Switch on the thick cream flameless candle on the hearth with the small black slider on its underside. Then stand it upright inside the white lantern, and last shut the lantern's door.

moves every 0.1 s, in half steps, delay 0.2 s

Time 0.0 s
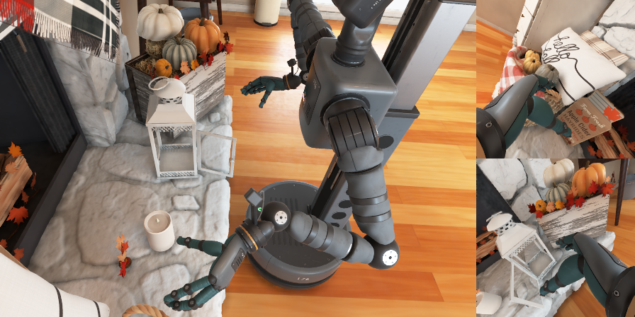C549 R526682488434557451442503582096t515488623i521606624m504606625r487607622l472604602e559602520 L482651303405531502503502600096t515512623i521394624m504394625r487393622l472396602e591658321

hold
Rt500499499i500502499
Rt500492497i500509496m500505498r500503499
Rt498485492i500517490m500512493r500509495l499505497
Rt499480487i500522484m500520486r500516490l499511492
Rt500483487i500517486m500515488r500517488l498518484
Rt500491491i500510490m500510491l499514487
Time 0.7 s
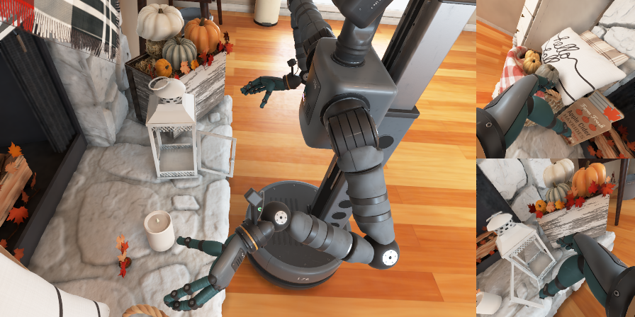C549 R526682488434557451442503582096t515481620i521611622m504611623r487610620l472605602e559602520 L482651303405531502503502600096t515512623i521394624m504394625r487393622l472396602e591658321

Rt501496495i500505495m500506495r500507493
Rr500506495l499505494
Rt501499499m500503498r500504496
Lm500502500
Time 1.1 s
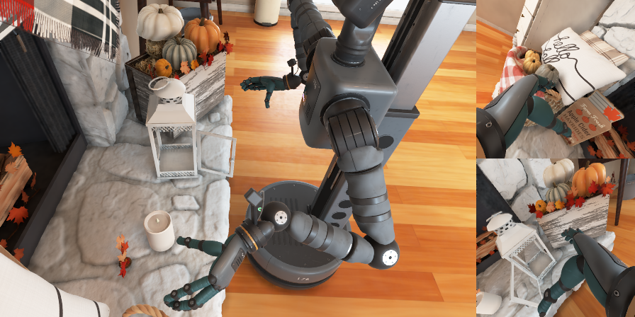C549 R526682488434557451442503582096t514465607i521629608m504627610r487627608l470622587e559602520 L482651303405531502503502600096t515512623i521394624m504394625r487393622l472396602e591658321

Li498500500m500519499r500511501l500502501
Li496500500m500544485r500542494l502524507
Li495500500m502556462r502564467l506554496
Lm502542456r503552448l507562468
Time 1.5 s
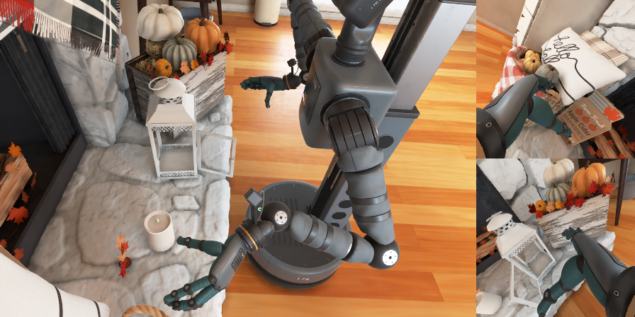C549 R526682488434557451442503582096t515464607i521630607m504630608r487631604l469625583e559602520 L482651303405531502503502600096t515512623i520394624m504405625r487400622l472397603e591658321

Li498500500m502519468r502525456l504538454
Ll502512462
Lm500501494r500500495l500500483
Lm500500495r500499495l501500495
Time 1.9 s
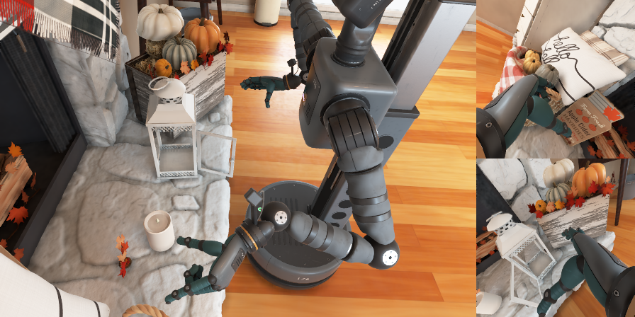C549 R526682488434557451442503582096t515464606i521630607m504630608r487631604l469625583e559602520 L482651303405531502503502600071t515512623i516396624m506456582r490460575l478462577e591658321

R501500498 Ll500500498
R500500491497498501500
R496502479491496504500 L503500499
R492504466485494506500
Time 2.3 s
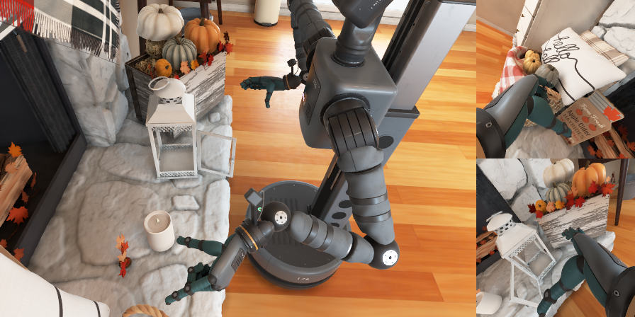C549 R526682488434557451442503582096t515464606i521630607m504630608r487631604l469625583e559602520 L482651303405531502503502600072t515512623i516395624m506457575r490460567l479461560e591658321

R492502454480490507500
R489500443476486510500
R485498432475484511500
R484494422472482514500
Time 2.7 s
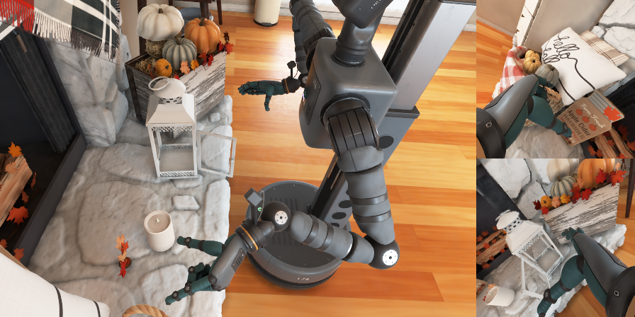C549 R524682479435546440437511577096t515464606i521630607m504630608r487631604l469625583e563607521 L482651303405531502503502600072t515512623i516395624m506457574r490460567l478461560e591658321

R482488414472478517500
R480480409473474519500
R481474407474474522500
R483472408479472525500
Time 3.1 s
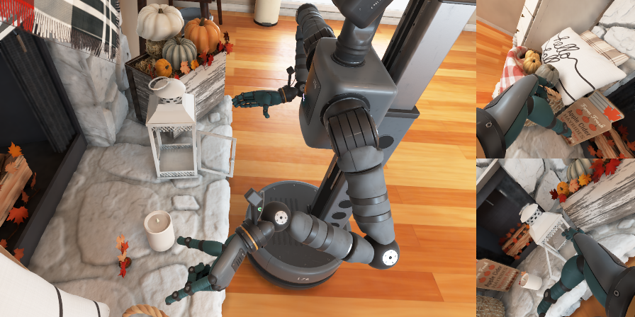C549 R520679460441524423424518563096t515464606i521630607m504630608r487631604l469625583e572618521 L482651303405531502503502600072t515512623i516395624m506457574r490460567l478461560e591658321

R482468410484472528500e542568478
R480468413490474529500e542572471
R480472422498476529500e534572464
R475476426503478527500e528572458
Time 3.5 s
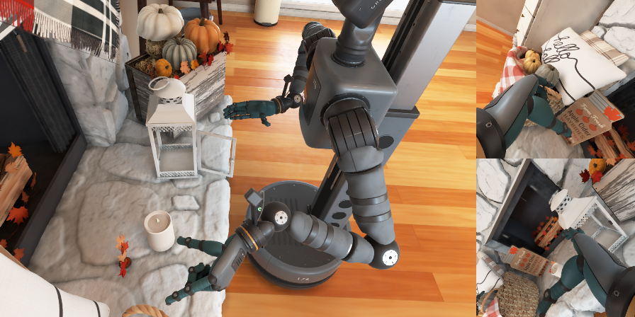C549 R517673441454503411412511546096t515464606i521630607m504630608r487631604l469625583e579629517 L482651303405531502503502600072t515512623i516395624m506457574r490460567l478461560e591658321

R470482435509484526500e525572452
R465488444514490524500e520570445
R458494453519496520500e516566440
R449500464521502516500e511562435
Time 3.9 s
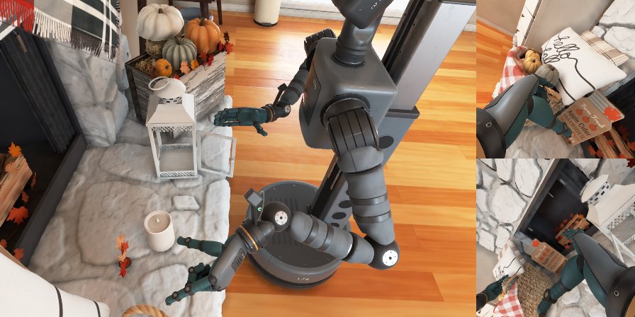C549 R510667423470497405405489530096t515464606i521630607m504630608r487631604l469625583e586650505 L482651303405531502503502600072t515512623i516395624m506457574r490460567l478461560e591658321

R445504476523508513500e508558433
R442508485524514507500e504552431
R439508493521516503500e500546431
R439508502521518500500
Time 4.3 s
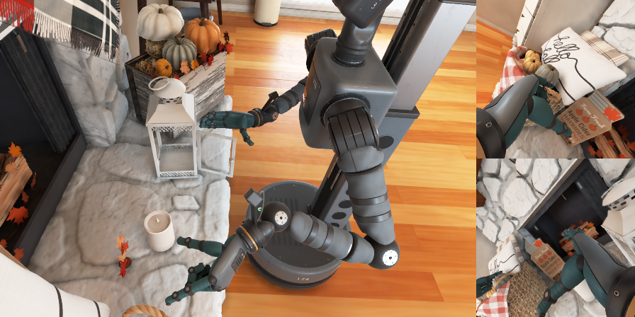C549 R498668415467509406408473530096t515464606i521630607m504630608r487631604l469625583e588663490 L482651303405531502503502600072t515512623i516395624m506457574r490460567l478461560e591658321

R443512511518522496500
R450512515514522496500
R456510517512520495500 L502498501
R462510518511518492500e491516456
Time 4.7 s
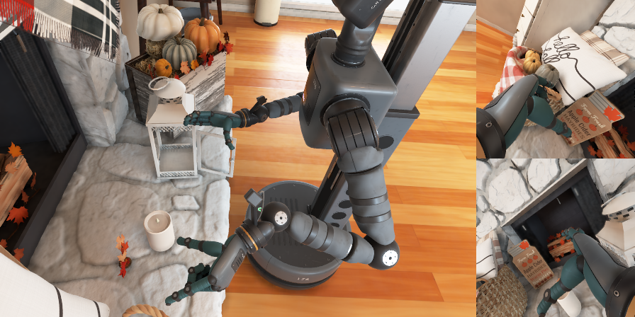C549 R486670416456521413412469537096t515464606i521630607m504630608r487631604l469625583e587669479 L482651303405531502503502600072t515512623i516395624m506457574r490460567l478461560e591658321

R471510518508516493500e492512466
R478506515505514496500e494510469
R484504512503510495500e495506476
R492502507502506497500
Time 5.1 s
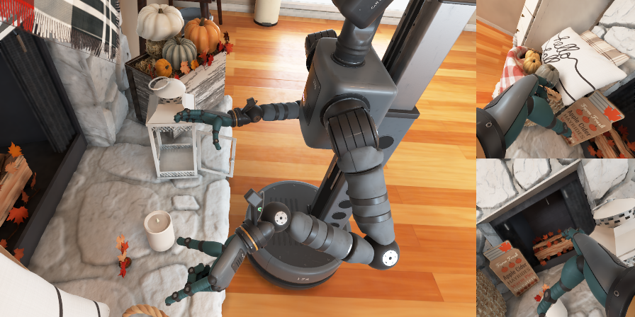C549 R476673421445531423417470547096t515464606i521630607m504630608r487631604l469625583e585673468 L482651303405531502503502600072t515512623i516395624m506457574r490460567l478461560e591658321

R498500503
hold
hold
hold
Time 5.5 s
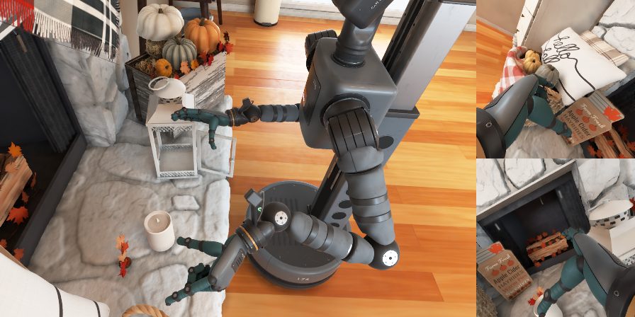C549 R474674422443533425418471550096t515464606i521630607m504630608r487631604l469625583e584674466 L482651303405531502503502600072t515512623i516395624m506457574r490460567l478461560e591658321

hold
hold
R503498502
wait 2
R500500500t500502501i500497502m500498501r500499502l501498502 L500496504503504502500t500498500i500501500
R497502496499500497500t500507507i500492507m500493507r500493506l502494507 L497492510506508501500t500493502i500507502
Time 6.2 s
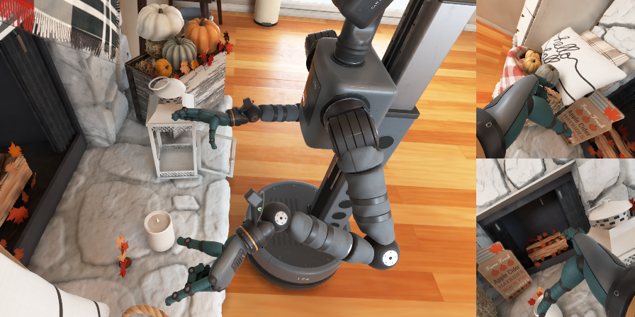C549 R474674422443533425418471550096t515464606i521630607m504630608r487631604l469625583e585673466 L482651303405531502503502600072t515512623i516395624m506457574r490460567l478461560e591658321

R496502491t500512510i500487510m500488510r500488510l503491510 L492488514513512501500t500488501i500511501
R494500485500500496500m500488509r500488509l502492508 L489484519517518503500t500485501i500515501
R491502483499502493500t500508505m500494504r500495504l501497503 L490480522521522503500i499512500
R491502483498502495500t500502502i500499500m500499500r500497502l500497503 L491478527524524502500t500496500i500501500
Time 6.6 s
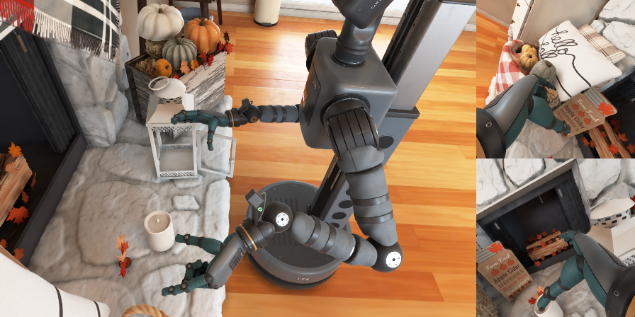C549 R473674420444535425418474550096t515474615i521619616m504620617r487620613l472617592e583674464 L480649306405529514513493599054t515500625i516407626m506457574r490460567l478461560e591655317

R491502483498500495500t500505502i500494503m500497501l500498502 L492476530524526502500t500490500i500511500m500500499r500500498l501500499e505460466
R491502483499500493500t500496497i500499501m500498501 L493476533523526504500t500498500i500502500m500499500r500500499l501500500e504458468
R491502483501502494500t500499499 L495474534524524502500t500493500i500507500m501500500
R491502483501502494500t500503501i500501500 L498472536524524502500t500501500i500498500m500500501r500500501
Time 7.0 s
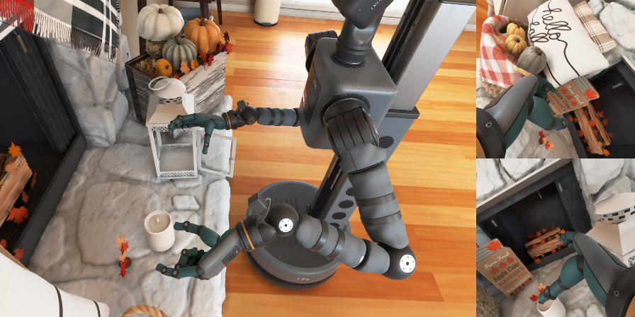C549 R471675416445537425417478551096t515478618i521614619m504616619r487617615l472614595e581675458 L478644314410523537531475592039t515491625i515417626m506456574r490460565l479461559e592647310

R491502483499502493500t500516506i500493503m500496501 L499472538524524502500
R492502482498502495500t500501500i500501500m500500501 L498472540526524503500
R492502482498502495500i500502499m500501500 L498472540526526503500
R491502483499500493500t500492497e486500485 L498472540524526502500
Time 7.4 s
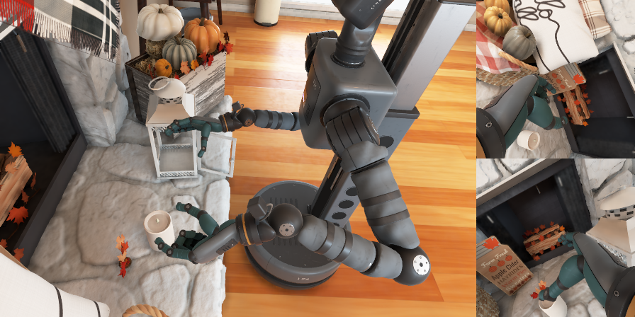C549 R469676412445540426417482552096t515486620i521612620m504614620r487617615l472614595e578676452 L478637323418512556548459578041t515491625i515415626m506457574r490460566l479461560e592640306

R491502483501500494500e483500490 L498472540525524500500e488474484
R491502483500502496500e484502488 L496472539525524500500e485490489
R491502483498502495500e483502486 L496472539526524503500
R491500483499502493500e483500486 L498472540526524503500
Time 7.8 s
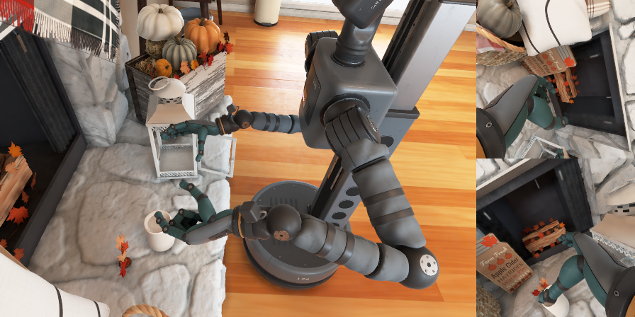C549 R467677407447542427416486553096t515478617i521616618m504616619r487617615l472614595e575676449 L477631332431499572561446558041t515492625i515415626m506457574r490460566l479461560e590634302

R491502483499502493500e482498487 L498474540524524502500
R491502483498500495500e482500487 L497474542524524502500
R492502482501500494500e482500487 L497474542527524501500
R492502482501502494500e481498489 L497472542526526503500
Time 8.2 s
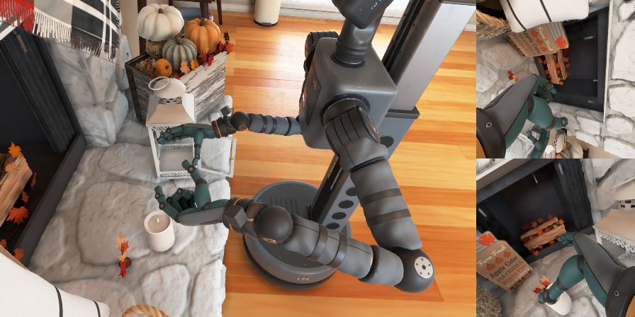C549 R464677403448544427416491554096t515478617i521616618m504616619r487617615l472614595e571676446 L477624341445483582571439535041t515492625i515415626m506457574r490460566l479461560e585633300

R491500483498502495500e481498489 L497472542524526502500
R491502483499500493500e480498491 L499472543524524502500
R491502483499500493500e480498491 L499472543526524503500
R491502483498502495500e480498491 L499474543524524502500
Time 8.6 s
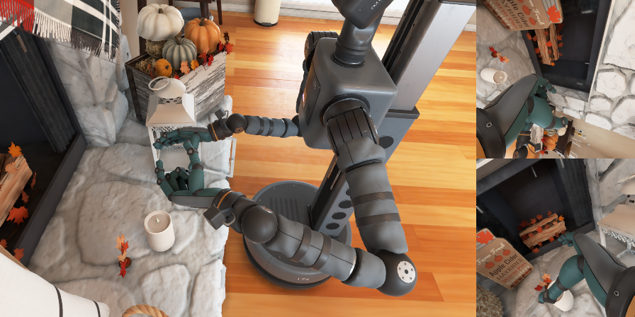C549 R462678399450547427416495554096t515478617i521616618m504616619r487617615l472614595e567676444 L476618350462466586576436508041t515492625i515415626m506457574r490460566l479461560e578635300

R491502483500502496500e481498494 L498476540522522501500
R492500486500500496500e480498495 L498478536520520502500
R496500491500500496500e484500500 L499484527515516502500
R498500495e488500505 L500490516509510500500
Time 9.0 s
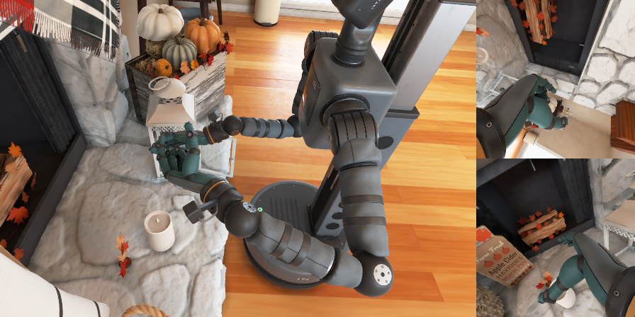C549 R460679395452549428417499555096t515478617i521616618m504616619r487617615l472614595e563675442 L476612358477450584576438484041t515492625i515415626m506457574r490460566l479461560e569639301

Re494500503 L502494508504504500500
hold
hold
hold
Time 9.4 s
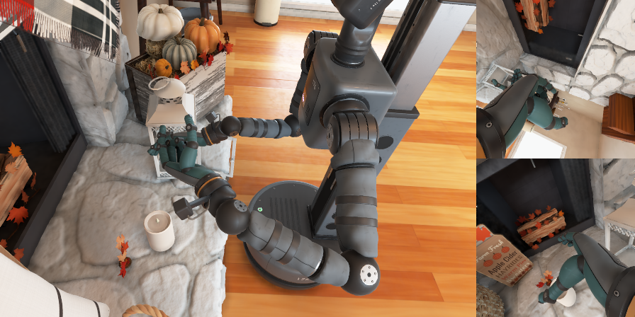C549 R459679394452550428417500555096t515478617i521616618m504616619r487617615l472614595e562675443 L476610360481446582576439477041t515492625i515415626m506457574r490460566l479461560e567641301

hold
hold
L503498502
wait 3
Le497508505
Le493528517
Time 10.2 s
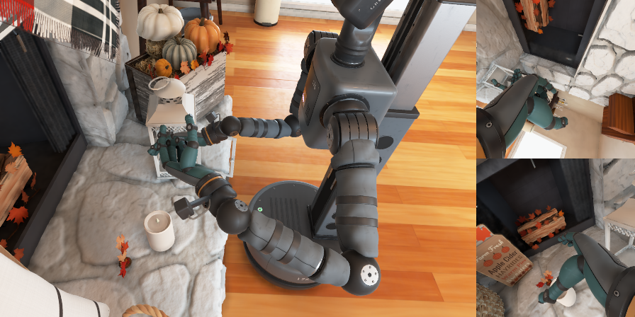C549 R459679394452550428417500555096t515478617i521616618m504616619r487617615l472614595e562675443 L476610360481446582576439477041t515492625i515415626m506457574r490460566l479461560e567641301

Le490542526
Le486548533
Le482548536
Le480546539
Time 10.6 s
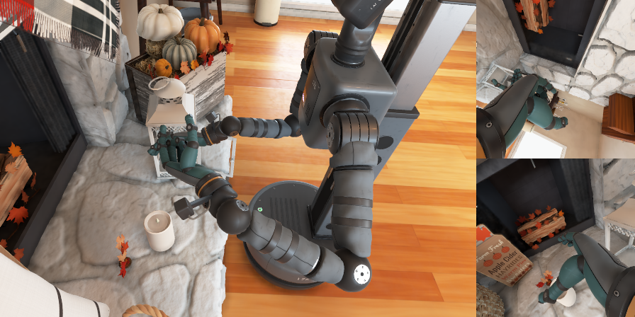C549 R459679394452550428417500555096t515478617i521616618m504616619r487617615l472614595e562675443 L476610360481446582576439477041t515492625i515415626m506457574r490460566l479461560e565649307

Le478544543
hold
Le491510511
hold
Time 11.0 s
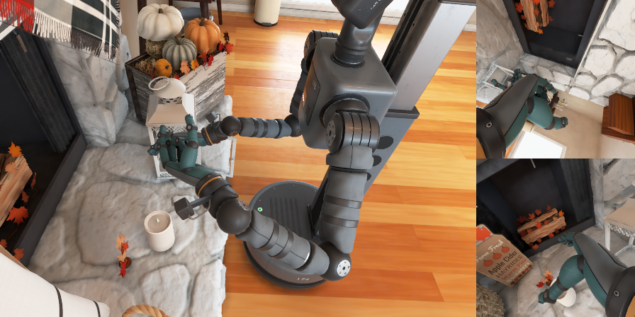C549 R459679394452550428417500555096t515478617i521616618m504616619r487617615l472614595e562675443 L476610360481446582576439477041t515492625i515415626m506457574r490460566l479461560e562656313

hold
L501500503
R502504501 L501506503
R502514501e498516499 L502514501e500514500
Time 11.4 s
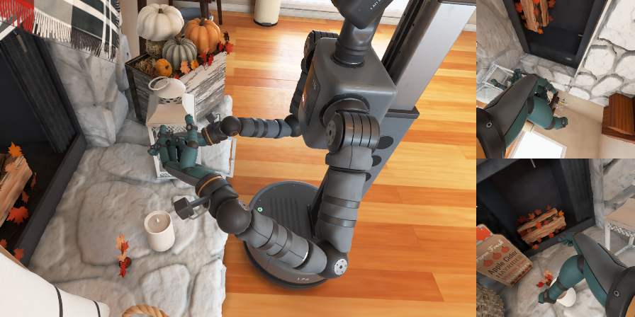C549 R459679394452550428417500555096t515478617i521616618m504616619r487617615l472614595e562675443 L476610360481446582576439477041t515492625i515415626m506457574r490460566l479461560e561658315

R501526503e496530500 L503526502e499528497
R499536502e496538500 L502534501e498538499
R500542500e498540499 L502542501e499542502
R502550501e501542498 L502550501e503546504
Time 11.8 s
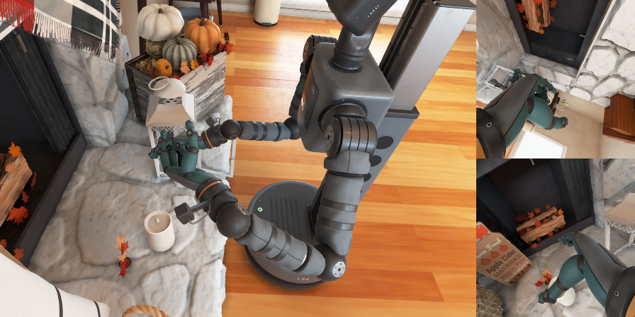C549 R459683395452550428417500555096t515478617i521616618m504616619r487617615l472614595e562679443 L476615361481446582576439477041t515492625i515415626m506457574r490460566l479461560e561661315

R502548501e501542498 L503548504e503546504
R502542501e498540499 L503542504e499542502
R502538501e498540499 L502538501e498538499
R502540501e498540499 L502538501e498540499
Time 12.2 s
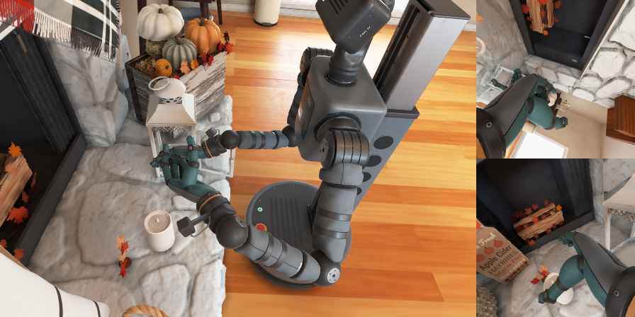C549 R459694394452550428417500555096t515478617i521616618m504616619r487617615l472614595e562688443 L476626361481446582576439477041t515492625i515415626m506457574r490460566l479461560e562671316

R501540503e498540499 L502540501e497540501
R501538503e497540501 L502536501e498540499
R502538501e497540501 L502538501e498540499
R502538501e498540499 L502538501e498540499
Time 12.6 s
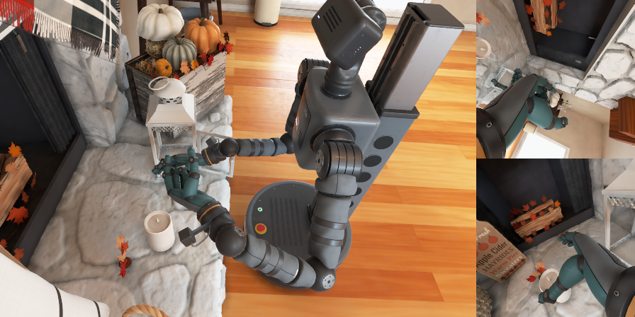C549 R459704395452550428417500555096t515478617i521616618m504616619r487617615l472614595e562697443 L476635361481446582576439477041t515492625i515415626m506457574r490460566l479461560e562680316

R502538501e498540499 L501540503e498540499
R500538500e498540499 L501538503e498540499
R500538500e498540499 L502536501e498540499
R502538501e498540499 L502538501e498540499
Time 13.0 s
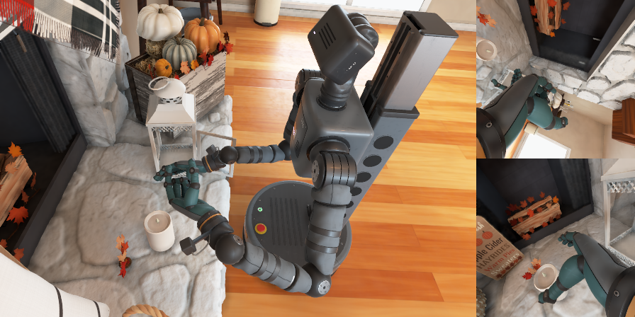C549 R459714394452550428417500555096t515478617i521616618m504616619r487617615l472614595e562709443 L476645361481446582576439477041t515492625i515415626m506457574r490460566l479461560e562692315

R502540501e498540499 L502540501e499542502
R502540501e498540499 L502538501e499540502
R502538501e498540499 L502538501e498538499
R502534501e496540500 L501534503e497538496
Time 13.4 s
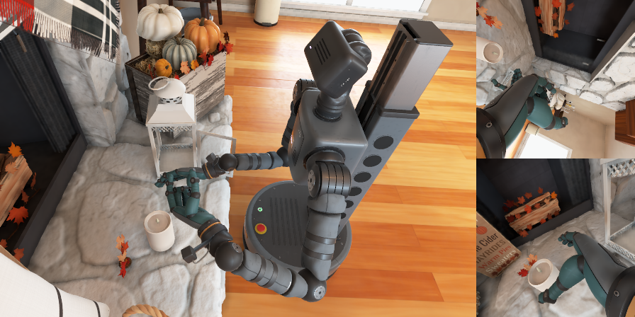C549 R459723394452550428417500555096t515478617i521616618m504616619r487617615l472614595e562718443 L476654360481446582576439477041t515492625i515415626m506457574r490460566l479461560e562701316

R500524500e494538499 L501524503e494532494
R499512502e495522497 L502512501e495518497
Re498506499
R502500501
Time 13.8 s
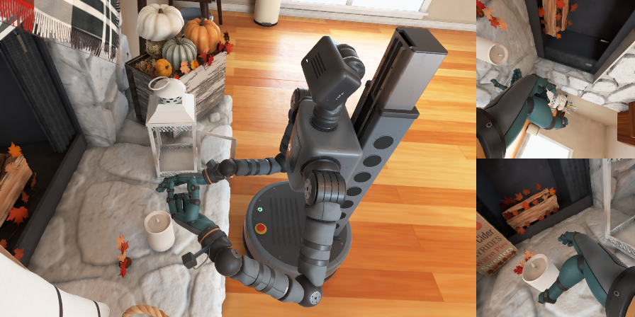C549 R459728394452550428417500555096t515478617i521616618m504616619r487617615l472614595e561724443 L476660361481446582576439477041t515492625i515415626m506457574r490460566l479461560e561707315

hold
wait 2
R497510496e495500502
R494522490e491500504
R488536480498500499500e483498506
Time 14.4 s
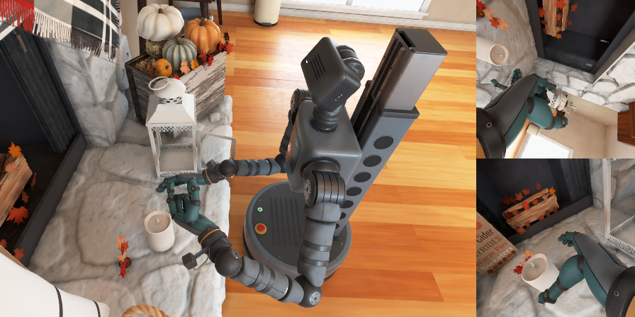C549 R459729394452550428417500555096t515478617i521616618m504616619r487617615l472614595e561725443 L476660361481446582576439477041t515492625i515415626m506457574r490460566l479461560e561707315

R483550472e474496506
R479562468500502500500e469494498
R479560468e466492495
R488536480e466494511
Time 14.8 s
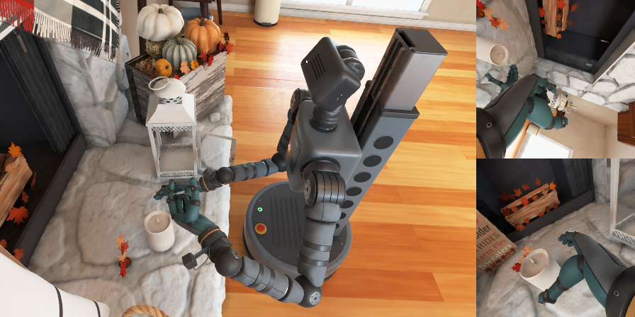C549 R457737390452550428417500555096t515478617i521616618m504616619r487617615l472614595e558725444 L476660361481446582576439477041t515492625i515415626m506457574r490460566l479461560e561707315

R498510495e468496532
Re466494540
Re463492541
Re460488539
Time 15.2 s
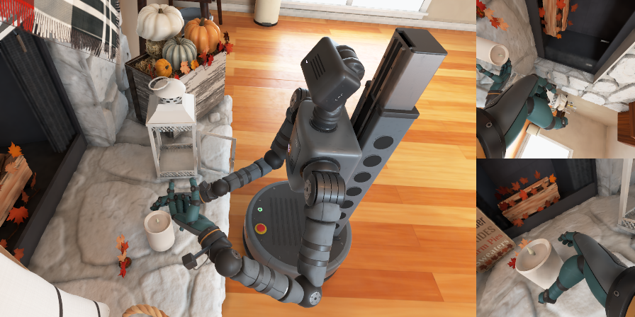C549 R454745385452550428417500556096t515478617i521616618m504616619r487617615l472614595e551723447 L476660360481446582576439477041t515492625i515415626m506457574r490460566l479461560e561707315

Re459484536
Re458480534
R500502500t500501501i500499501m500499501r500499501l500499501e459478528
R492516489t500505503i500495503m500496503r500495503l500495504e469484501
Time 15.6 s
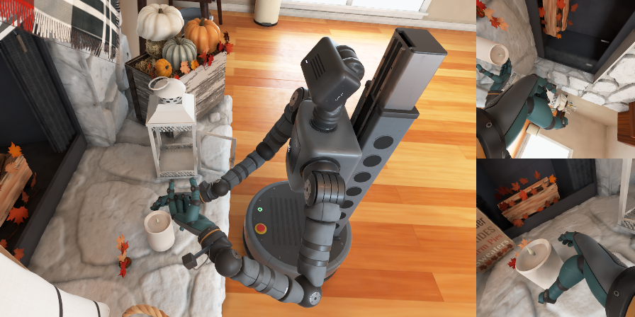C549 R454745385451550428417500556096t515478617i521616618m504616619r487617615l472614595e542721456 L476660361481446582576439477041t515492625i515415626m506457574r490460566l479461560e561707315

R484532475m500495503r500495503e481492469
R482532467i500495503m500495503r500495503l500496503
R483522470
R487512479t500502500i500499500m500499500
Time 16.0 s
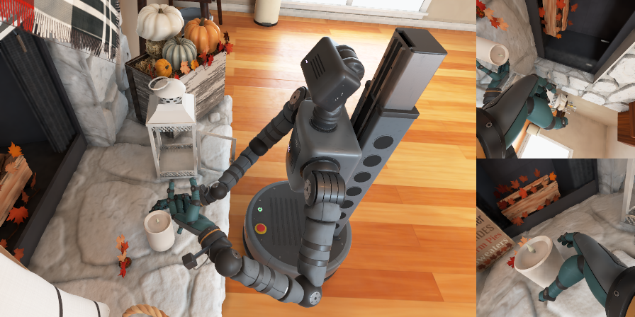C549 R451750382452550428417500556096t515482620i521611621m504612622r487613618l472609599e535717453 L476660361481446582576439477041t515492625i515415626m506457574r490460566l479461560e561707315

R492506489t500507502i500497501m500499500
R496504495t500500501i501500500
Ri500501500
R502498501t500497499
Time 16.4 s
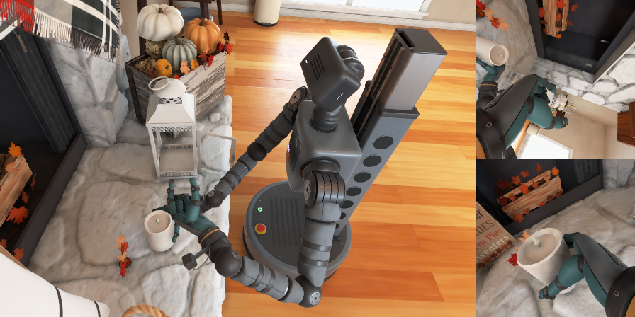C549 R449753377452550428417500556096t515487621i521609622m504610623r487611619l472609599e534716448 L476660361481446582576439477041t515492625i515415626m506457574r490460566l479461560e561707315

Rt500502501i500499501m500500501r500499501l500496503
R502500501t500509503i500493503m500494502r500493502l500492505
Rt500513503i500488503m500489502r500488502l500489506
Rt500512502i500488502m500488501r500489501l500491505
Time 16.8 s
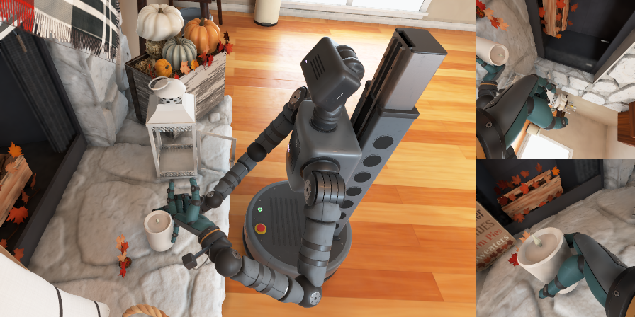C549 R449753377452550428417500556096t515484621i521610622m504610623r488611619l472608600e534716448 L476660361481446582576439477041t515492625i515415626m506457574r490460566l479461560e561707315

Rt500496499i500504499m500490501r500489501
Rt500491498r500494500
Rt500505501i500490502m500498501r500495500l500497501
Rt501529503i499477503m500496500r500499500
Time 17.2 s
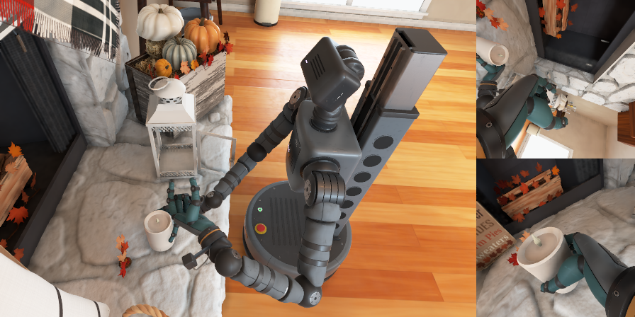C549 R449753377452550428417500556092t515493624i521601625m504599625r488598621l472597606e534716448 L476660361481446582576439477041t515492625i515415626m506457574r490460566l479461560e561707315

Rt502546501i499471502m500493500r500497500
Ri500480501m500491500r500495501
Rt501543501i500474499m500483499r500493501l500498501
Rl500495502
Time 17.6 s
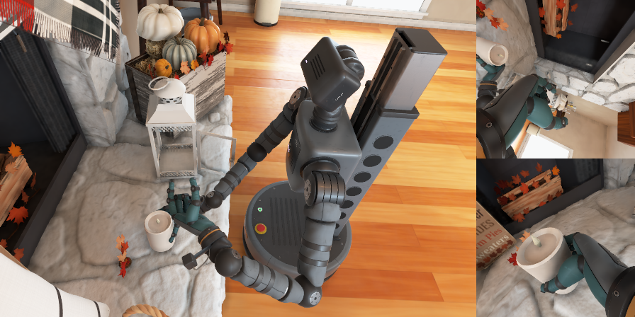C549 R449753377452550428417500556088t515494624i521597625m504598625r487596621l472594607e534716448 L476660360481446582576439477041t515492625i515415626m506457574r490460566l479461560e561707315

Rr500494501
Rm500484499
hold
hold
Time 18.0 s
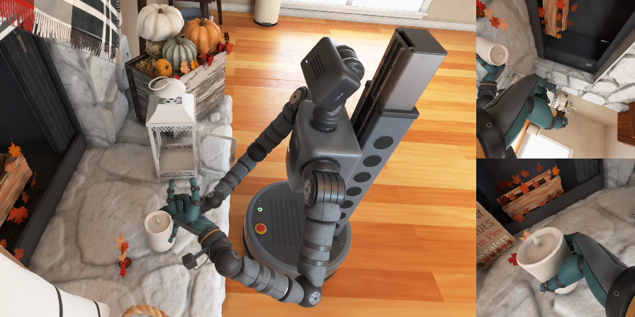C549 R449753377452550428417500556087t516495625i521596625m504597625r487596622l472589609e534716448 L476660360481446582576439477041t515492625i515415626m506457574r490460566l479461560e561707315

R499498502
hold
R501498503
R501498503
hold
R501494503t499542500r501495500
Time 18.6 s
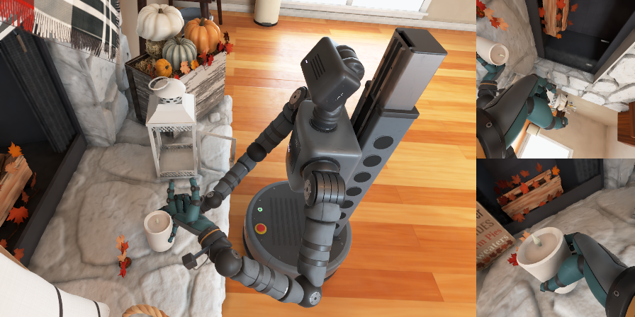C549 R448753377452550428417500556087t516495625i521597625m504597625r487596622l472589609e534716448 L476660361481446582576439477041t515492625i515415626m506457574r490460566l479461560e561707315

R502484501
R503470499
R505450498497500501500
R513432501495500502500
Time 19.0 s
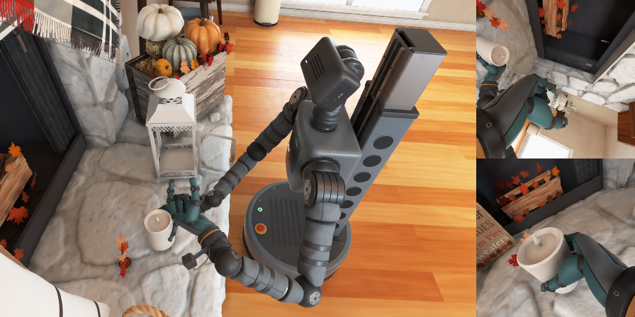C549 R449751378452550428417500556087t515495625i521597625m504598625r487596621l472589609e534716449 L476660361481446582576439477041t515492625i515415626m506457574r490460566l479461560e561707315

R531422499492500502500e503502527
R547420499487502502500e510506526
R561420498484502505500e523514520
R567418499479502504500e532518516
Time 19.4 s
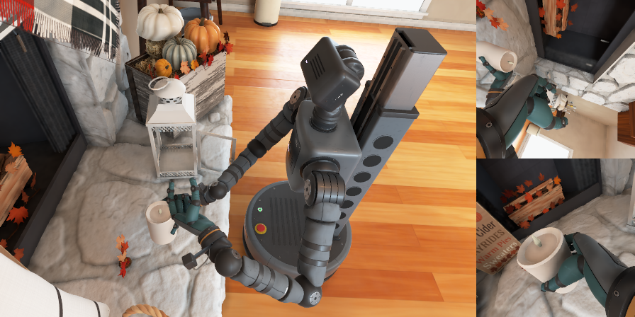C549 R453736378451547426417502556087t515495625i521597625m504598625r487596621l472589609e534717453 L476660361481446582576439477041t515492625i515415626m506457574r490460566l479461560e561707315

R570418503476500505500e533516514
R567416508476498505500e531512518
R558416519476496505500e523508524
R547412531476494502500e512500532
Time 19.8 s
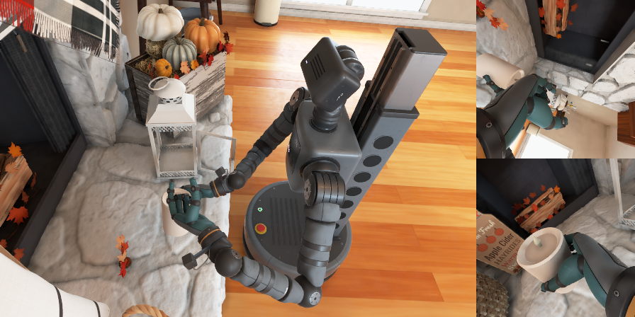C549 R468718378449534421418509557087t514495625i521597625m504598625r487596621l472589609e541720458 L476660360481446582576439477041t515492625i515415626m506457574r490460566l479461560e561708315

R532410541477490501500e497492542
R517408551479488500500t502542501r500493501e482482552
R503410559480484498500e469470563
R493410561483482497500e462460571
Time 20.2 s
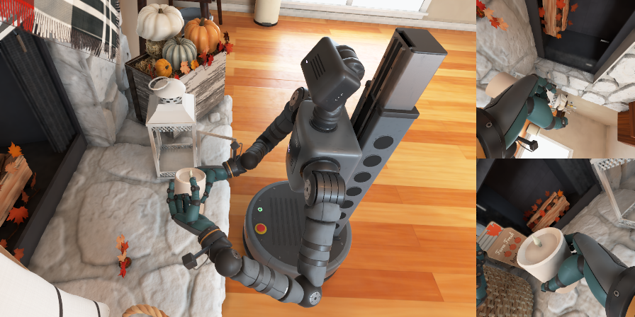C549 R477699385453519414415517550087t514495625i521597625m504598625r487596621l472589609e544720465 L476660361481446582576439477041t515492625i515415626m506457574r490460566l479461560e561707315

R487412564483480497500e465448579
R482414564481480496500e473438584 L503498504
R479416562479480497500e483436580 L503500506
R476418558478478499500 L504504514
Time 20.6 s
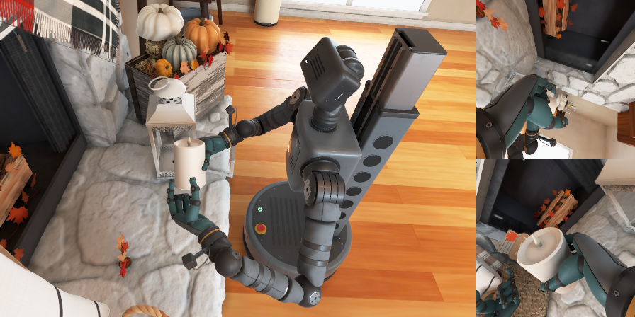C549 R475679399467508406410525534088t515495625i521597625m504598625r487596622l472589609e536712481 L476660361481446582576439477041t515492625i515415626m506457574r490460566l479461560e561708315

R477424549473480499500 L504508525
R479428537469482498500 L504510537
R486436520467484502500 L505514544
R494444506466488504500 L506514547
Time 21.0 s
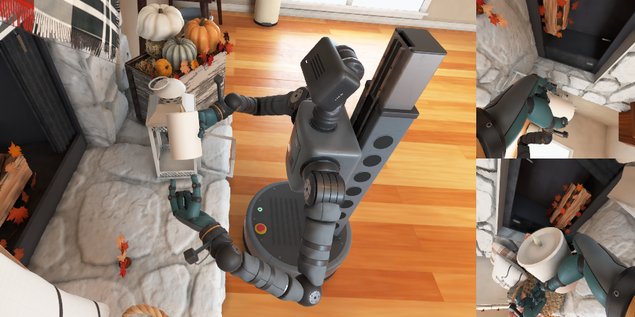C549 R470659411483488402406532512088t515495625i520597625m504598625r487596622l472589609e534697498 L477662366481446582576439477041t515492625i515415626m506457574r490460566l479461560e562709316

R501456494468492505500 L505514544
R504466489473496503500 L504512537
R505476487480498503500 L505508528
R505484491487498502500 L503504515
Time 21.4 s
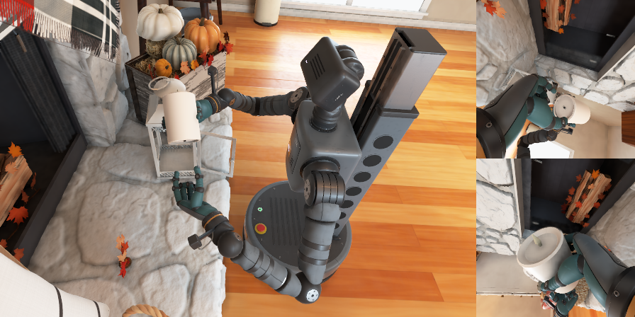C549 R470649411490466406405530499088t515495625i520597625m504598625r487596622l472589609e533698496 L477665375481446582576439477041t515492625i515415626m506457574r490460566l479461560e562710318

L503502506
hold
R503498499
hold
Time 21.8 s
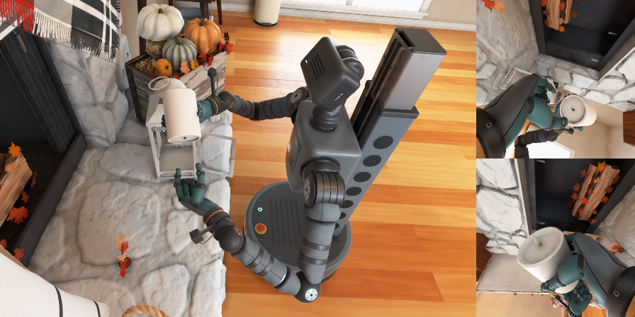C549 R470646410492459409404529496088t515495625i520597625m504598625r487596622l472589609e532702491 L478666378481446582576439477041t515492625i515415626m506457574r490460566l479461560e562711319

L499498502500502500500
R500498500498498503500 L498496508501504498500
R501498498499496506500t500541501i500473500r501494500 L495494518503504499500
R501498498499494511500 L489492528507508499500
R500498500497490514500 L484490537511512497500
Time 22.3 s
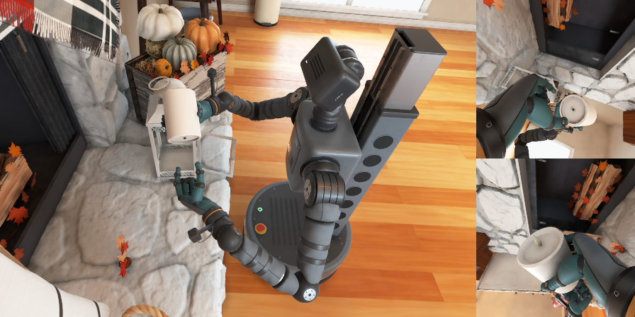C549 R470646409494458409404527494088t515495625i520597625m504598625r487596622l472589609e533701492 L477665380482445582575438475041t515492625i515415626m506457574r490460566l479461560e560711319

R500500500496488516500e497458537 L482488540511512497500
R497498501497492514500e495468525 L483486543511512497500
R493498501498494512500e496522475 L485488542509512496500
R499498502497492514500e502558444 L488490534508512498500
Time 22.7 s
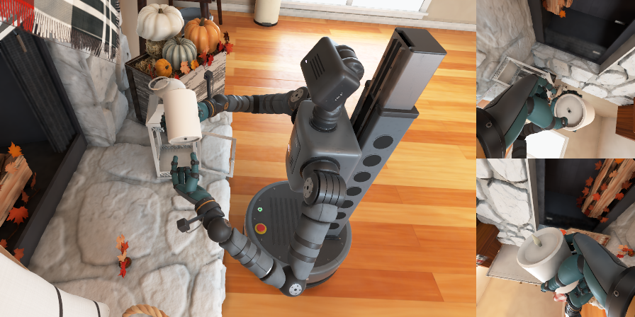C549 R470646409505456410402516486088t515495625i520597625m504598625r487596621l472589609e532695498 L473662388489439578570440463041t515492625i515415626m506457574r490460566l479461560e551712324

R506498501496492511500 L491492525505508498500
R504496500498496508500 L496494516503504499500
hold
hold
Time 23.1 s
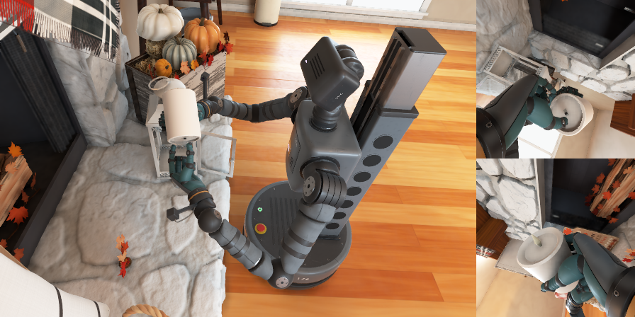C549 R470646409513455412402508481088t515495625i520597625m504598625r487596621l472589609e532703489 L471661394493435576567441456041t515492625i515415626m506457574r490460566l479461560e545713328

hold
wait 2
R504498497 L501500498
hold
hold
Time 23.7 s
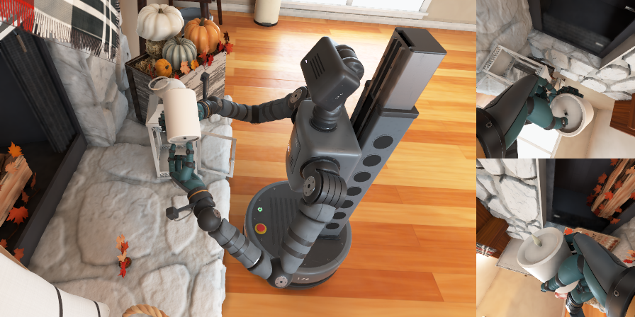C549 R470646409513455412402508481088t515495625i520597625m504598625r487596621l472589609e532703489 L471661394493435576567440455041t515492625i515415626m506457574r490460566l479461560e545713328

hold
L501496503501500498500
L501494507502502497500
L499490511504502497500
L498490512504502497500
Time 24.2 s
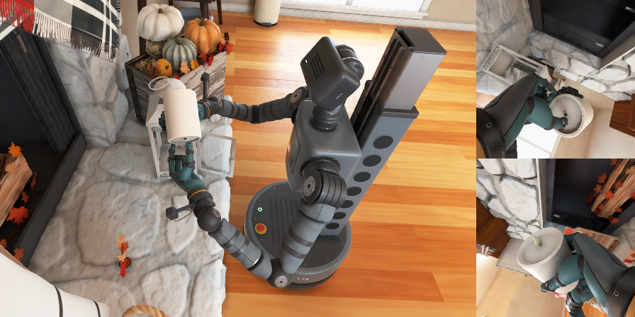C549 R470646409513455412402508481088t515495625i520597625m504598625r487596621l472589609e532703489 L470660394492435576566440455041t515492625i515415626m506457574r490460566l479461560e545713328

L499490513
L500492512
L500494509
hold
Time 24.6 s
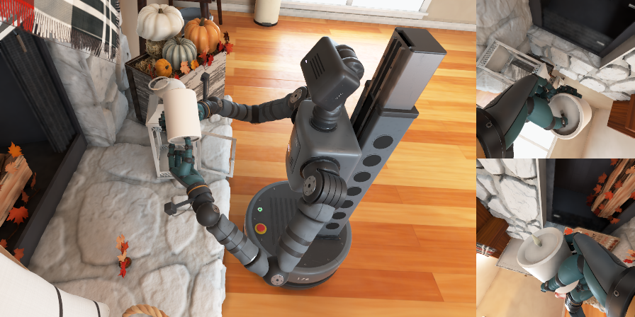C549 R470646409513455412402508481088t515495625i520597625m504598625r487596621l472589609e532703489 L470658397492434574565440453041t515492625i515415626m506457574r490460566l479461560e542712329

hold
Rt500541501r501493501 Lt500498500i500502500
L501498503498500499500t500493500i500508500
Lt500489500i500511500
Li500506500
Li500505500
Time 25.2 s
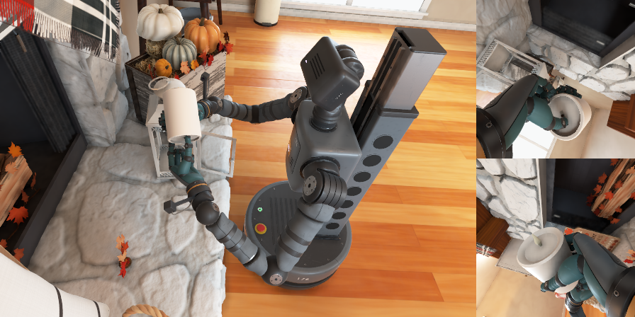C549 R470646410513454412402508481088t515495625i521597625m504598625r487596622l472589609e532703489 L469658398492434574564440453040t515493625i515420626m506457574r490460566l479461560e542712329

Lt500490500i500501500
Lt500494499i500510498m500500499r500500499l500500499
Lt501485498i502519496m500500497r500500497l500500498
Lt502476496i503526493l501500497
Li503522494m500500497r500500497
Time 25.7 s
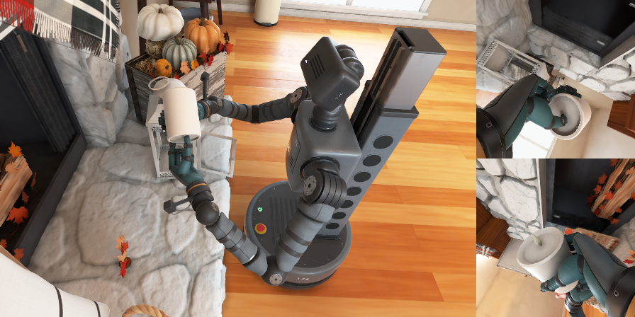C549 R470646410513455412402508481088t516495625i521597625m504598625r488596622l472589609e533703489 L470658398492434574564440453034t515489625i515425625m506457574r490460566l479461559e542712329

L503496502500500500500t501480497i502517496
Lt500494499i500505499m500500501r500500501l500500501
Rt498540501r500495500 L502498501t500502500i500498500
Lt500503500i500498500
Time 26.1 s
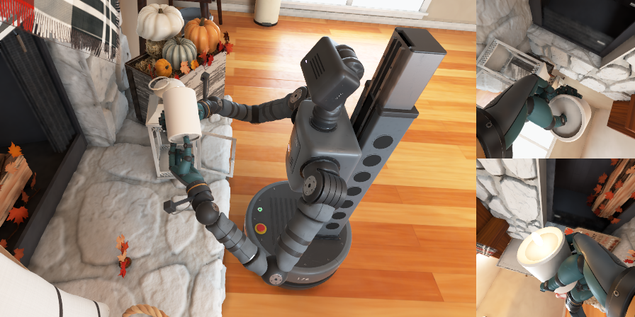C549 R470645409513454412402507481088t516494625i521597625m504598625r488595622l472589609e532703489 L470658398492433574564440453029t515487624i516429625m506457571r490460563l479461557e542712329

Lt500503500i500498500l500500501
Lt500504500i500498500
Lt500507500i500492500
Rt497540501r501494501 Lt500508500i500490500m500500501r500500501l500500501
Lt500507500i500491500m500500502
hold
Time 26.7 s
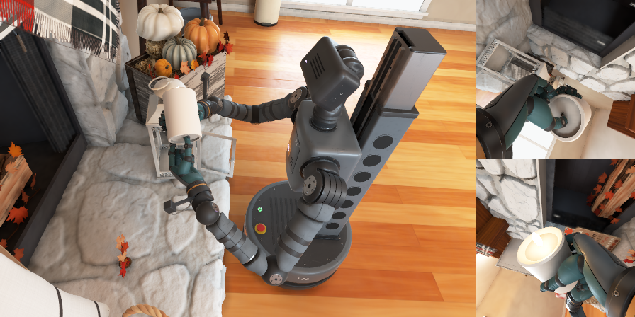C549 R470646409514454412402508481088t516494625i521597625m504598625r487595621l472589609e532703489 L470658398492434574564440453039t515493624i515422625m506457572r490460565l479461558e542712329

L503498499
L502500497
L504504493t500500501r500500501
L505512482t500499500
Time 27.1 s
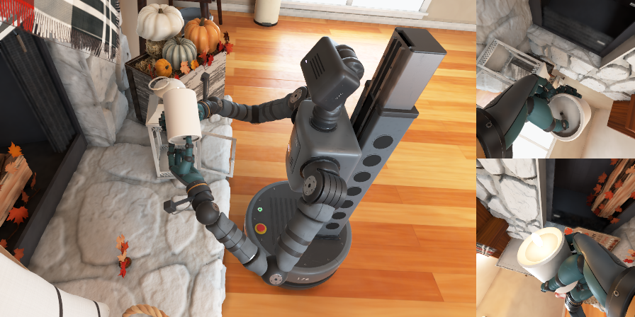C549 R470646409513455412402508481088t514495625i521597625m504598625r487596622l472589609e532703489 L470658398492434574564440453047t515498624i515415625m506457574r490460565l478461559e542712329

L509518473t500496500
L507518472t500495500
Rt501540501i501473500r500494500 L506514478t500495500
L504506489
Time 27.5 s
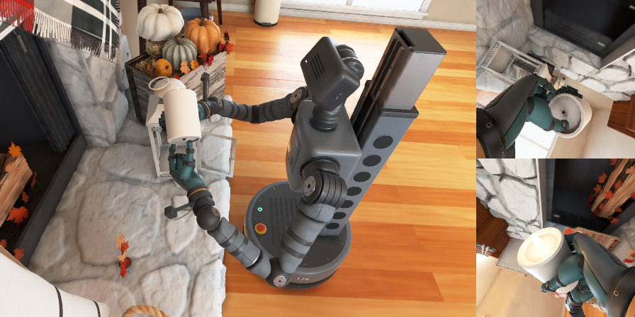C549 R470646409513455412402508481088t513495625i521597625m504598625r487596622l472589609e532703489 L471661393492434575564439453045t515496624i515415625m506457574r490460566l478461559e546713328

hold
hold
Rt502540501i500473500r500493501
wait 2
L502500501
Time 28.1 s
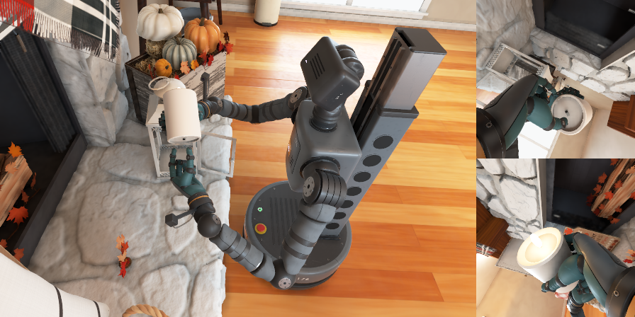C549 R470646409513455412402508481088t514495625i521597625m504598625r487596621l472589609e532703489 L471662391492434575564439453041t515492624i515415625m506457574r490460566l478461559e547713327

hold
Rt503540501
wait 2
R508502511503502499500 L504504493
R514506528506506497500 L505510482
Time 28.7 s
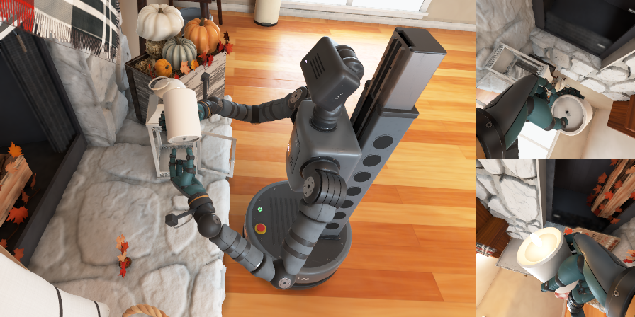C549 R470646409513455412402508481088t515495625i521597625m504598625r487596622l472589609e532703489 L471663391492434574564439453041t515492624i515415625m506457574r490460566l478461559e547713327

R523512552512512495500 L509520468
R531516571515518494500 L510526458
R538522583517520494500 L510528453
R542522588518520492500 L511528456
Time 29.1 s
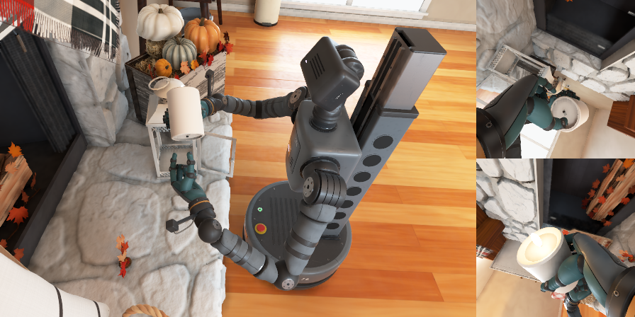C549 R474649418506461408401512489088t515495625i521597625m504598625r487596622l472589609e543698502 L472666386492434575564439453041t515492624i515415625m506457574r490460566l478461559e552714326

R537520581517518494500 L509520468
R534516570516516495500e585480525 L504512481
R531516568516516495500e579506503 L501506489
R531518575516516495500 L503502495
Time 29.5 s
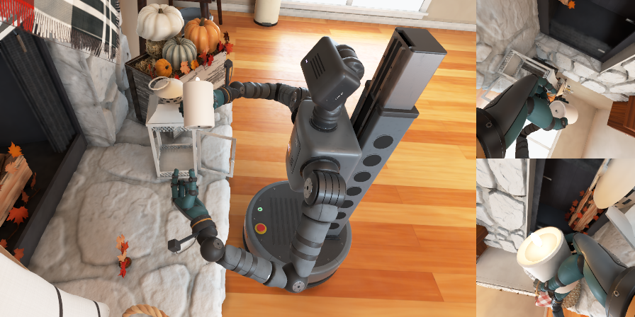C549 R481654436490474404402517506088t515495625i521597625m504598625r487596622l472589609e564689514 L474671377492434575564439453041t515492624i515415625m506457574r490460566l478461559e556715326

R532520582517518494500
R530526588520522493500
R530534590522522494500
R527546586521524491500
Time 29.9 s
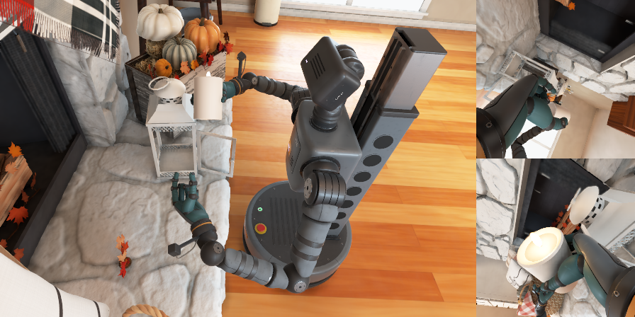C549 R487659451477486404404520519088t515495625i521597625m504598625r487596622l472589609e577692512 L474672376492434575564439453041t515492624i515415625m506457574r490460566l478461559e557715326

R522556579521524491500
R520568566523524492500
R518578554523524492500
R515588538523524492500
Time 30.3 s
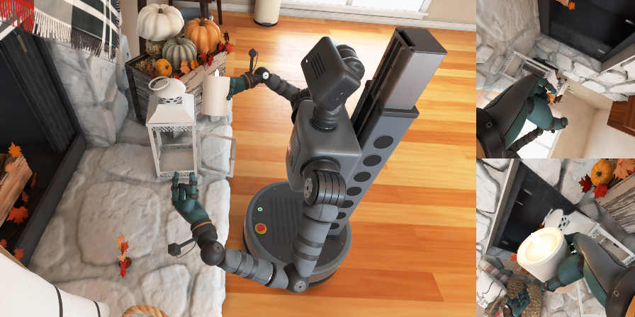C549 R492671471458506409412521542088t515495625i521597625m504598625r487596622l472589609e593699502 L474672377492434575564439453041t515492624i515415625m506457574r490460566l478461559e557715326

R511594525520524493500e547510458
R509596512520522493500
R508596502520522493500
R505598496520522493500
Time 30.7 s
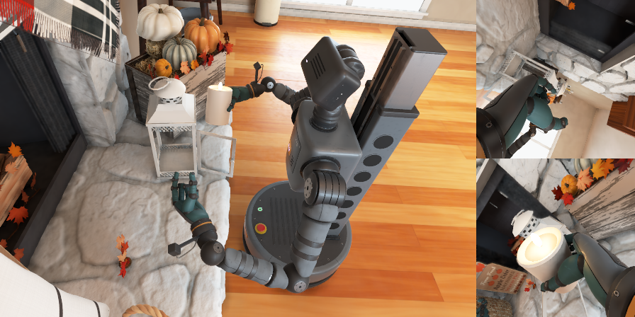C549 R494692480443523421423517561088t515495625i521597625m504598625r487596622l472589609e604702492 L474672377492434575564439453041t515492624i515415625m506457574r490460566l478461559e557715326

R500598491518522492500
R495596488518524492500t501539501i500472500r501494501
R492596486521524491500
R490588485521522491500e489532422
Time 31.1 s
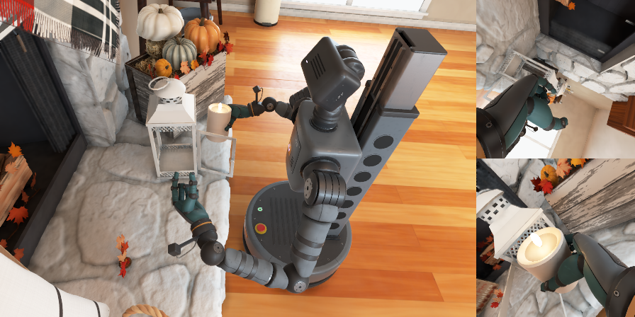C549 R494713479434535434433512574088t515495625i521597625m504598625r487596622l472589609e607707481 L474672377492434575564439453041t515492624i515415625m506457574r490460566l478461559e557715326

R490578485518520492500e490520441
R491556488514516496500e488516456
R493534492509510496500e489510471
R498514499
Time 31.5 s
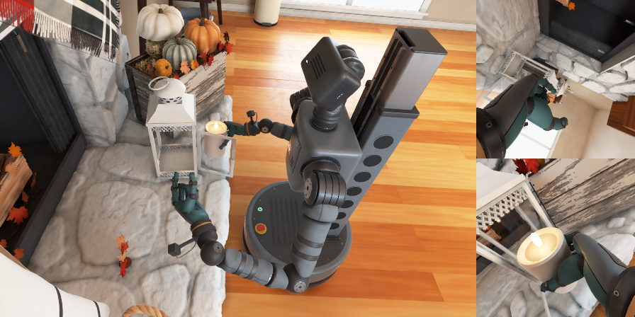C549 R492733476426548452448504585088t515495625i521597625m504598625r487596622l472589609e605715463 L474672377492434575564439453041t515492624i515415625m506457574r490460566l478461559e557715326

R502502501
R502498501
hold
hold
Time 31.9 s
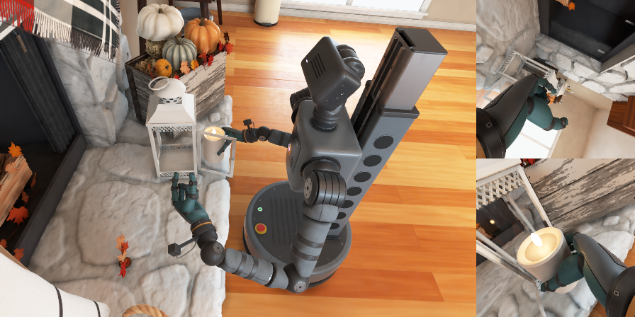C549 R491738475425551458451501587088t515495625i521597625m504598625r487596622l472589609e604716459 L474672376492434575564439453041t515492624i515415625m506457574r490460566l478461559e557715326

hold
R501498503
hold
R499496502
hold
R502498501
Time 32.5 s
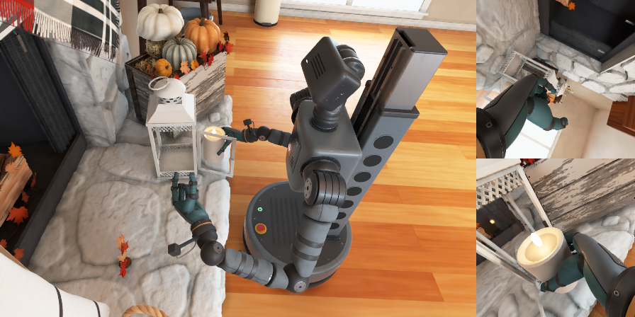C549 R490738476425551458451502587088t515495625i521597625m504598625r487596622l472589609e603716460 L474672377492434575564439453041t515492624i515415625m506457574r490460566l478461559e557715326

hold
R496498500
R487498499
R472500496502500501500e475514511
R457500494e462518522
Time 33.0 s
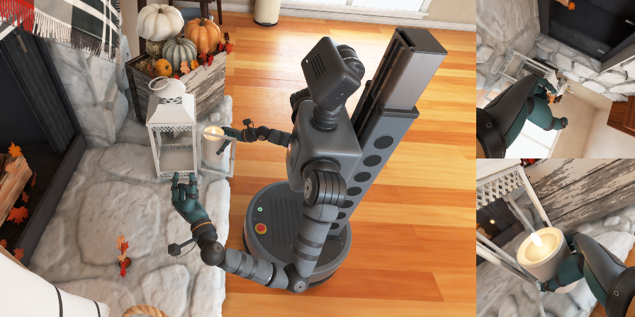C549 R489738476425551458451501587088t515495625i521597625m504598625r487596622l472589609e602717460 L474672377492434575564439453041t515492624i515415625m506457574r490460566l478461559e557715326

R447498493e451520525
R444500494e448518528
R447500493e446514527
R448498494e448512523
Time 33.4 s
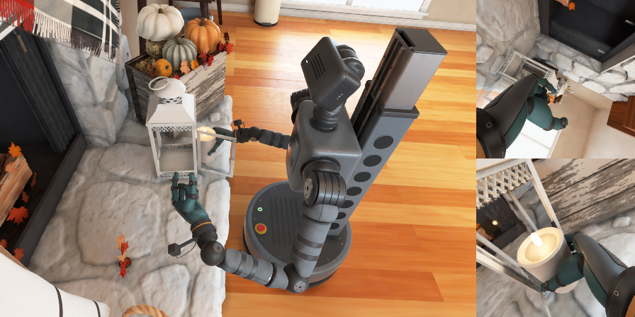C549 R479739474425551458451501587088t515495625i521597625m504598625r487596622l472589609e595720464 L474672377492434575564439453041t515492624i515415625m506457574r490460566l478461559e557715326

R450498495e450508520
R451498493502500501500e449508513
R453498494e450508504
R453498494i499472500r501495500e451508498
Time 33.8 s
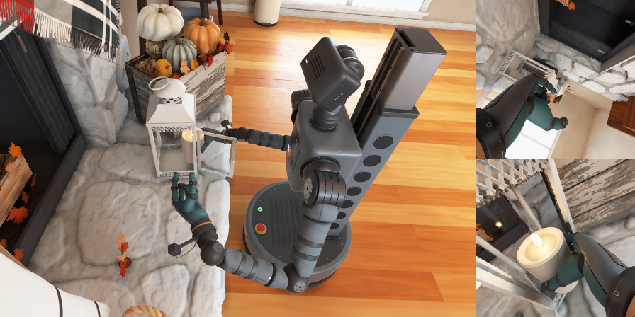C549 R466739473425552458451500587088t515495625i521597625m504598625r487596622l472589609e580723469 L474672377492434575564439453041t515492624i515415625m506457574r490460566l478461559e557715326

R456500493e453506494
R460506494e458504493
R467510497
R472514496
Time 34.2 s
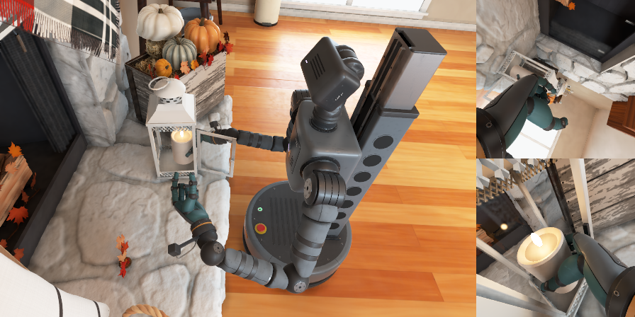C549 R455740471425552458451500587088t515495625i520597625m504598625r488596622l472589609e570725468 L474672377492434575564439453041t515492624i515415625m506457574r490460566l478461559e557715326

R479520497e478498502
R487522499e484496507
R491520500e489498503
R494518499e492502498
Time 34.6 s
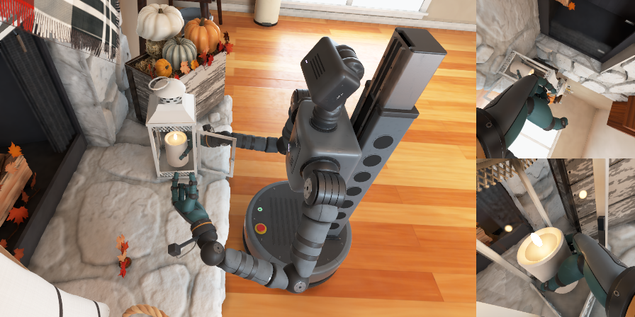C549 R450745471425552458451500587088t515495625i520597625m504598625r488596622l472589609e565724468 L474672377492434575564439453041t515492624i515415625m506457574r490460566l478461559e557715326

R497514501e493502496
R500510500e496500495
R500508500
R500506500t500538501i500472500r501494500
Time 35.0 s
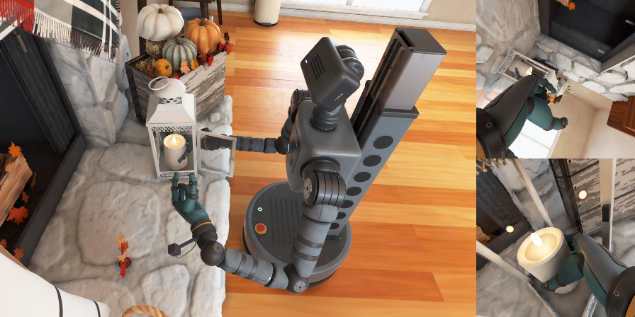C549 R449749471425552458451500587088t515495625i520597625m504598625r488596622l472589609e564725468 L474672377492434575564439453041t515492624i515415625m506457574r490460566l478461559e557715326

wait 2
R502502501t500519502i500486501m500492500r500497501
Rt500499500i499500500m499500500r500500501
Rt500499499i500501500m500501500r500501500l500501500
Rt500499499i500502500m500502500r500502500l500502499
Rt500500499i500502500m500502500r500503500l500503499
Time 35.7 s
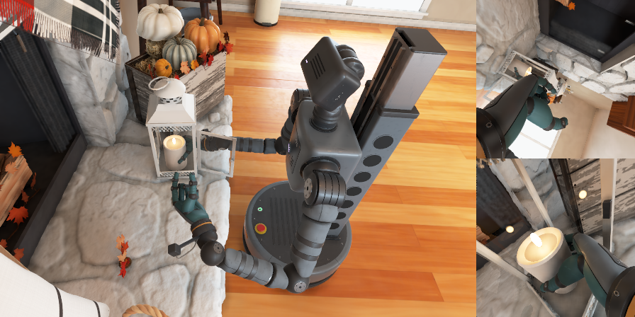C549 R449750471425551458451500587091t516492624i520598624m503598625r487596622l472589609e564725467 L474672376492434575564439453041t515492624i515415625m506457574r490460566l478461559e557715326

Rt499498499i500503500m500503500r500503500l500503499
Rt499491496i500510498m500512497r500511498l500510496
Rt499489496i500511497r500513497l499514494
Rl501512494
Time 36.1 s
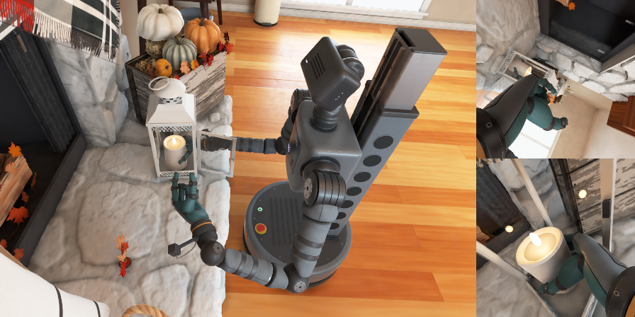C549 R449750471425552458451500587096t515491623i521601624m504601625r487599622l472592608e564725467 L474672376492434574564439453041t515492624i515415625m506457574r490460566l478461559e557715326

Rt500497499
R502500501t500501500
R508498502t500502501l499504497
R516498504
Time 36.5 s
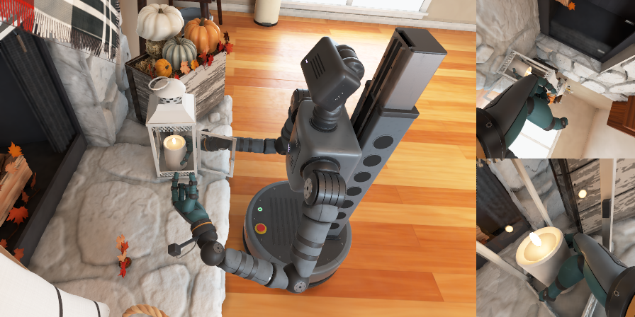C549 R449750471425552458451500587096t515481619i521611622m504611622r487612619l473605602e564725467 L474672376492434574564439453041t515492624i515415625m506457574r490460566l478461559e557715326

R522498506l499504497
R527500506l500502498
R529500505
R528500504t500505503i500493503m500496503r500494503l499495503
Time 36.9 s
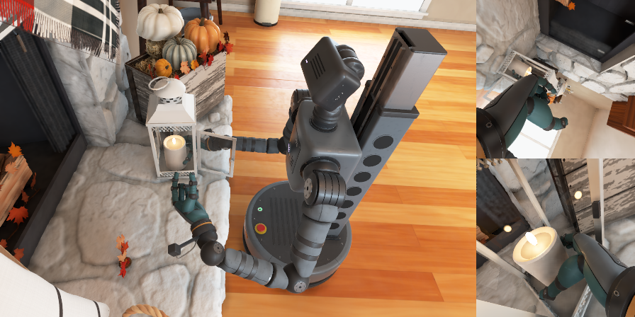C549 R453750472425552458451500587096t515483620i521611621m504611622r487612619l473606601e567725468 L474672376492434575564439453041t515492624i515415625m506457574r490460566l478461559e557715326

R526498503t500510504i500488504m500490503r500489503l499495503
R522498501t500512504i500488504m500488503r500488502l499495503
R521500500t500504501i500499501m500499500r500496500l500501499
R522498501t500513503i500495502m500498501r500497500l499500500
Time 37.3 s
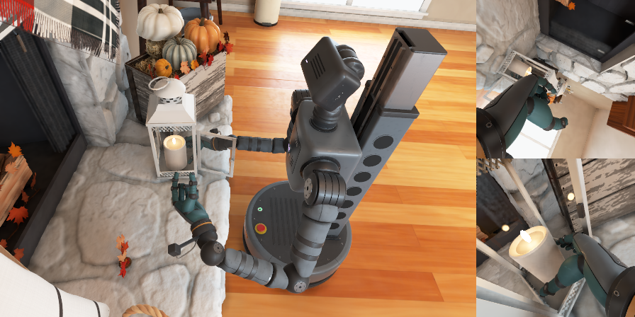C549 R459750472425552458451500587096t515491624i521601625m504602625r487602622l472599605e574724469 L474672376492434575564439453041t515492624i515415625m506457574r490460566l478461559e557715326

R525496500t500498500i500495500m500496500r500496500l500497501
R531492502t500502500i500496500m500495500r500495500
R539486504t500500499i501500499m500496500r500496500
R549480507i501499499m500496499e548486516
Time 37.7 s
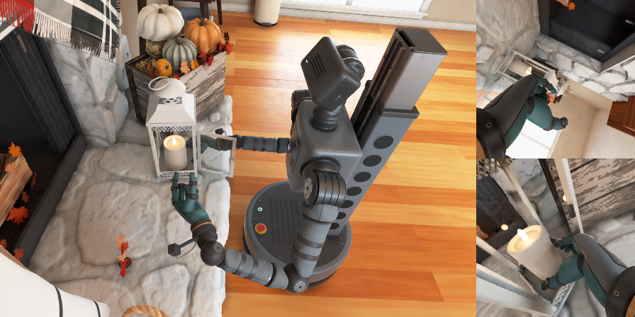C549 R464749473425552458451500587087t515496625i520596627m504599626r487598622l473595607e578724469 L474672376492434575564439453041t515492624i515415625m506457574r490460566l478461559e557715326

R560480508t500503500m500496500e557480516
R567480508t500512501i500494501m500497500e565476511
R571480508t500501500i500499500m500499500e569470507
R564484509t500507500i500495500m500497500
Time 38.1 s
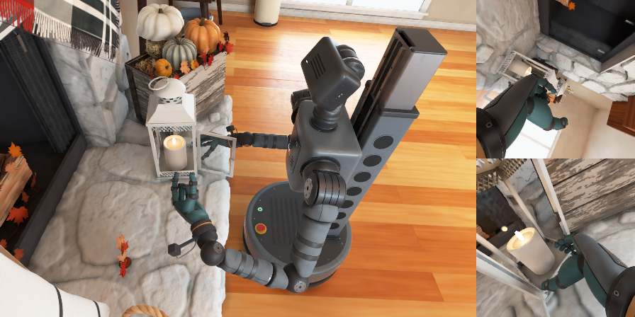C549 R478745474425552458451500587079t515500625i521594626m504594625r488595622l473592608e593719471 L474672376492434574564440453041t515492624i515415625m506457574r490460566l478461559e557715326

R544488507t500495499i500502499m500501500
R525492505t500497499m500501500
R511498501
hold
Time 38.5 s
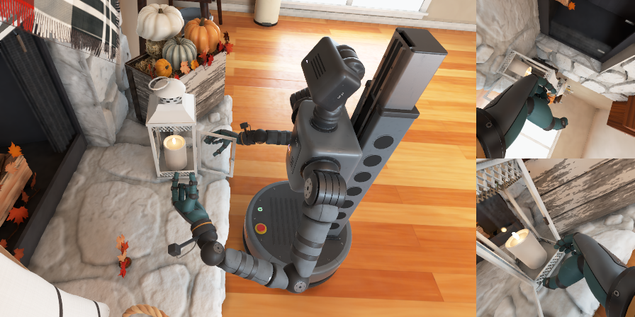C549 R488742476425552458451500587075t515503625i521592625m504594625r488595622l473592608e602715472 L474672376492434575564439453041t515492624i515415625m506457574r490460566l478461559e557715326

R500500500
hold
Re498496512
Re497490530
Re497486542
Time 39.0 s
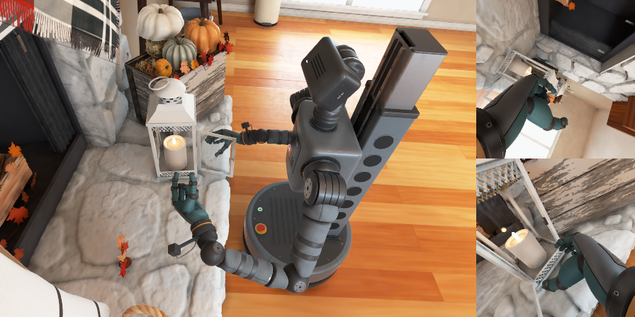C549 R489742476425552458451500587080t515500624i521594625m504595625r488595622l473592608e603714472 L474672376492434575564439453041t515492624i515415625m506457574r490460566l478461559e557715326

Re495484545
Re491480548
Re489478549
Re485476551
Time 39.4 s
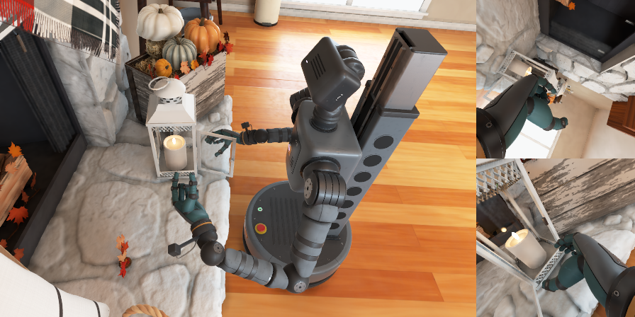C549 R489742476425552458451500587080t515500624i521594625m504595625r488595622l473592608e602710483 L474672377492434575564439453041t515492624i515415625m506457574r490460566l478461559e557715326

Re479474553
R503500499t500499500i500501500m500501500r500501500l499504498e479472550
R513502498498498499500t500493500i500507500m500506500r500506500l499509496e495474534
R526504494497492496500t501488499i500508500m500512500r500511500l500508496
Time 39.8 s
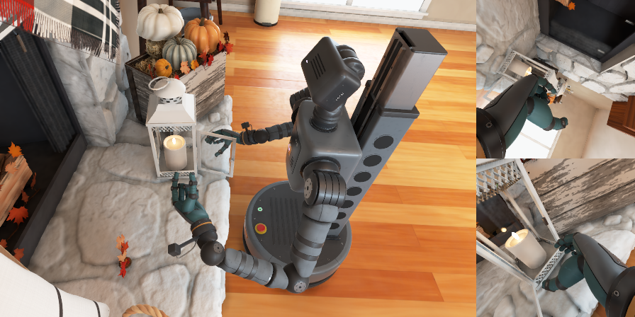C549 R489742476425552458451500587080t515500624i521594625m504595625r488595622l473592608e600706491 L474672377492434575564439453041t515492624i515415625m506457574r490460566l478461559e557715326

R548510484496486495500t501484496i500515496m500516497r500515497l499515492
R568514474496482495500t500484493i500517492m500516494r500516493l499515490
R577516461496478495500t502483490i500519488m500516490r500516490l498518487
R581516447494478494500t498483488i499515489m500518487r500515489l498516486
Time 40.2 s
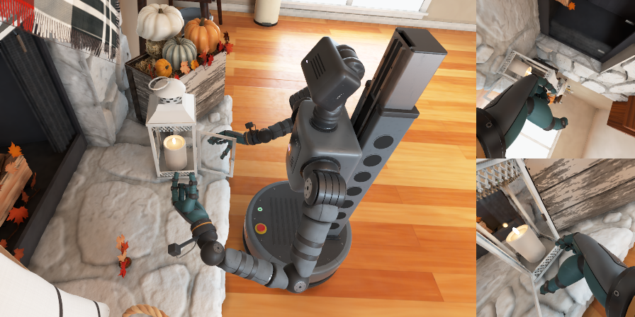C549 R495743474429552453446503584096t515488623i521604624m504606625r487606621l473600605e602699496 L474672377492434575564439453041t515492624i515415625m506457574r490460566l478461559e557715326

R579518437495478493500t499487490i500514489r500515489
R575518432495478493500t499492493i500509493m500509493r500509493
R573518428494480494500r500505496l499505495
R571518432495480493500t501498497
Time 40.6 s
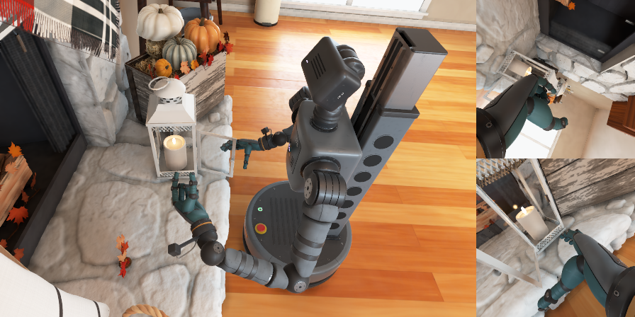C549 R513747462440554440433508574096t514468611i521625611m504627612r487625609l471620589e616692488 L474672377492434575564439453041t515492624i515415625m506457574r490460566l478461559e557715326

R553518452498486492500r500501499l499503496e511478501
R528508470499492497500e483484546
R513498477498494503500e479490546
R509496480498494503500e491496520
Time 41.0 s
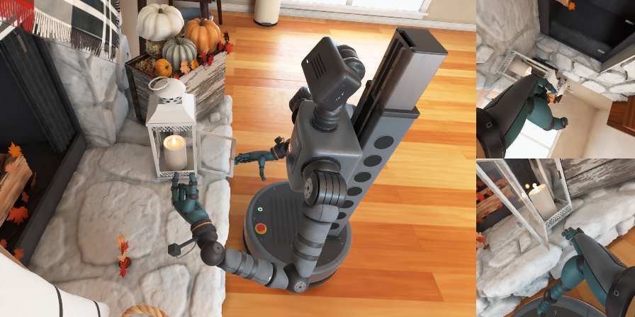C549 R528751448452555432425515564096t515464606i521630607m504630609r487630605l470624585e623688481 L474672376492434574564440453041t515492624i515415625m506457574r490460566l478461559e557715326

R511500481498496499500e498500503
R512502479498496499500
R512500479500494500500e500500500
R513502482e497498505
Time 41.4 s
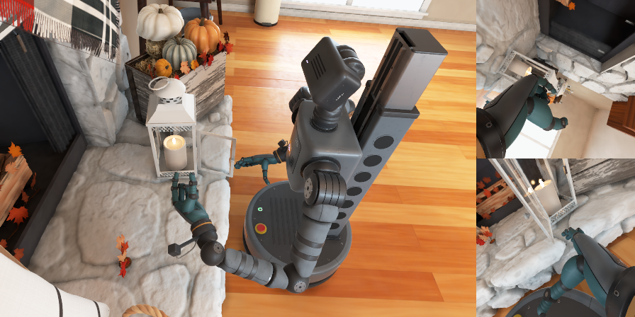C549 R531751442455554429422515561096t515464606i521630607m504630609r487631604l470624585e621687487 L474672376492434574564439453041t515492624i515415625m506457574r490460566l478461559e557715326

R511500465499492502500e508506482
R507498435499488506500e502524471
R488494420501486510500e490542474
R457488425504488514500e468560487
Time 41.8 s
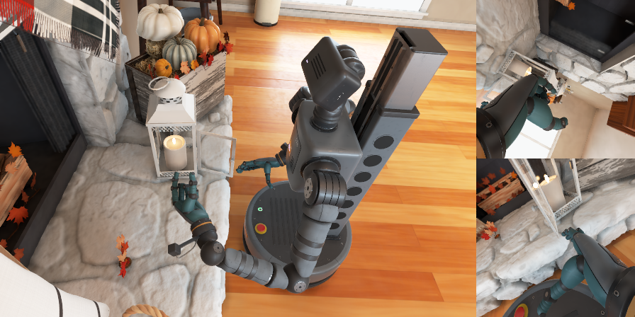C549 R533751437457553427419515557096t515464606i521630607m504630609r487631604l470624585e621687485 L474672377492434575564439453041t515492624i515415625m506457574r490460566l478461559e557715326

R440484448504488514500
R437484478505490512500
R450488506503494511500
R476492530
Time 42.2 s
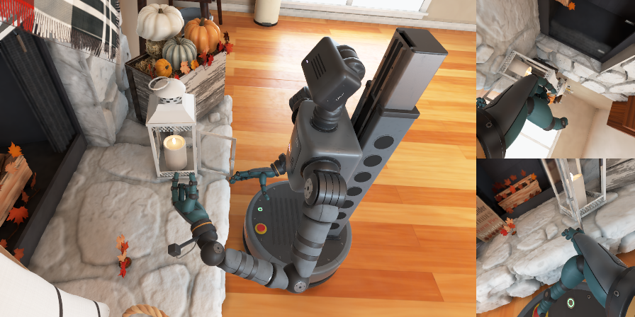C549 R525749421460551424413506550096t515464606i521630607m504630609r487631604l470624584e614699483 L474672376492434574564439453041t515492624i515415625m506457574r490460566l478461559e557715326

R497494546501500503500
R511496554501502503500
R518500558499506502500
R518502558500506500500
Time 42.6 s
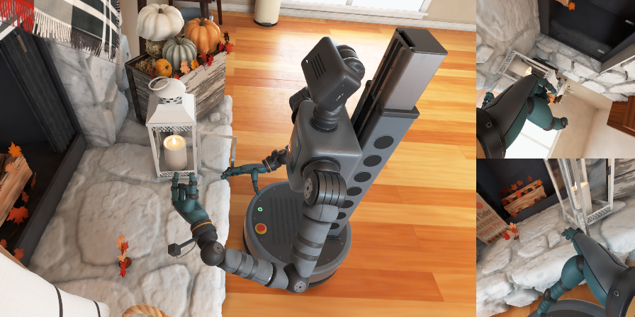C549 R519747426459550424412501547096t515464606i521630607m504630609r487631604l470624584e610700487 L474672376492434575564439453041t515492624i515415625m506457574r490460566l478461559e557715326

R512502560501506498500e537482450
R505500560500506500500e517488478
R496500560499506502500
R490500559500506500500
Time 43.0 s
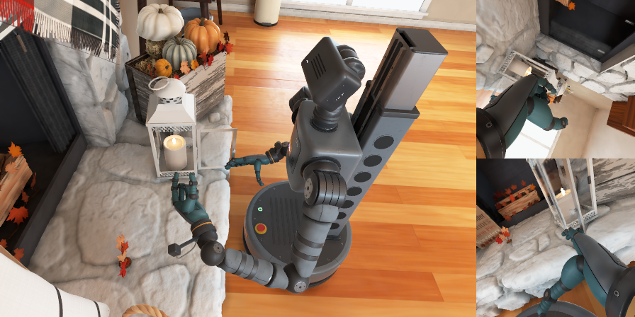C549 R522747441456550426414501551096t515464606i521630607m504630609r487631604l470624584e622694475 L474672376492434574564439453041t515492624i515415625m506457574r490460566l478461559e557715326

R484500557500508500500
R478500554
R471500551500506500500
R465500549500508500500
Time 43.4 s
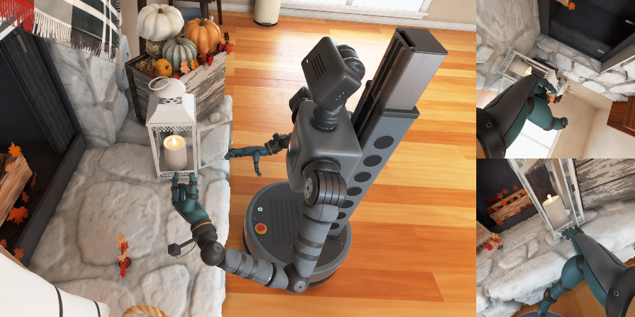C549 R519747455452550428417500555096t515464606i521630607m504630609r487631604l470624584e620694479 L474672376492434575564439453041t515492624i515415625m506457574r490460566l478461559e557715326

R461500545502508501500
R457498540502508501500
R453498535500508500500
R451500530500506500500
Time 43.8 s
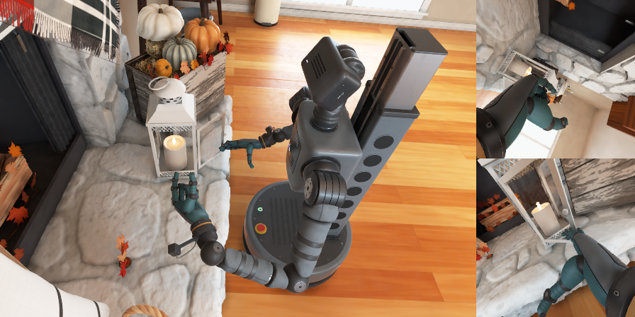C549 R511747465449550430420500559096t515464606i521630607m504630609r487631604l470624584e613696488 L474672377492434575564439453041t515492624i515415625m506457574r490460566l478461559e557715326

R451500525500506500500
R451498518500508500500
R455500514e458508525
R463500509500504500500e467512514
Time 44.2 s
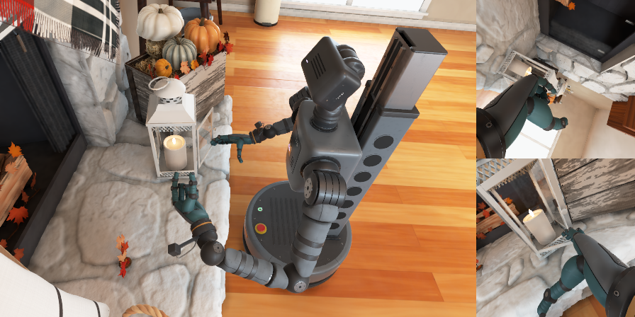C549 R501747471446550432422500563096t515464606i521630607m504630609r487631604l470624584e605697496 L474672377492434575564439453041t515492624i515415625m506457574r490460566l478461559e557715326

R470498504502504501500e472508514
R474498501500504500500
R476498502500504500500
R478500502
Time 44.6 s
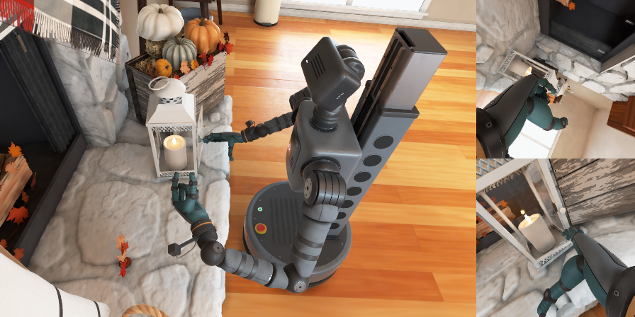C549 R492747473443550435425500566096t515464606i521630607m504630609r487631604l470624584e597698501 L474672377492434575564439453041t515492624i515415625m506457574r490460566l478461559e557715326

R482500499500502500500
R488498498
R494498499
hold
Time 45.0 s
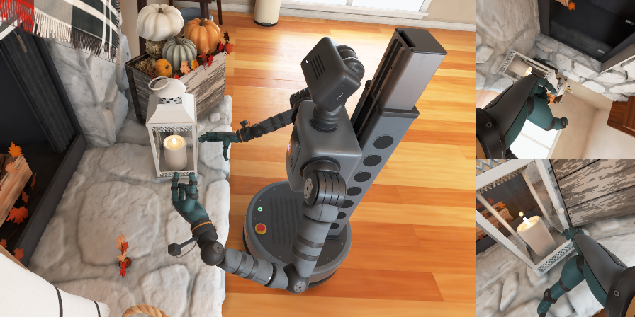C549 R487747474442550436426500567096t515464606i521630607m504630609r487631604l470624584e592699503 L474672377492434575564439453041t515492624i515415625m506457574r490460566l478461559e557715326

R498500499500500500500
hold
Ri501502499
R503498499
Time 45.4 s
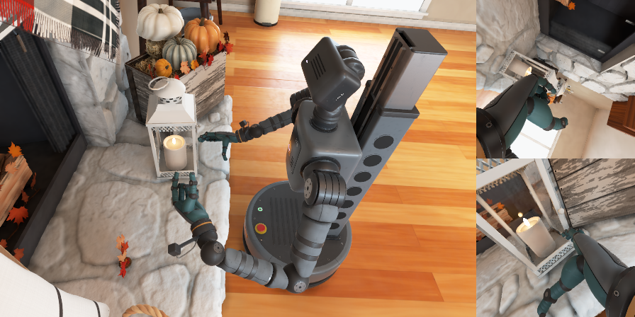C549 R486747474441550437427500568096t515464606i521629608m504630609r487631604l470624584e592700502 L474672377492434575564439453041t515492624i515415625m506457574r490460566l478461559e557715326

R511498501
R524496502i501501499
R538490506
R551480508i500499500
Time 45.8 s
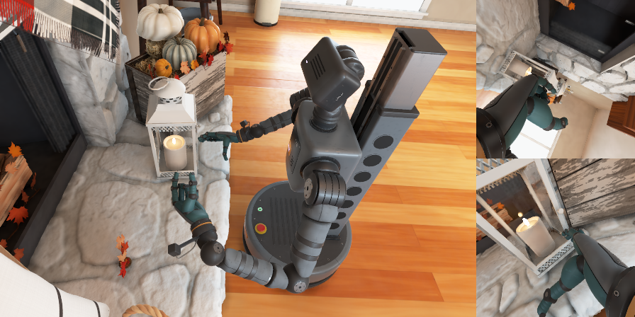C549 R488747474441550437427500568096t515464606i521630607m504630609r487631604l470624584e594699502 L474672376492434575564439453041t515492624i515415625m506457574r490460566l478461559e557715326

R560468511
R564462513
R560462511
R548466509
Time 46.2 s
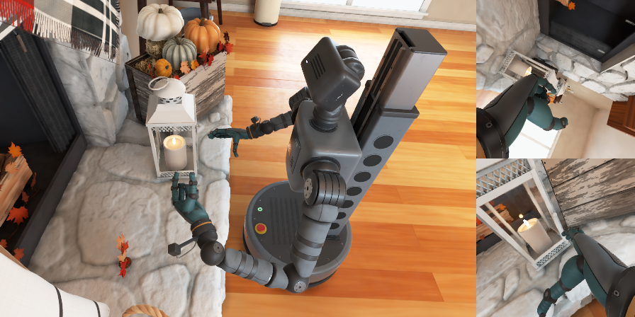C549 R499741476441550437427500568096t515464606i522630607m504630609r487631604l470624584e604694500 L474672377492434575564439453041t515492624i515415625m506457574r490460566l478461559e557715326

R533476507
R519486504
hold
hold
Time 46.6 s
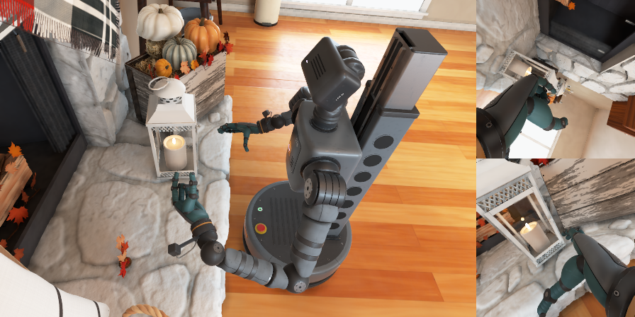C549 R509735478441550437427500568096t515464606i522629607m504630609r487631604l470624584e615684496 L474672377492434575564439453041t515492624i515415625m506457574r490460566l478461559e557715326

hold
hold
hold
R501500498
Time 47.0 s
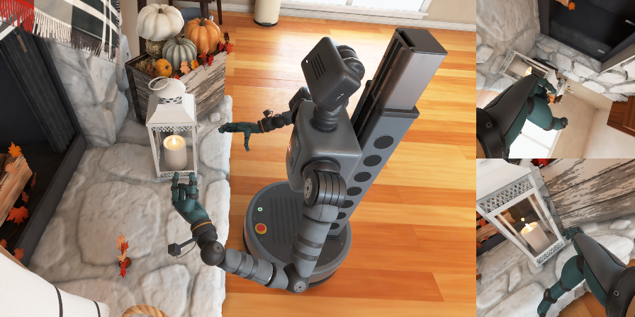C549 R509735478441550436427500568096t515464606i522629607m504630609r487631604l470624584e615684496 L474672377492434575564439453041t515492624i515415625m506457574r490460566l478461559e557715326

hold
R501500498
hold
hold
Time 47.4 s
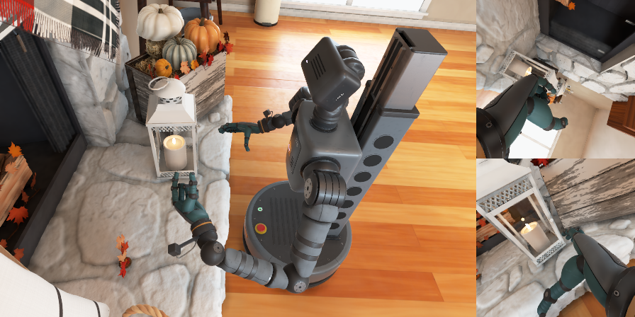C549 R509735478441550436427500568096t515464606i522629607m504630609r487631604l470624584e615685496 L474672377492434575564439453041t515492624i515415625m506457574r490460566l478461559e557715326

done
